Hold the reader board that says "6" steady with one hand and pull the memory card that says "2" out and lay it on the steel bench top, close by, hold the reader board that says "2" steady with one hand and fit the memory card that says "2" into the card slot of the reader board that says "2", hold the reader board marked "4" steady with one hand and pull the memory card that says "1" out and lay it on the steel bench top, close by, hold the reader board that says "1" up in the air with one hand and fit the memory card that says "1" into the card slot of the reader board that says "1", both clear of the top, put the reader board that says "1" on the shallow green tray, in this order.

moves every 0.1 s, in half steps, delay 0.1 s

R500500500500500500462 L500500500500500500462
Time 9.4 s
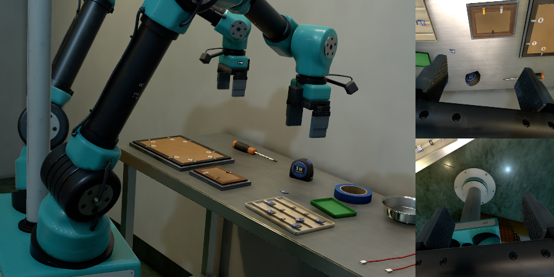C515 R563591618500600500539500408094 L524595735500600499461501592094

R501510507500482500500 L504506493488486496500
R503524517499456497500 L511516483469464491500
R503542533499442497500 L521534468455450491500
R504556549498438499500 L531550453452446493500
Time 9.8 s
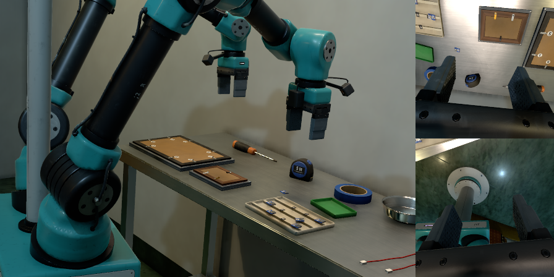C515 R563596622501600500562499421063 L526599731507598481442520579065

R505566561496442503500 L538564443451450500500
R503568564495448504500 L544570437453454505500
R505568565496452503500 L545574438455458509500
R503568564496454503500 L544576437459460510500
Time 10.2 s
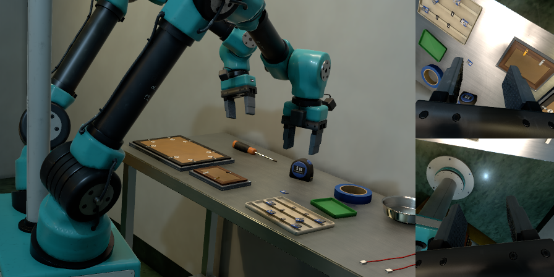C515 R564610635499600497588499452056 L535613718516587453419539544056

R503570564496456503500 L544576437460460513500
R505570565498458504500 L544576440460460516500
R504570567498458504500 L545576442460458518500
R504570567499458502500 L545578442460456520500
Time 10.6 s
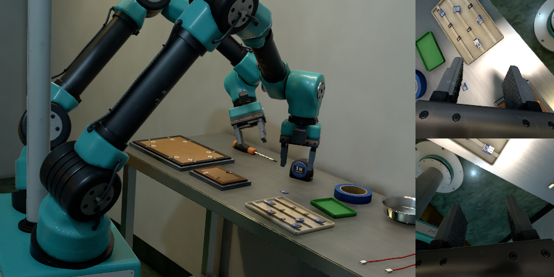C515 R565625650498600494599501483056 L545630705523573435407535506056

R504570567501458503500 L543574446460452522500
R504570567501456503500 L541570451459448524500
R504570567502454501500 L534560464459444524500
R505572565503450499500 L525544477460442525500
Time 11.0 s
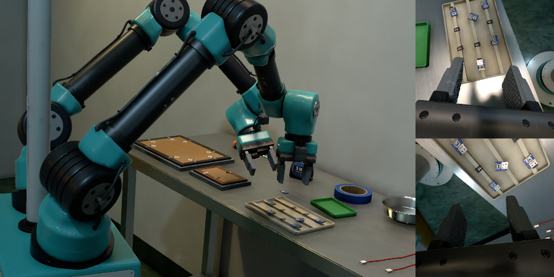C515 R566640664498600494599503516056 L553644695538558428408514463056

R506566559505444498500 L513526491470458519500
R508558551507438499500 L505512498485480508500
R507538530505454498500
R503516513503478499500
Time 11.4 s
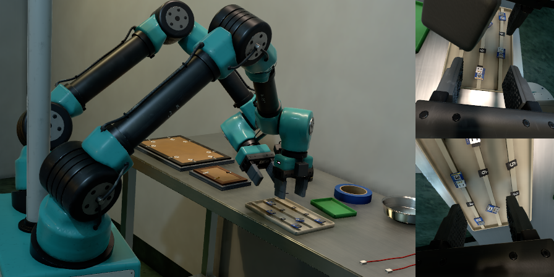C515 R568652675501600497585501553056 L555648694547551429417500445056

hold
hold
R499502502500502500469 L502506496500502500470
R490518515502504501500 L509536487496508498500
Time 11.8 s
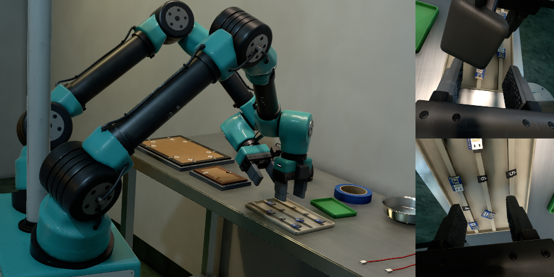C515 R568653675501600498583500555053 L555648693547551428416500445051

R481534528504508502500 L515566476495514497500
R477542536504510502500 L512564481495512497500
R478536534502510501500 L505536491
R485524521502506501500 L501516498
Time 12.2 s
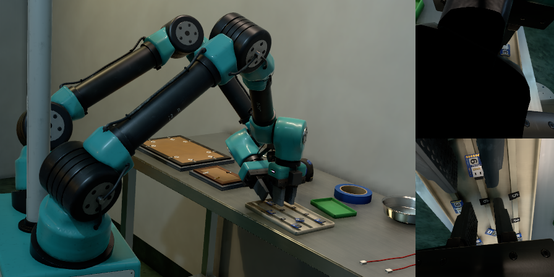C515 R563661682500600499587500550025 L557659690543548423413500451026

L501506498
hold
hold
hold
R499500502 L500500500500500500474
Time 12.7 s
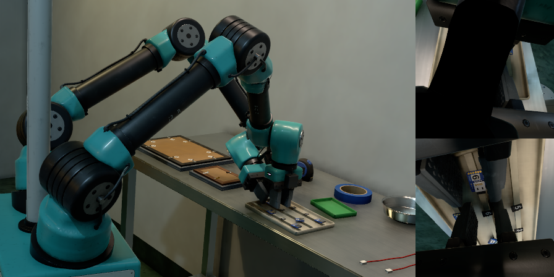C515 R563662683500600500587500549025 L557660690543548423413500451026

hold
R498502504
hold
R498502504
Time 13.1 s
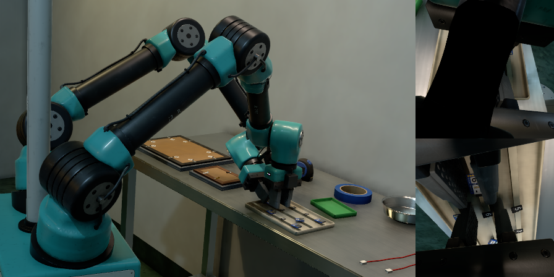C515 R562662683500600500587500549025 L557660690543548423413500451017

L500498500
R498502504 L500496500
L500494500
L500494500
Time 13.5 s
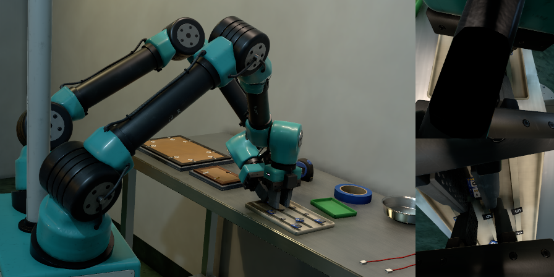C515 R562662684500600500587500549025 L557659690543548424413500451017

hold
hold
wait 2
R496500503
R494500504
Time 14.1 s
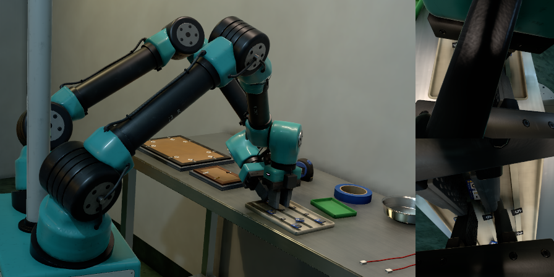C515 R562662684500600500587500549025 L557659690543548423413500451017

hold
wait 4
R500502500
R502504501
hold
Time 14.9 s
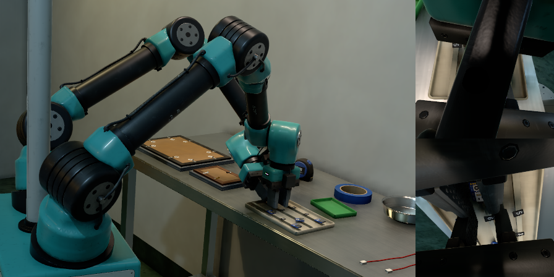C515 R561662684500600500587500549025 L557659690543548423413500451017

hold
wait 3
R500500500500500500475
hold
hold
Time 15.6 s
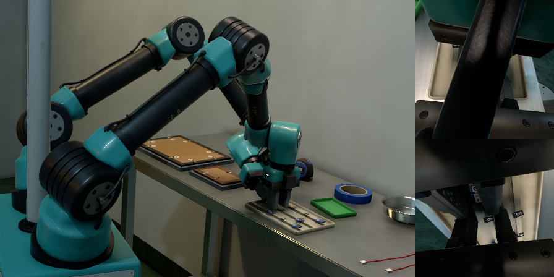C515 R562663684500600500587500549017 L557659690543548423413500451017

hold
hold
hold
hold
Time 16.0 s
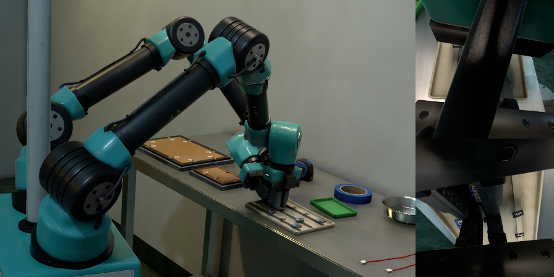C515 R562663684500600500587500549010 L557659690543548424413500451017

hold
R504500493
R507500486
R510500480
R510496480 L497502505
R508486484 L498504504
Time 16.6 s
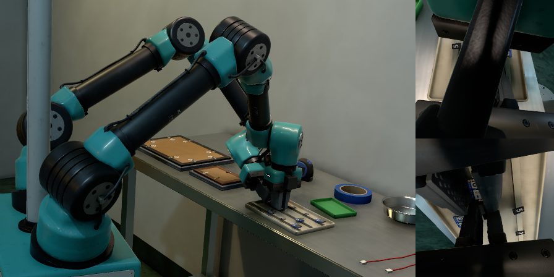C515 R563663682500600500587500549010 L558659690543548423413500451017

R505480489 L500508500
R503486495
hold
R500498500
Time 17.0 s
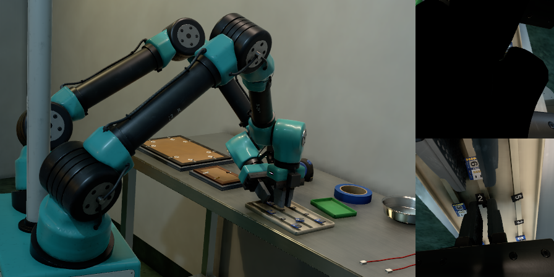C515 R564660680500600500587500549011 L557660690543548423413500451017

hold
R499498497500504500500 L500500500500500500510
R489492486500520500500 L500500500500500500508
R480488474500538500500
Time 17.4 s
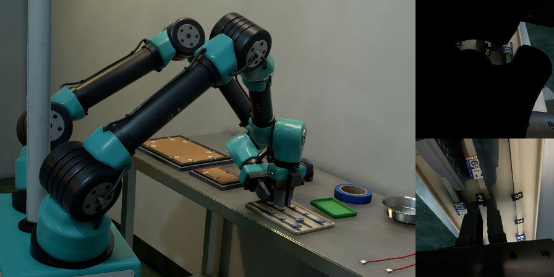C515 R563659679500600500589500546010 L557660690543548423413500451025

R468490470500554500500
R460498473500564500500
R456502475500566500500
R456504475499566502500 L500498500
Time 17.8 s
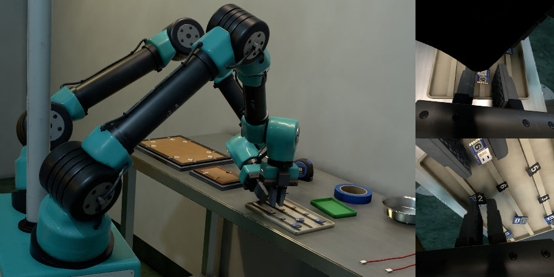C515 R556658673500600500600500506010 L557660690543548423413500451025

R455504477500568500500 L497486501
R455504477500568500500 L495474504
R458502481500566500500 L494470508502498501500
R459504484500566500500 L492472512502496501500
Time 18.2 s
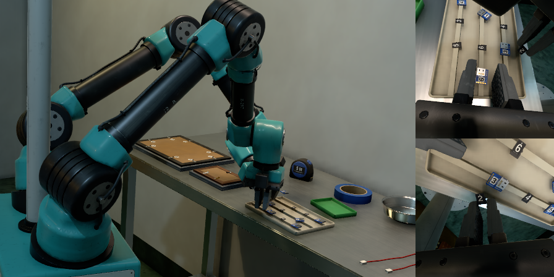C515 R547659668500600500590500457010 L557657691543548424413500451025

R464508486500560500500 L488476514502490501500
R470516489502550501500 L483480516504486502500
R480528492501530503500 L482480518504484502500
R491536495 L482484518504484502500
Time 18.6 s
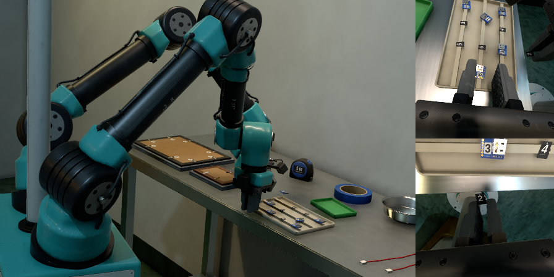C515 R539661666500600501566500425010 L554651694548551428417500444025

R498526499500502500500 L489492512502490501500
hold
hold
hold
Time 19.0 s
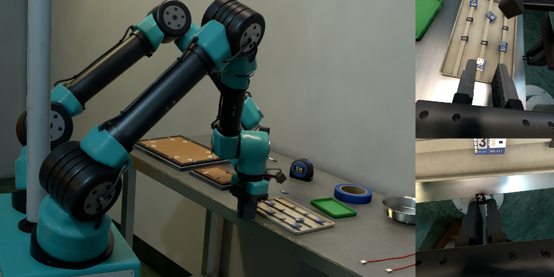C515 R539666665500600500564500424010 L552650696552551432421500439025

hold
R502504501
R505508503500502500500
hold
hold
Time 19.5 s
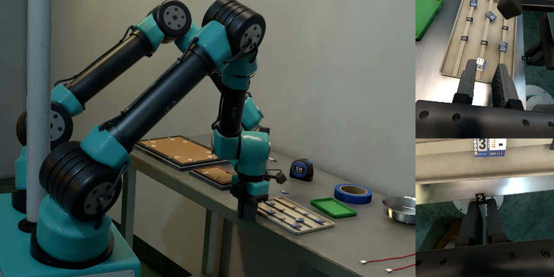C515 R539666666500600500564500423010 L552650696552551432421500439025

hold
R500500500500500500516
hold
hold
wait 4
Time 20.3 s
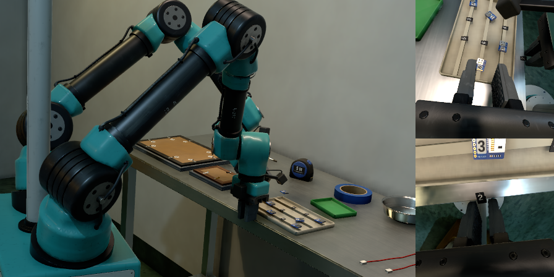C515 R539666666500600500564500423022 L552650696552551432421500439025

hold
hold
hold
R498478499496518498512
R501458498495538497500 L497500501501496503500
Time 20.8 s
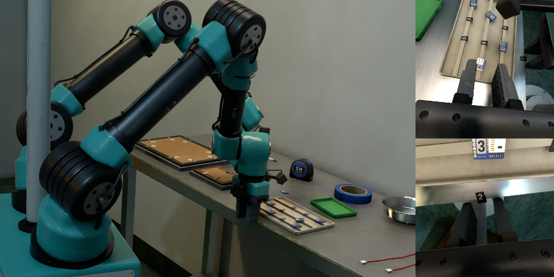C515 R539665665500600499560499420031 L552650696552551432421500439025

R511456497495556497500 L487496509503480515500
R526470493496568500500 L475494514508464529500
R542478492496572498500 L471494512510456532500
R558480492497574496500 L470496505511454531500
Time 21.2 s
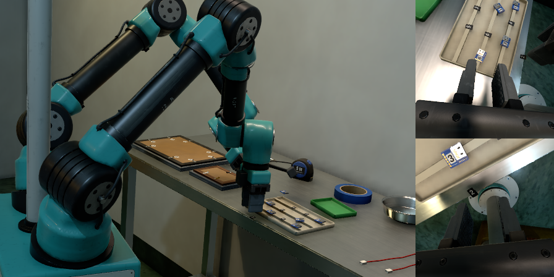C515 R544657664500600496517496401038 L548649698556564447437491423025

R571480493499574497500 L470498493511452531500
R579482495502572496500 L471502483511452526500
R583484495505568496500 L473504475513452522500
R582484497505564496500 L473508468512454520500
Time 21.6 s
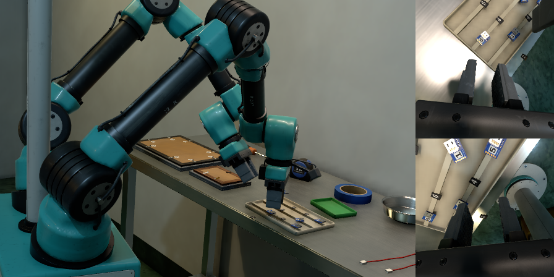C515 R561653663501600497463497407038 L541649695556578474471489405025

R572488499504556497500 L480508465513462514500
R558492501503546499500 L488510467512470508500
R546492501503538499500 L491508469510476503500
R545494500501538498500 L490508468509476500500
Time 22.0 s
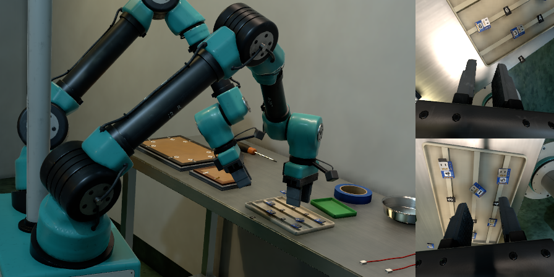C515 R574651663501600499432500427038 L538651688555584494495496400025

R547494501501548498500 L490512459512470499500
R550494503502560501500 L491520448517464497500
R535496502502548501500 L493524440521460490500
R514498503 L495526439521460481500
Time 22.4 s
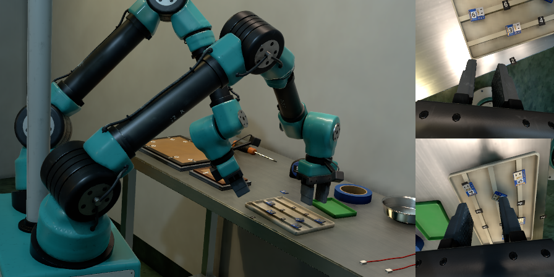C515 R583650663500600500410500457038 L535655678556581518521507402025

R502498501500502500500 L500526444519464476500
L505530446518466469500
L510532458516468465500
L512536468513470462500
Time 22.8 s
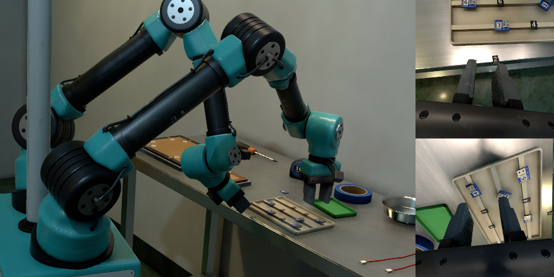C515 R584650663500600500409500458038 L536661667564564543547511413025

L514536480509472460500
L517534489508474459500
L512524495506482471500
L504510497
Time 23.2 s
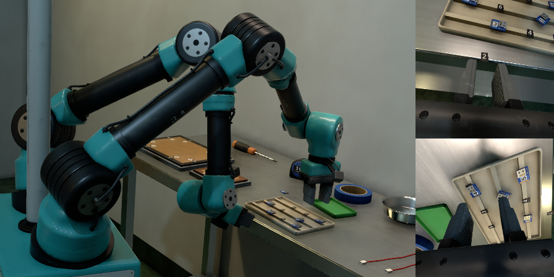C515 R584650663500600500410500457038 L539667664569543558564500423025

hold
hold
L507504508500500500495
L512508515
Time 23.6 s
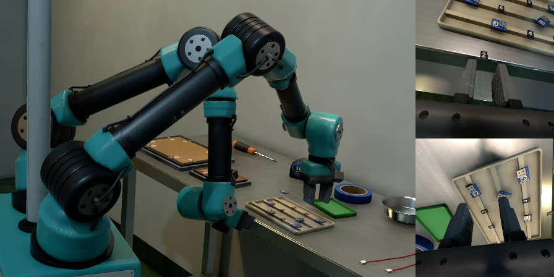C515 R584650663500600500410500457038 L539668665569542558564500423021

L511506514
L508502511
hold
hold
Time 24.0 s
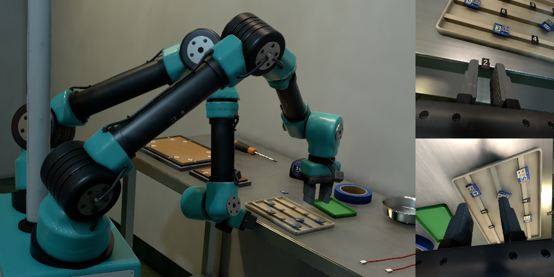C515 R584650663500600500410500457038 L541669667569542558564500423020

hold
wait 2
L500500500500500500480
hold
hold
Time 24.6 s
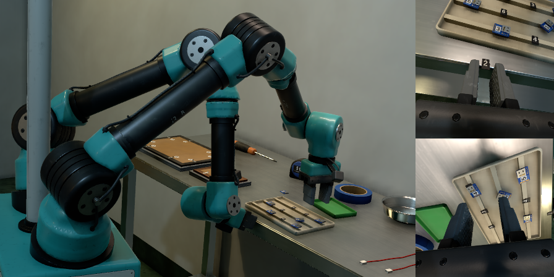C515 R584650663500600500410500457038 L541669667569542558564500423010

hold
hold
hold
R495500518498502504500 L499474497
R493502537495504504500 L499450497499502502500
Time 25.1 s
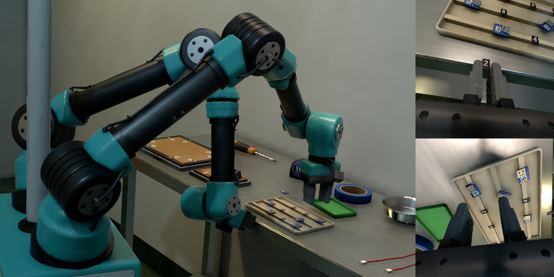C515 R583650664499600499409499458038 L541666667569542558564500423010

R491504545496502503500 L500454500495508513500
R490504542 L502470505492516525500
R489502544499498502500 L499480511488524532500
R491504545 L497486519485530537500
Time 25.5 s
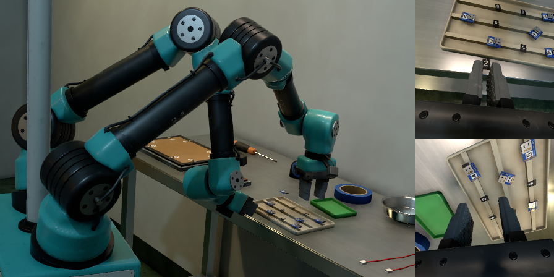C515 R581650674497600497409496458038 L541659668568556548555505417010

R492504543 L496488529484532537500
R489504544498498499500 L495488540481532533500
R490504542 L491488552479532528500
R489504544500498500500 L490488563479530523500
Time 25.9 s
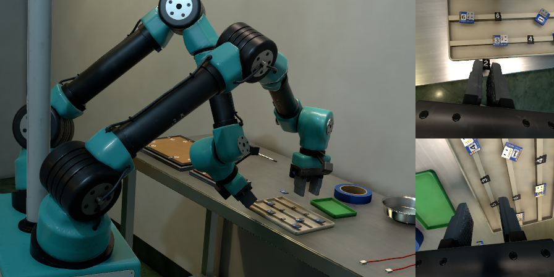C515 R579651683497600496410496457038 L540656676560576524532505405010

R490504542 L490488567481526515500
R490504542501498498500 L491488570484524510500
R492504543 L492490568486522506500
R491502545501498498500 L493490571485518503500
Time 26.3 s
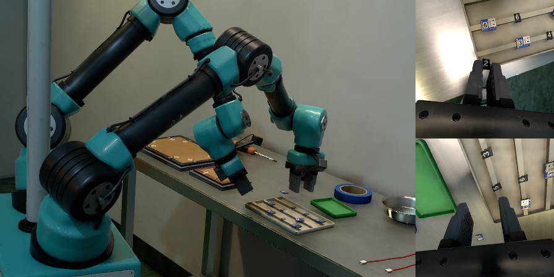C515 R577652693498600497410497456038 L539654690556583503514495401010

R490506542 L493490571487516500500
R489504544500498500500 L493490571487516498500
R490504542502498501500 L495492572489518495500
R490504542503498499500 L496490574491516491500
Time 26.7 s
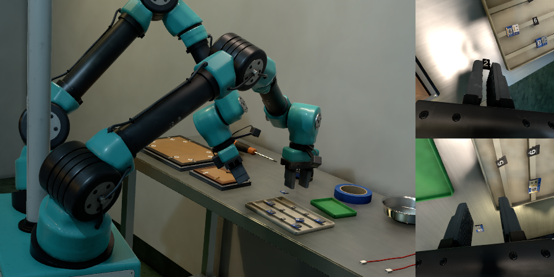C515 R575653702498600497411497455038 L537652706556582488501485401010

R489506544 L498488575492516489500
R489506544501500498500 L499488576493518487500
R492504543 L498490575493518487500
R492506543503500499500 L498490575494518486500
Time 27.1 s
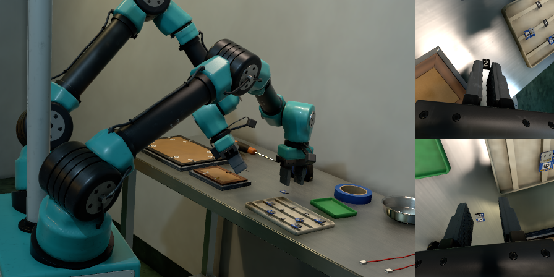C515 R573654711499600498411498455038 L537649722561576476487480403010

R490506542 L499490576496520482500
R490506542503498499500 L502490575498520479500
R492506543504500497500 L502490575498524477500
R492508543 L503490573500528473500
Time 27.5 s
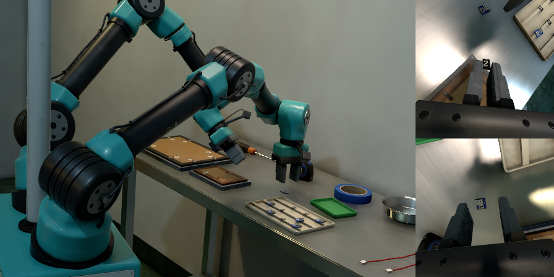C515 R571655721500600500411500454038 L538647738566566464468481407010

R489508544 L506494568502530470500
R490510542502502501500 L508496560501534467500
R492514541504504502500 L509498545503538463500
R493516535501506503500 L509500527502536465500
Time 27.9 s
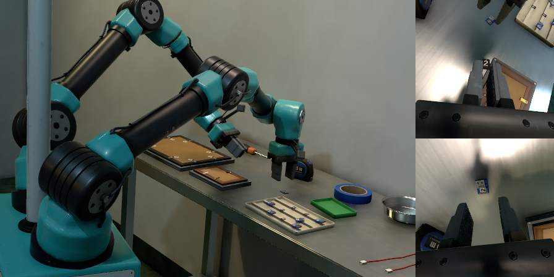C515 R569657730500600502410500456038 L539646751569550448443494418010

R495510522 L507502513500524478500
R498504508
hold
hold
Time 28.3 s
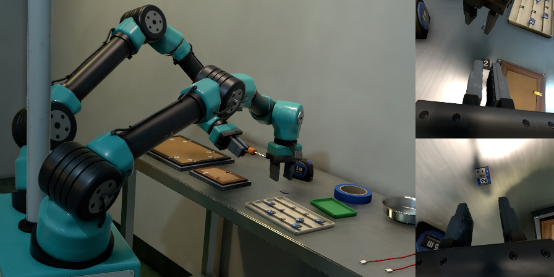C515 R568659733499600502409500457038 L540646753568543440434500425010

hold
R502524487500500500489 L500500500
R504544475500502500500
R504540479
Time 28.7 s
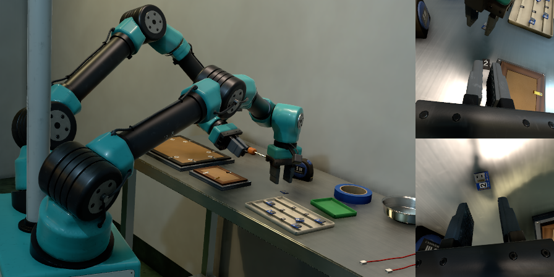C515 R569663730499600501409500458028 L540646753568543440434500425010

R502520492
R501508498
R500504500
hold
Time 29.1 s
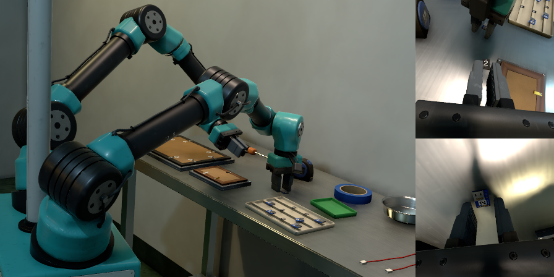C515 R569666729499600502409500458027 L540646753568543440434500425010

hold
R500500500
hold
hold
hold
R500502500
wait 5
R500502500502500501473
hold
R500502500500500500500
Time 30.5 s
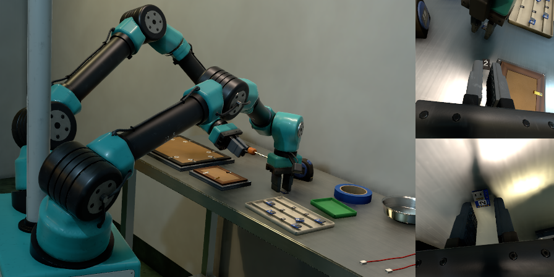C515 R569666729499600502409500458021 L540646753568543440434500425010

hold
hold
hold
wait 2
R500486500 L508502497498508499500
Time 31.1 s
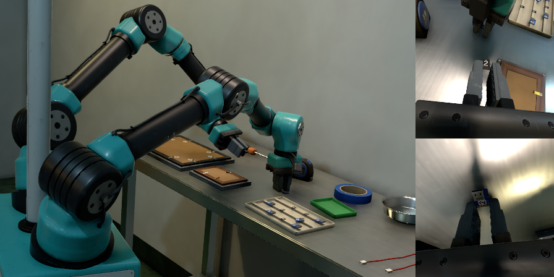C515 R569666729499600502409500458017 L540646753568543440434500425010

R498472499500496500500 L514502494498516499500
R496472498500472500500 L521504490498518499500
R493480496498448499500 L525504490498516499500
R492488494498434499500 L528506490498514499500
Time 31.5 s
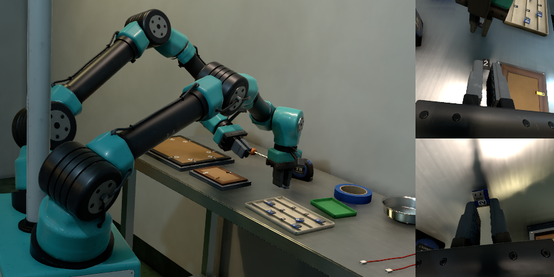C515 R568661729499600501419500441017 L544647751560541432425499433010

R493490492497428501500 L525506490501512498500
R494492490497428501500 L525506490501510498500
R494492490499428502500 L526506489501510498500
R497494489499426502500 L525506486501510498500
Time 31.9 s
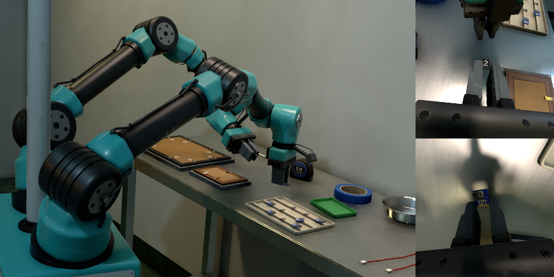C515 R567659727499600499461499408017 L550648749555541427420501440010

R497496487499426502500 L524506488500510500500
R500494487499428502500 L524506488500510500500
R502492487499426502500 L525506486500510500500
R502492487498428504500 L525506486501510498500
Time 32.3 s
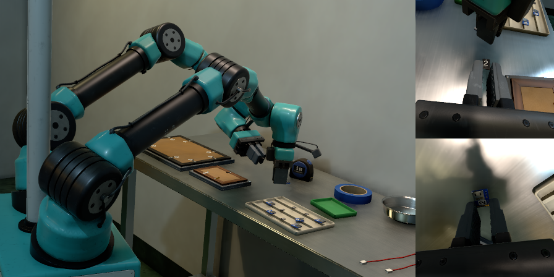C515 R566658724498600498516498401017 L555649746549541423416501446010

R504492488499426502500 L523508485501510498500
R506492488499426502500 L523508485500510500500
R506492488501426503500 L522506484500510500500
R507492490501428503500 L522508484502510501500
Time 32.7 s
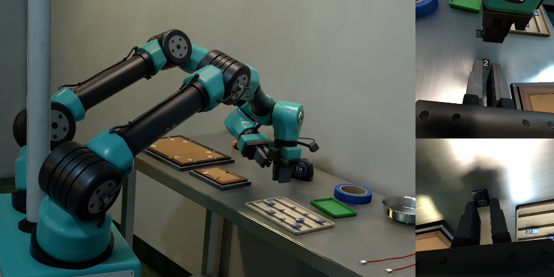C515 R567656721498600497565499424017 L560651742543541420412501453010

R511490492502428501500 L520508483502510501500
R510490494502426501500 L522508480500512500500
R512490495502426501500 L520508479500512500500
R511492497500426500500 L517508480502510501500
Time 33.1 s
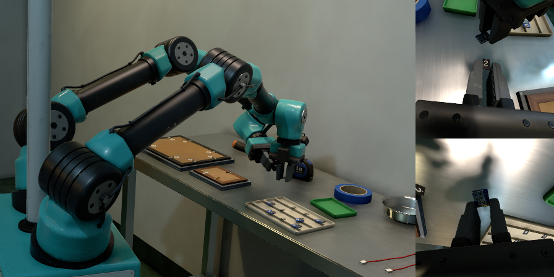C515 R570654720499600498595500470017 L564652738536542417408501461010

R513494497500428500500 L515508479502510501500
R512496499502426501500 L515510476501512503500
R511498501502432501500 L512512477500512504500
R505498503500458500500 L507506486
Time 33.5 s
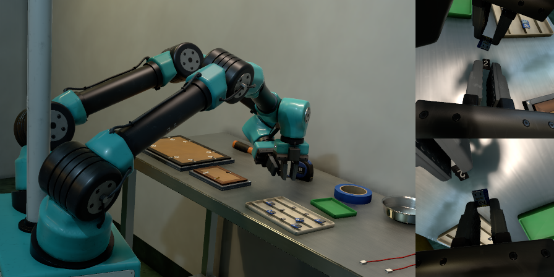C515 R572653720500600498597500522017 L567654733528543414405500469010

hold
hold
hold
hold
L502500496499502497500
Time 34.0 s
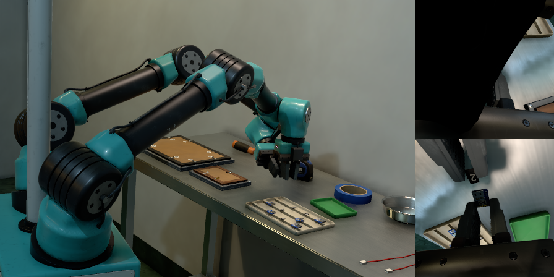C515 R572653720500600498596500529017 L568655733527543414405500469010

R500500500500498500500 L504500493499504497500
L505500491
L502498492
hold
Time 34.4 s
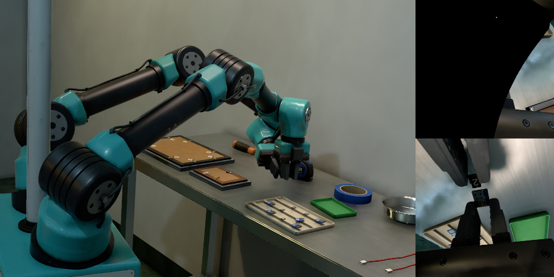C515 R572653720500600498596500530017 L568655731526543413404501471010

L501500498
hold
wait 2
L501500498
L502500496
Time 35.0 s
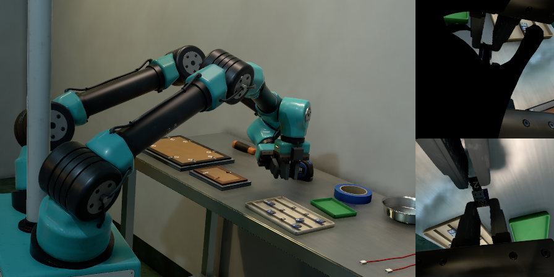C515 R572653720500600498596500529017 L569655731526543413404501471010

L501500494
L500500496
hold
hold
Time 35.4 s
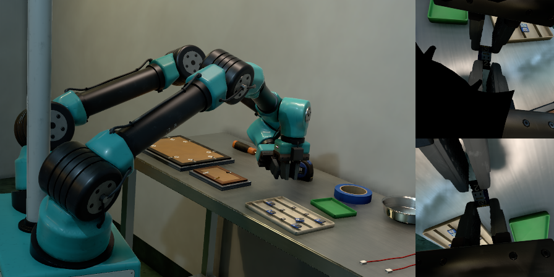C515 R572653720500600498596500529017 L569655730526543413404501471010

L501500498
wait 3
L501500498
L503500495
L503500490
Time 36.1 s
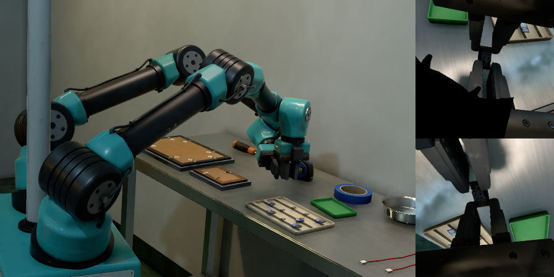C515 R572653720500600498596500529017 L569655729526543413404501471010

L503500490
L503498490
L503500490
L502500492
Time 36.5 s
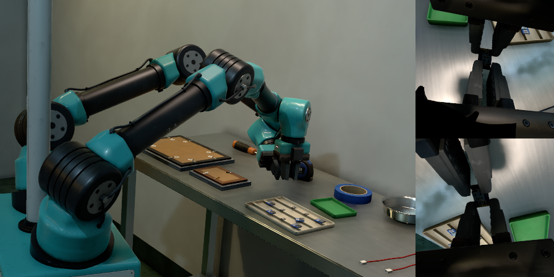C515 R572653720500600498596500530017 L569654728527543414404501471010

hold
L500500500
L499500502
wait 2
L500500500500500500510
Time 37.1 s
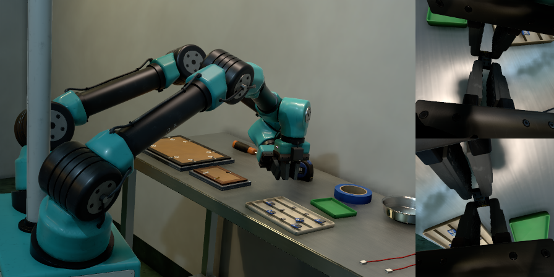C515 R572653720500600498596500529017 L569655728527543414404501471010

hold
hold
hold
hold
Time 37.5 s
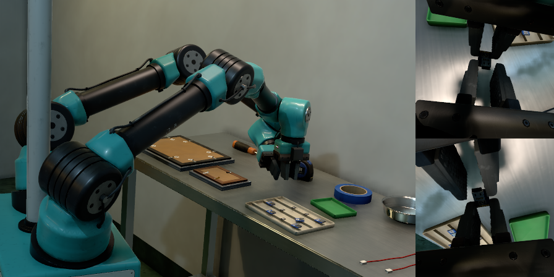C515 R572653720500600498596500529017 L569655728527543414404501471020

hold
L491492527500500500510
R500500500500506500500 L478484552
R496500500500532500500 L467484555500494500500
R492500498500558500500 L462488543500490500500
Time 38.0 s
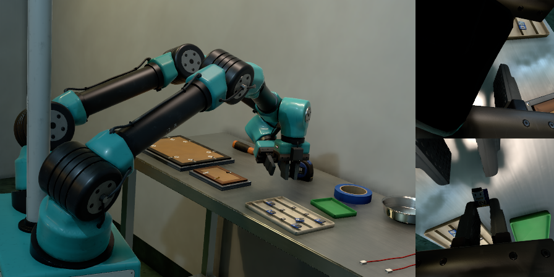C515 R572653720500600498598500519017 L565652736528543414405501469030

R487502498498570499500 L460488538500488500500
R487504500498574499500 L458488534500488500500
R487506504498574499500 L457488536500486500500
R490506506498572499500 L458490534500488500500
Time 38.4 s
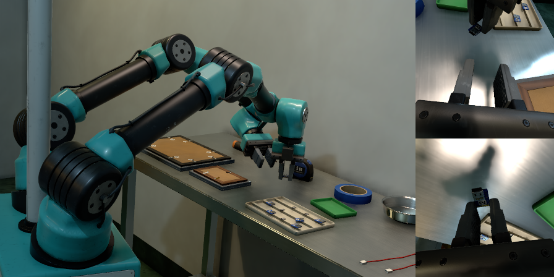C515 R569654720499600497594500466017 L557650744536542417408501460030

R490506506498574499500 L458490534500488500500
R490508506500574500500 L458490534500488500500
R491510509501574498500 L457490536500488500500
R493510510499574497500 L459490533500488500500
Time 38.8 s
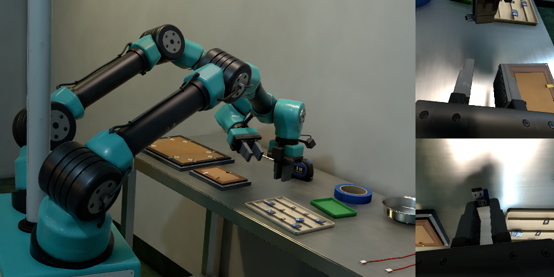C515 R567656722498600497562499422017 L547648752544542421412501452030

R495508511499574497500 L474492520
R496510512501574498500
R496512512501576498500
R498512513501574498500
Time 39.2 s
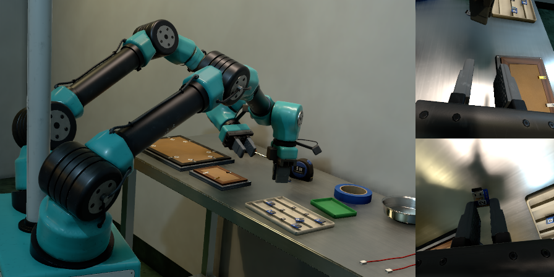C515 R566658724498600498512498401017 L544647754546542422414501449030

R500512513501574498500
R503510513501574498500
R503510513501574498500
R505512512503574499500
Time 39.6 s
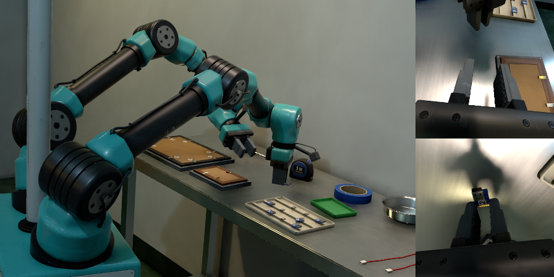C515 R567660727499600499457499410017 L544647754546542422414501449030

R506512510503572499500
R509510509503572499500
R509512509502568501500
R508518506502560501500
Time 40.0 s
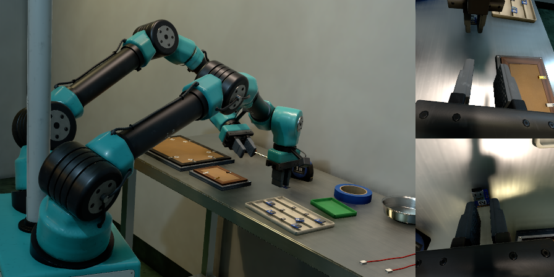C515 R568663729499600502417500444017 L544647754546542422414501449030

R505520503500536500500
R502520501
R500512500
hold
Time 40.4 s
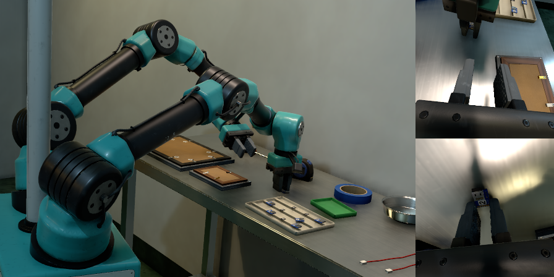C515 R569666729499600502409500458017 L544647754546542422414501449030

hold
hold
R500502500500500500510
hold
hold
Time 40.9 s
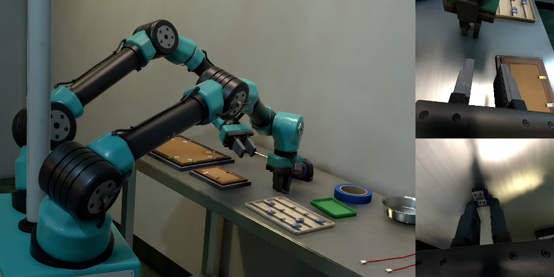C515 R569666729499600502409500458026 L544647754546542422414501449030

hold
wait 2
R497488496500478500517 L500500500500498500514
R494474495499456497500
R493472492499440497500
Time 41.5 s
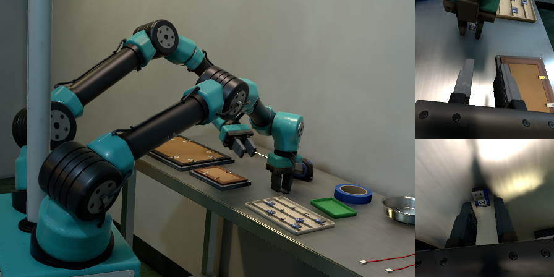C515 R569665729499600502415500448033 L544647754547542422414501449038

R495484488499432497500
R496490482498428499500
R498488479498426499500 L503500495
R501490471497426501500 L516500468498492504500
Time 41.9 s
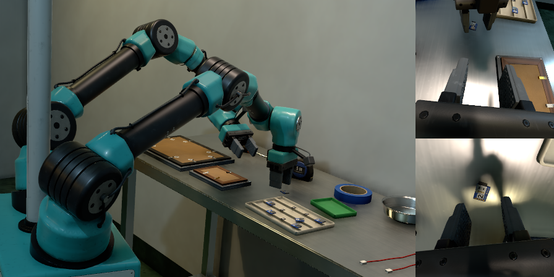C515 R567661726500600501451501413044 L544647754547542423414501449044

R507490463496426500500 L532500438497482505500
R512490454496428500500 L541498420500486504500
R516490447497426501500 L542498418500494504500
R519490440496428503500 L542498418
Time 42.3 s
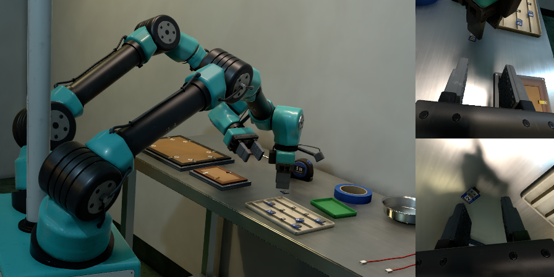C515 R569659717501600499504498400044 L551646740552543426419498441044

R526488432495428504500 L540500417
R533488422497426505500 L539500414
R535488414497426505500 L541500415501502503500
R538490407498430504500 L541500415
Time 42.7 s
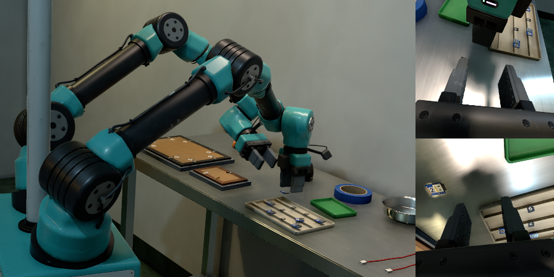C515 R575656702499600497556498417044 L559646723552544426419497441044

R543490403500430504500 L542500414502502501500
R545490404500432504500 L540500417
R545490404500436504500 L539500419503502499500
R547492400500436504500 L541500415
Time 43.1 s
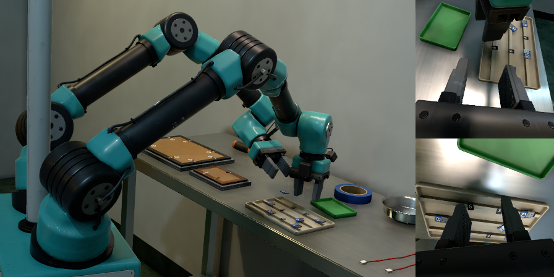C515 R584654681498600496590500456044 L568646704550545426418496442044

R544494406501436503500 L540500417503500499500
R546496409502432501500 L540500417504500500500
R546498409502428501500 L541502415504500500500
R542500423502428501500 L540504417503498499500
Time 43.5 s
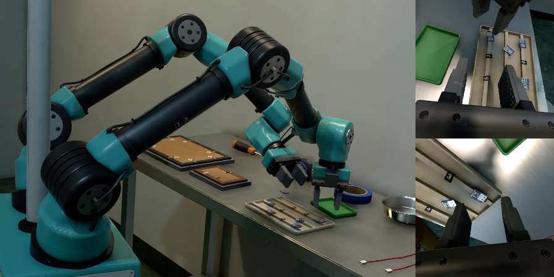C515 R594653660499600496600501504044 L577647685549547427418498443044

R536500438503428499500 L539504419504494500500
R530504459501428498500 L541508420506488501500
R522506475501430498500 L538512425507482504500
R512504490501456498500 L523510455504486502500
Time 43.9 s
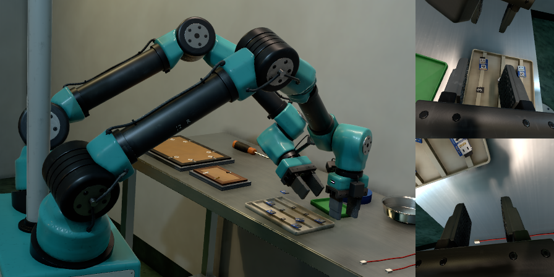C515 R601654648501600498584501555044 L585648668554550432422500438044

R504500497501484498500 L508502484
hold
R500500500
R498504504500500500481 L499506502500500500480
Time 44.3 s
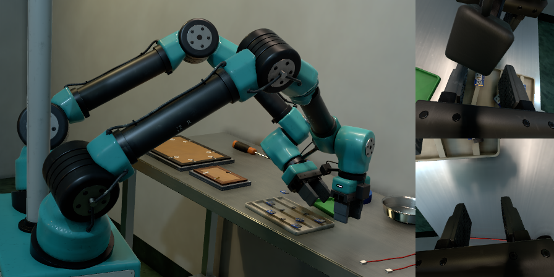C515 R602654647502600498575500566044 L587649664556551435424500435044

R486516518503500504500 L501534498496500498500
R475528536506500505500 L505560496492500494500
R470534545506502505500 L504554497
R471534544506502505500 L501532498
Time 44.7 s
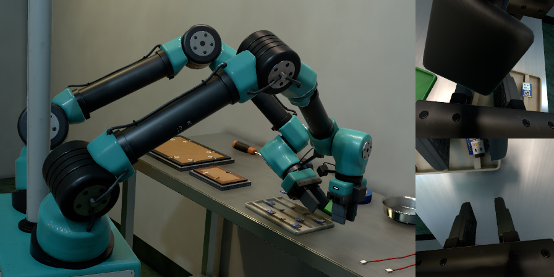C515 R598658653499600501575500566025 L588657663557548433424500434024

R482520527 L500514500
hold
hold
hold
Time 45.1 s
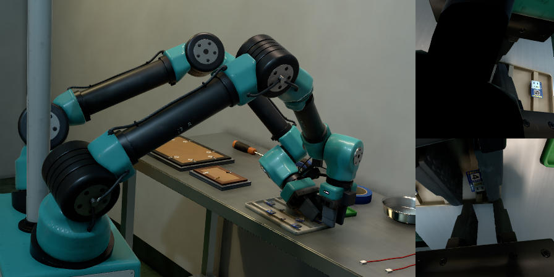C515 R595662657497600503576500565025 L588660663558547433424500435024

R500500500
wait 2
R499502502 L500500500500500500476
hold
R496502503
R496502503
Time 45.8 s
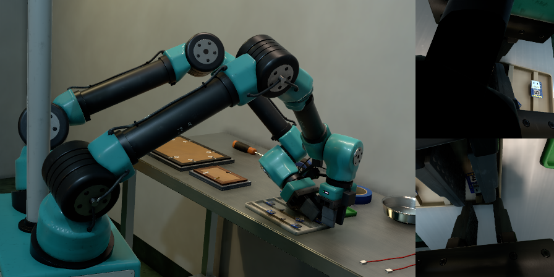C515 R595662658497600503576500565025 L588660663558547433424500435017

R496502503
R498502504
R498502504 L500496500
R496502503 L500494500
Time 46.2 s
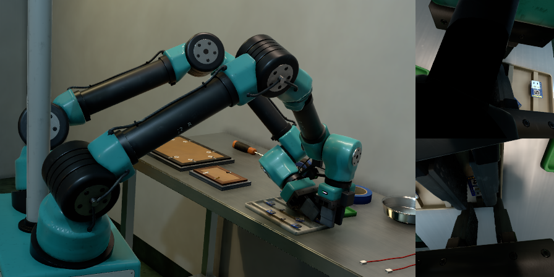C515 R594662658497600503576500565025 L588660663558547433424500435017

R497500501500502500500 L500494500
hold
R500500500
hold
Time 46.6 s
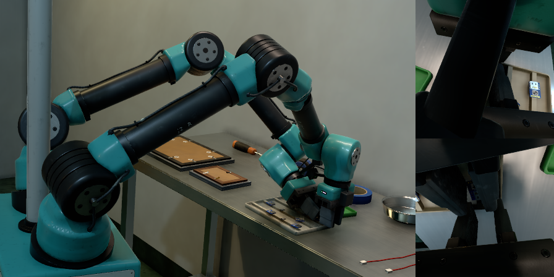C515 R594663659498600503577500564025 L588659663558547433424500435017

hold
R500500500500500500475
hold
hold
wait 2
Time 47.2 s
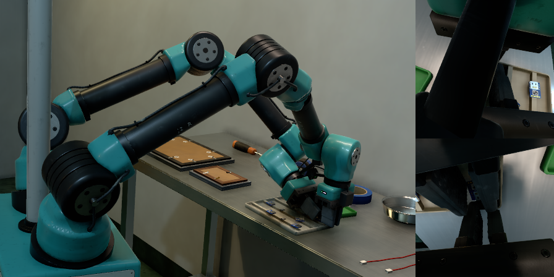C515 R594663659498600503577500564010 L588659663558547433424500434017

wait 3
R505500494
R511500488
R514500485
R514496487
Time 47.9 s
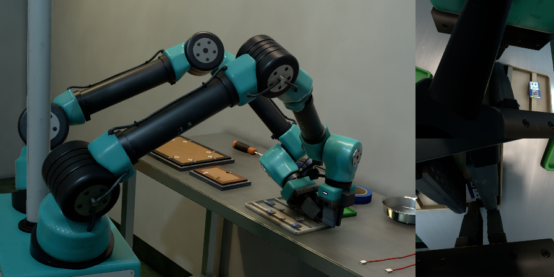C515 R595663657497600503577500564010 L588659663558547433424500435017

R511486488 L500506500
R507480490 L500510500
R505486496
hold
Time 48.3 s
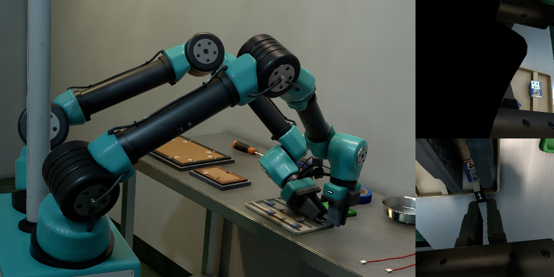C515 R597660655498600503577500564010 L588660663558547433424500435017

hold
hold
R488492485500520500500 L500502500500500500510
R474486471500540500500 L500502500500500500508
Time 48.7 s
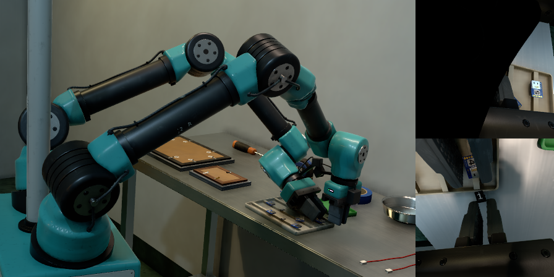C515 R596659654498600503580500560010 L588660664558547433424500434018

R462488469500554500500
R449500472499564502500
R444502474500566500500
R441502474500568500500 L500498500
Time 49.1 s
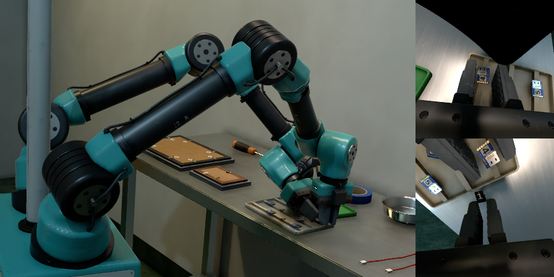C515 R586658647500600504598500519010 L588660664558547433424500435025

R442502477500568500500 L497484501
R444504478500568500500 L494470504
R443502480502568501500 L487466507
R444502482502568501500 L479472510502502501500
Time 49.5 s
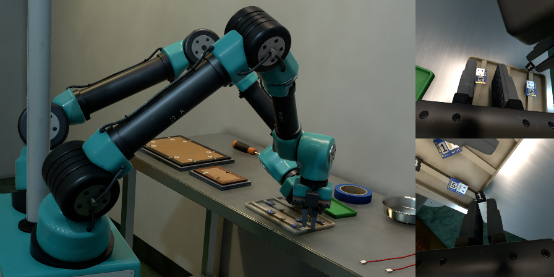C515 R574659643502600504595500469010 L586655664558547433424500435025

R444502482500568500500 L470480510502504501500
R446504483499566502500 L464486509503504504500
R453510487499560502500 L464490509503504504500
R463516490500550500500 L464490509504506502500
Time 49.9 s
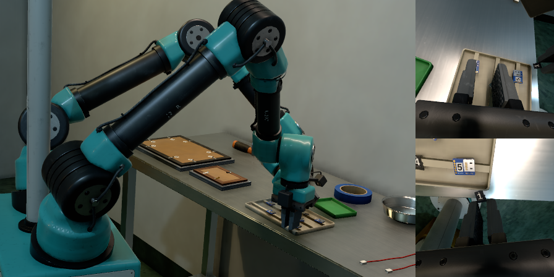C515 R562660640503600503570500428010 L579652666555549433423500436025

R477528493500532500500 L464492509503506504500
R489536495 L467490508503506504500
R496528498 L479494505
hold
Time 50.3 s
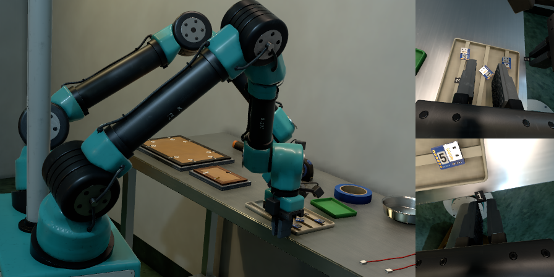C515 R559666638503600502559500419010 L573650668552552432420500439025

hold
hold
R500500500
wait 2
R500504500
R502506501502502501500
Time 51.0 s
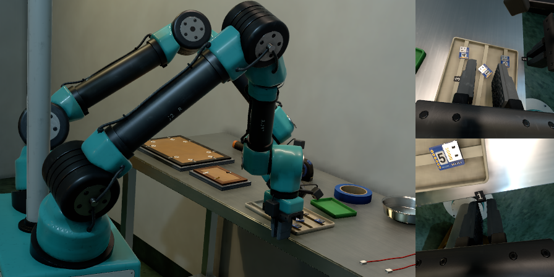C515 R559666639503600502559500419010 L573650668552552432420500440025

hold
R500502500
hold
hold
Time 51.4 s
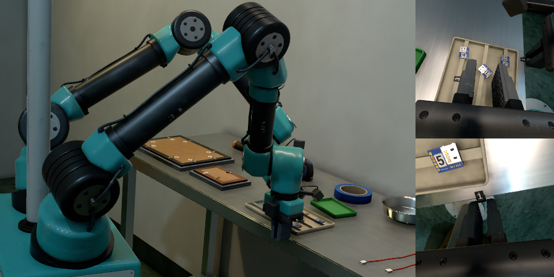C515 R559667639503600503559501419010 L573650668552552432420500440025

R500500500500500500516
hold
hold
hold
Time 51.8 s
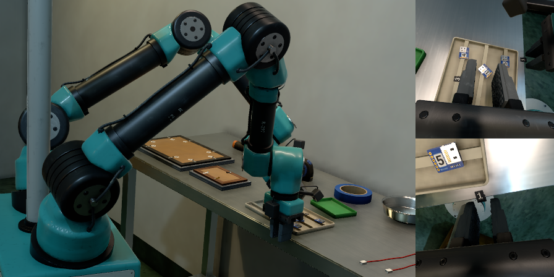C515 R559667639503600503559501419026 L573650668552552432420500440025

hold
hold
R513466491494516499512 L487498509503484511500
R530436486490534502500 L474496516507466522500
R556438488493544501500 L469492513509460527500
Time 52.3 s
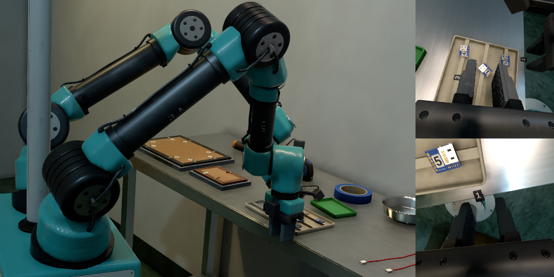C515 R561662637503600500552498414038 L571650669554556437426496433025

R582458493496546500500 L470498505509460527500
R598468496499546497500 L471498496510458525500
R601474505503542499500 L471500487511458523500
R602478512504546502500 L473502475512458520500
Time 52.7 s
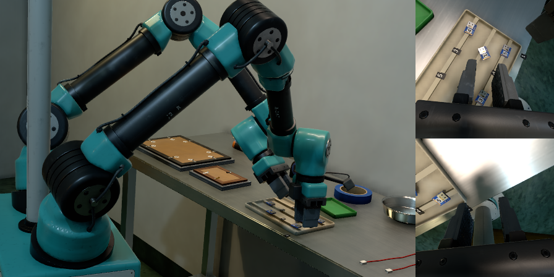C515 R579653636503600497520497402038 L564649670558570459451489413025

R593482516504546505500 L472506468512458515500
R555488510503528504500 L478510468511466510500
R521496504502510501500 L486508470509474505500
L491508473508480502500
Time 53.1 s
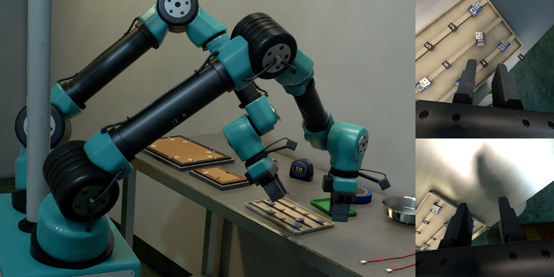C515 R594650638499600500495500400038 L559650664559579481478493403025

L491506473507480499500
L490508475506480501500
L490510463509474500500
L489520447516462495500
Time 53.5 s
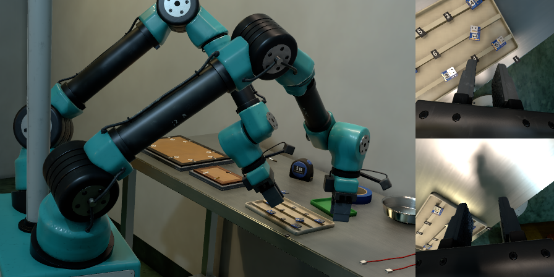C515 R594650638500600500495500400038 L557652658560580495494498400025

L490526432519454485500
L496532428518452478500
R500500500 L504536435517452471500
L510540449514454464500
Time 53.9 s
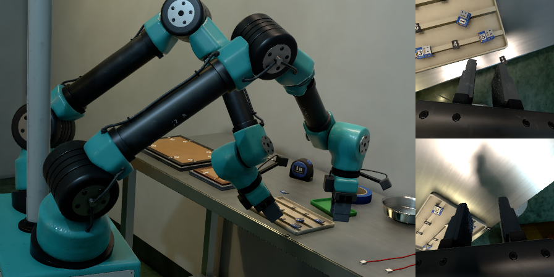C515 R594650638500600500495500400038 L556658645566571525527509404025

L514544460512454459500
L519544476509458455500
L516536486507466461500
L507518495
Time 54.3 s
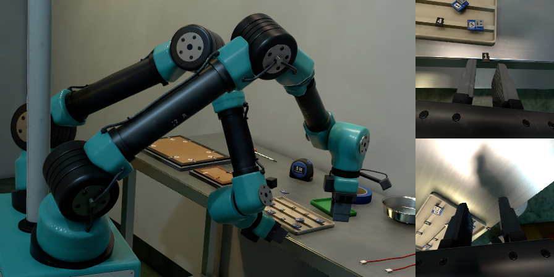C515 R594650638500600500495500400038 L559667637571547553558503419025

hold
hold
L506504510500498500495
L511506517
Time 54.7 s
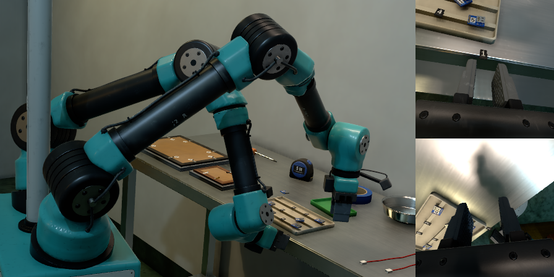C515 R594650638500600500495500400038 L559668637571543556562500422025

L512506515500498500500
L509502509
L506500505
hold
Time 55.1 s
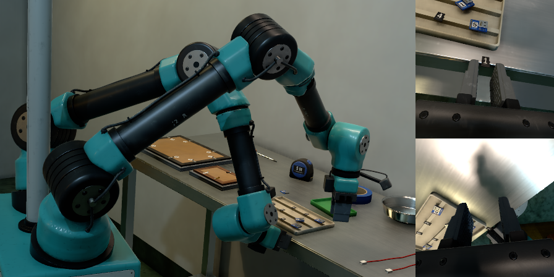C515 R594650638500600500495500400038 L561669640570543557563500422020

hold
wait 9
L501500503
hold
hold
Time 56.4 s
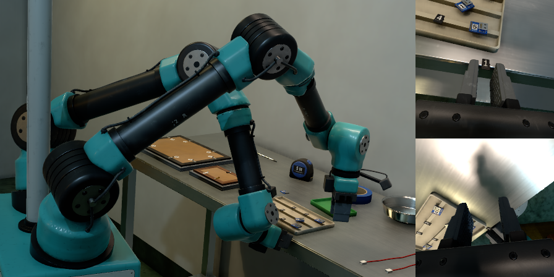C515 R594650638500600500495500400038 L562669641570543557563500422020

hold
hold
hold
hold
hold
L498500499
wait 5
L500500500500500500480
hold
hold
hold
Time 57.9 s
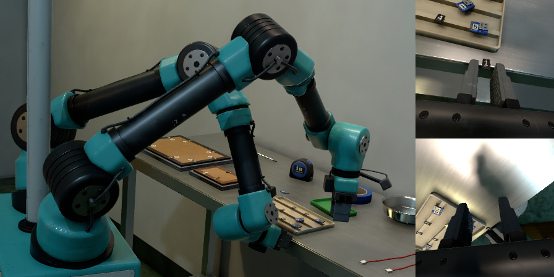C515 R594650638500600500495500400038 L562669640570543557563500422020

hold
hold
hold
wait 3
L499470497
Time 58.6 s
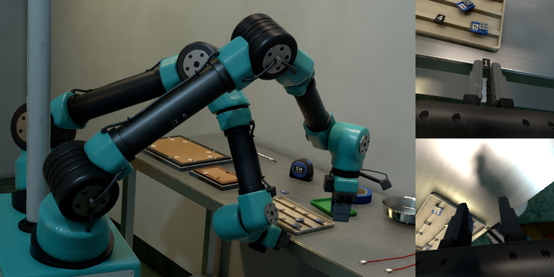C515 R594650638500600500495500400038 L562669640570543557563500422010

L497444496501502503500
L496450498498512517500
L498472504495524531500
L497484510494534538500
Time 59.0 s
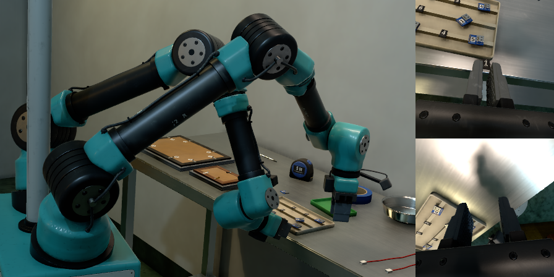C515 R594650638500600500495500400038 L561660640570549552558504419010

L494488512492538538500
L487488520490542537500
L483488529489544535500
L477488540486546531500
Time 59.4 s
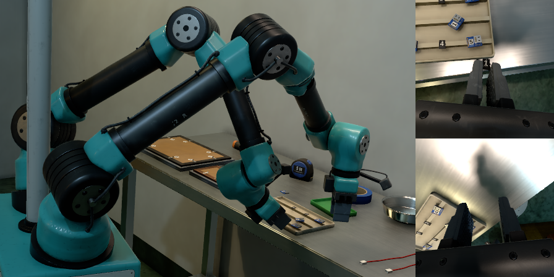C515 R594650638500600500495500400038 L559657643565570529530512405010

R496500503 L474486550483548525500
R482500518500504500500 L474486559481546520500
R465502534 L474486568479546514500
R457504541502502501500 L475486570479542505500
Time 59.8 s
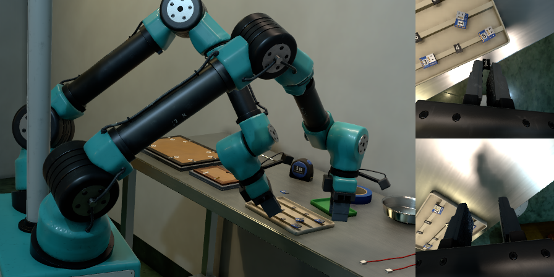C515 R592650641500600500493500400038 L554654654557582499494503400010

R457504541502500501500 L477488571480538499500
R467502530500498500500 L481492555484528496500
R475502523 L491494540489518495500
R480502517499498502500 L495494531493512492500
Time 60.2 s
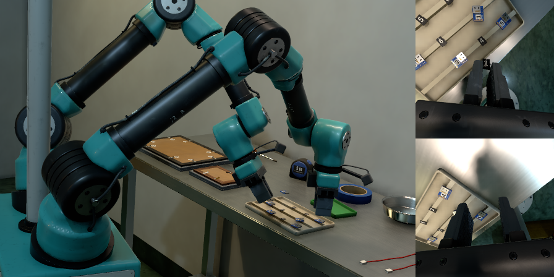C515 R584650648500600500494500400038 L550651667554580474469490405010

R480502517 L495494531491512491500
R475504523 L493492539488518487500
R464506531500496500500 L491492554486526479500
R458506539 L493492562485530472500
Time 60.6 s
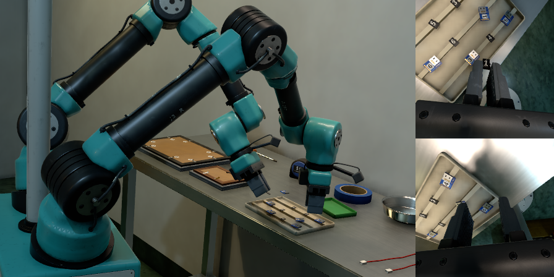C515 R578651653499600500495500400038 L549650675557573462457487411010

R457508541499498502500 L497492555486530466500
R458514539 L502496544486530461500
R459522535501502503500 L508498529487528460500
R470520527502504501500 L508500515490522468500
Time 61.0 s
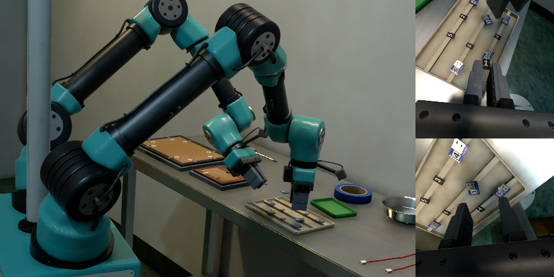C515 R569654662498600500496500400038 L549648686562552442435493424010

R486510513 L504502506495510484500
hold
hold
hold
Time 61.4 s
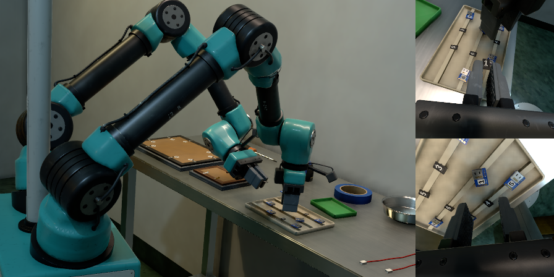C515 R566656664498600500495500400038 L550649687563543436430497429010

hold
hold
L501500498
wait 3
R511520501500500500489
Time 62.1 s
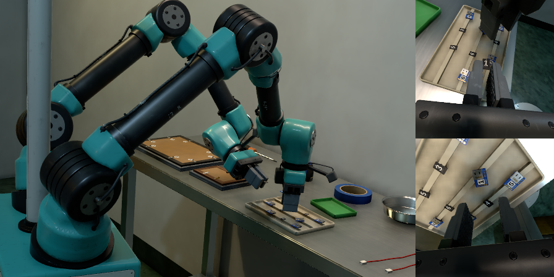C515 R566656664498600500495500400038 L550649687563543436430497429010

R521536499
R516534499
R505520498
R500512500
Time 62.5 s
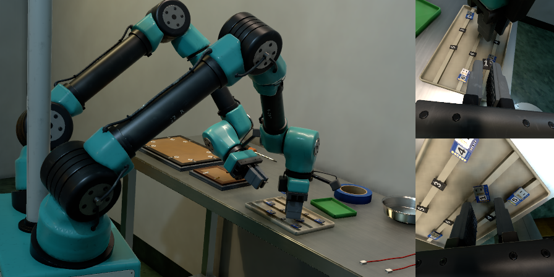C515 R569662664498600500495500400027 L550649687563543436430497429010

R500512500
hold
hold
hold
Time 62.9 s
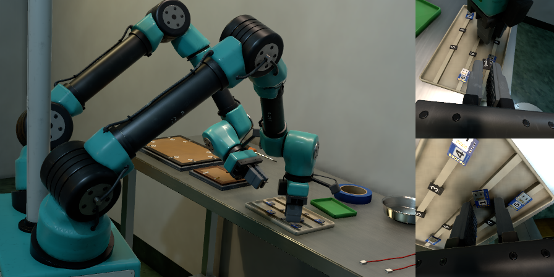C515 R569663664498600500495500400027 L550649687563543436430497429010

hold
hold
R500502500
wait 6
R500502500500500500473
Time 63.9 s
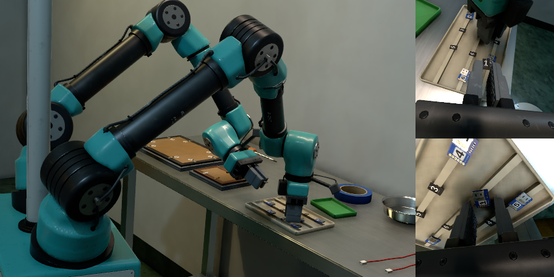C515 R569664664498600500495500400027 L550649687563543436430497429010

hold
hold
hold
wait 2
R499488497499494502500 L509500505496512495500
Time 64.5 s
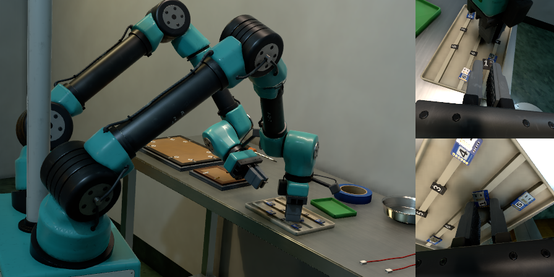C515 R569664664498600500495500400017 L550649687563543436430497429010

R499474497499482502500 L518498509488524492500
R502472496499460502500 L529498513488528492500
R503480495499440502500 L537496515493528492500
R506484496499432502500 L540498514496526494500
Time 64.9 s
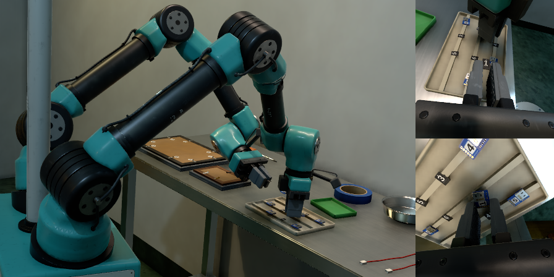C515 R569659663497600499516500401017 L555648689554536424419497442010

R506484501499430502500 L541498512498524495500
R509484509500430500500 L542498510500524496500
R511484514502428501500 L543500508502524496500
R514480521502428501500 L546502503505526498500
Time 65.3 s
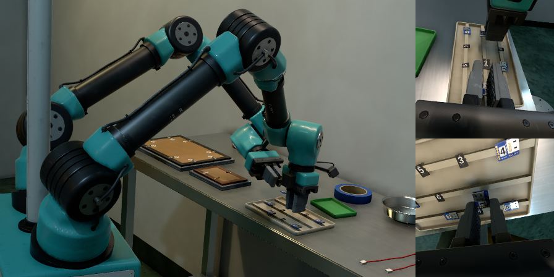C515 R571656664497600498564500423017 L564647692539533414409500458010

R514478525503430499500 L544504498507526499500
R517476529502428496500 L540506491509528500500
R516478526501428498500 L533508483510530503500
R515480523500428500500 L525510473510530507500
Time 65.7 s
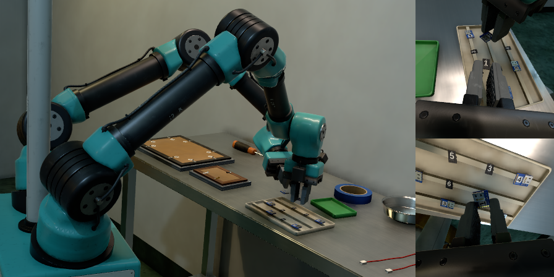C515 R574651670499600498594500466017 L572648691521538410402502478010

R513486518502432501500 L515512470509528509500
R509494509502458501500 L508508480506516505500
R504498502500486500500
R500500500 L500500500500500500500
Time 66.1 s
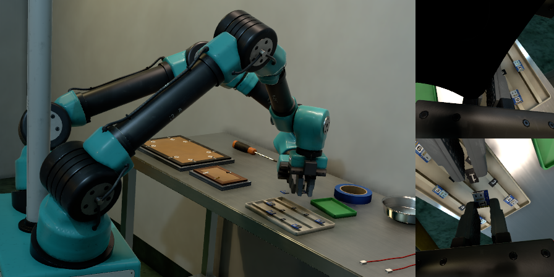C515 R577648673499600499600501505017 L575650686505543410400498494010

hold
R500500500500500500500
R500500500
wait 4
L499500502
hold
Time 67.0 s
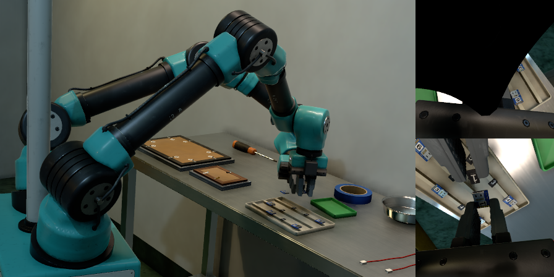C515 R577648673500600498600500505017 L575650686505543410400498494010

hold
hold
L503498495503502499500
L503496490503504499500
L502496487503502499500
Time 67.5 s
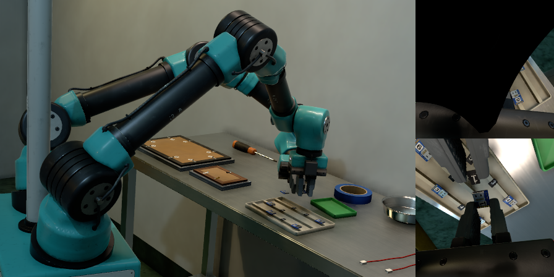C515 R577648673500600498600500505017 L576650685503544410400499495010

L500500491
hold
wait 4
L501500498
L500500496
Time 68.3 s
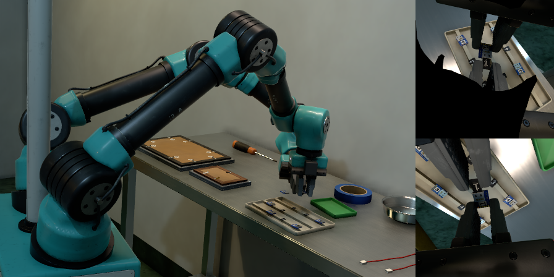C515 R577648673500600498600500505017 L576650684504545411400499495010

L500500496
L500500496
hold
hold
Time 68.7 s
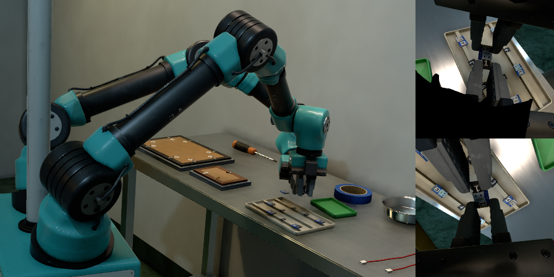C515 R577648673500600498600500505017 L576650683504545411400499495010

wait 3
L500500496
L502500492
L501500489
L501500489
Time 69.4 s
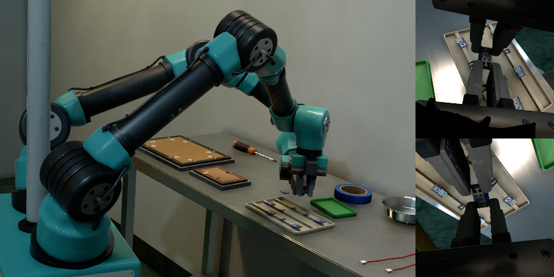C515 R577648672500600498600500505017 L576650682504545411400499495010

L501500489
L501500489
hold
hold
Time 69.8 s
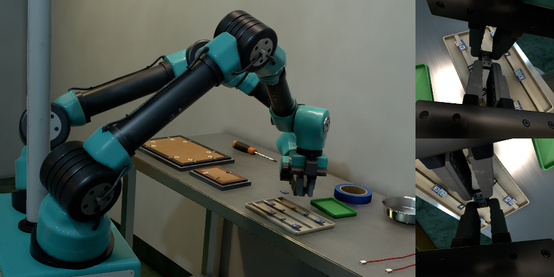C515 R577648672500600498600500505017 L576650680504545411400499495010

L498500499
L499500502
hold
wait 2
L500500500500500500510
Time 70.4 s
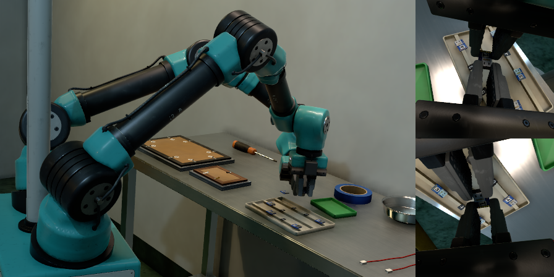C515 R577648673500600498600500505017 L576650681504545411400499495010

hold
hold
hold
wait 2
L499490524500500500510
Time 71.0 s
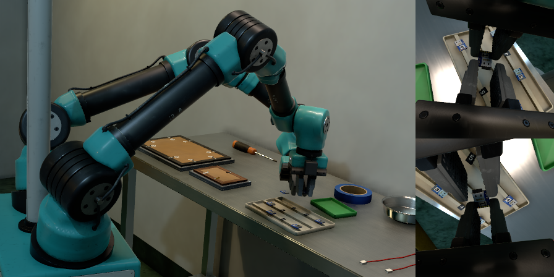C515 R577648673500600498600500505017 L576650681504545411400499495020

R505502503500498500500 L494482551
R529506513496484503500 L484478571
R558512523494470504500 L477480576
R570518538496470503500 L472480582
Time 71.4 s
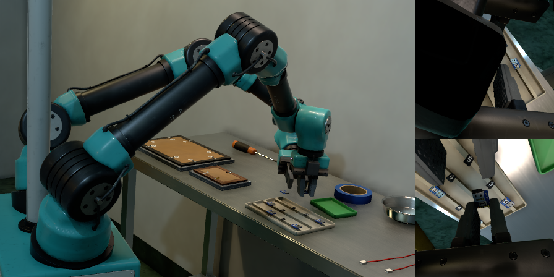C515 R581649674498600497599502513017 L574646692504545411400499495030

R573520551500476500500 L472480578
R568524555502480496500 L483488547
R569528558503480495500
R564536555504476497500 L500500500
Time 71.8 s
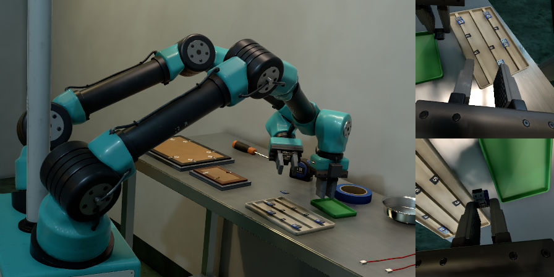C515 R596654685499600496595502531017 L569643705504545411400499495030

R556542549503472499500 L500500500
R535530529501480498500
hold
hold
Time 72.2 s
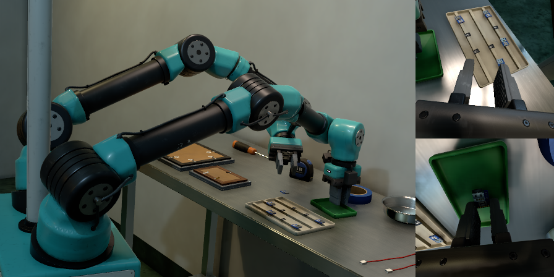C515 R606660693501600497589501546017 L569643705504545411400499495030

hold
R490514497
R482526495
R487526495
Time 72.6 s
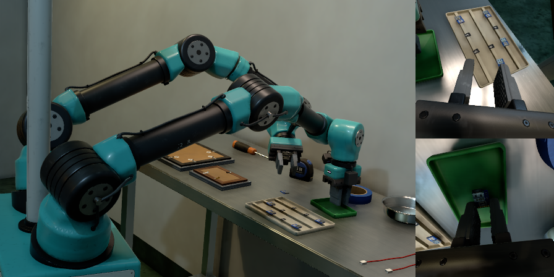C515 R605662693501600497589500545017 L569643705504545411400499495030

R496516498
R500508500
hold
hold
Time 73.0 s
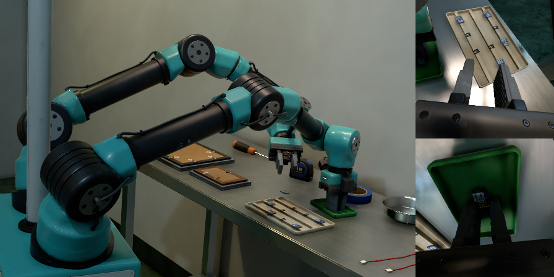C515 R604665692501600498589500545017 L569643705504545411400499495030

R500502500
hold
hold
R500502500499500502510
R500502500499500502507
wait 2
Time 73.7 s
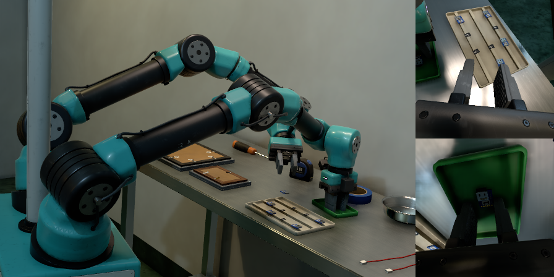C515 R604665692500600498589501545024 L569643705504545411400499495030

hold
hold
R498478499
R494454495
R480436483
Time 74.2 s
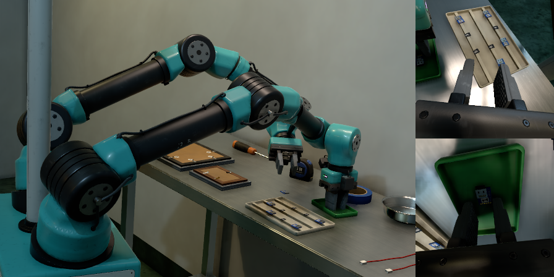C515 R603660692500600497589501545024 L569643705504545411400499495030

R464432470
R456428464
R457438465
R472460476
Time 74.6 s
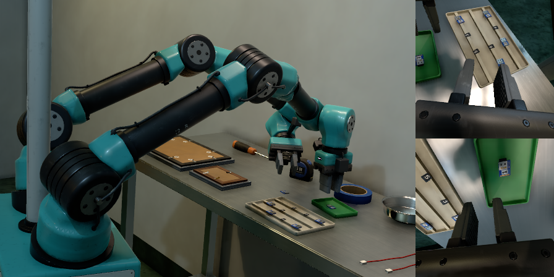C515 R595646685501600497589501545024 L569643705504545411400499495030

hold
hold
hold
hold
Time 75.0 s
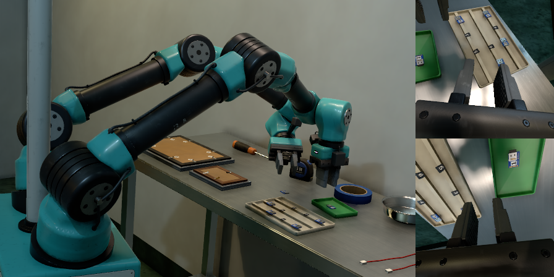C515 R593644684500600497589501545024 L569643705504545411400499495030

hold
hold
hold
hold
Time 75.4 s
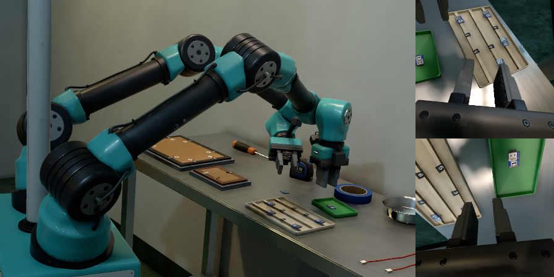C515 R593645684500600497589501545024 L569643705504545411400499495030

hold
hold
hold
hold
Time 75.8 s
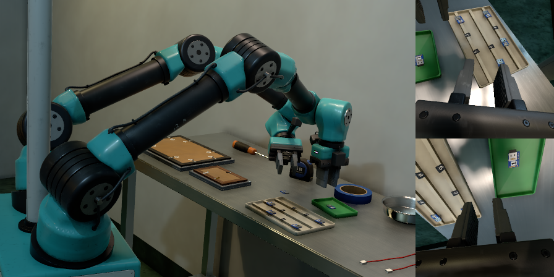C515 R593645684500600497589501545024 L569643705504545411400499495030

done
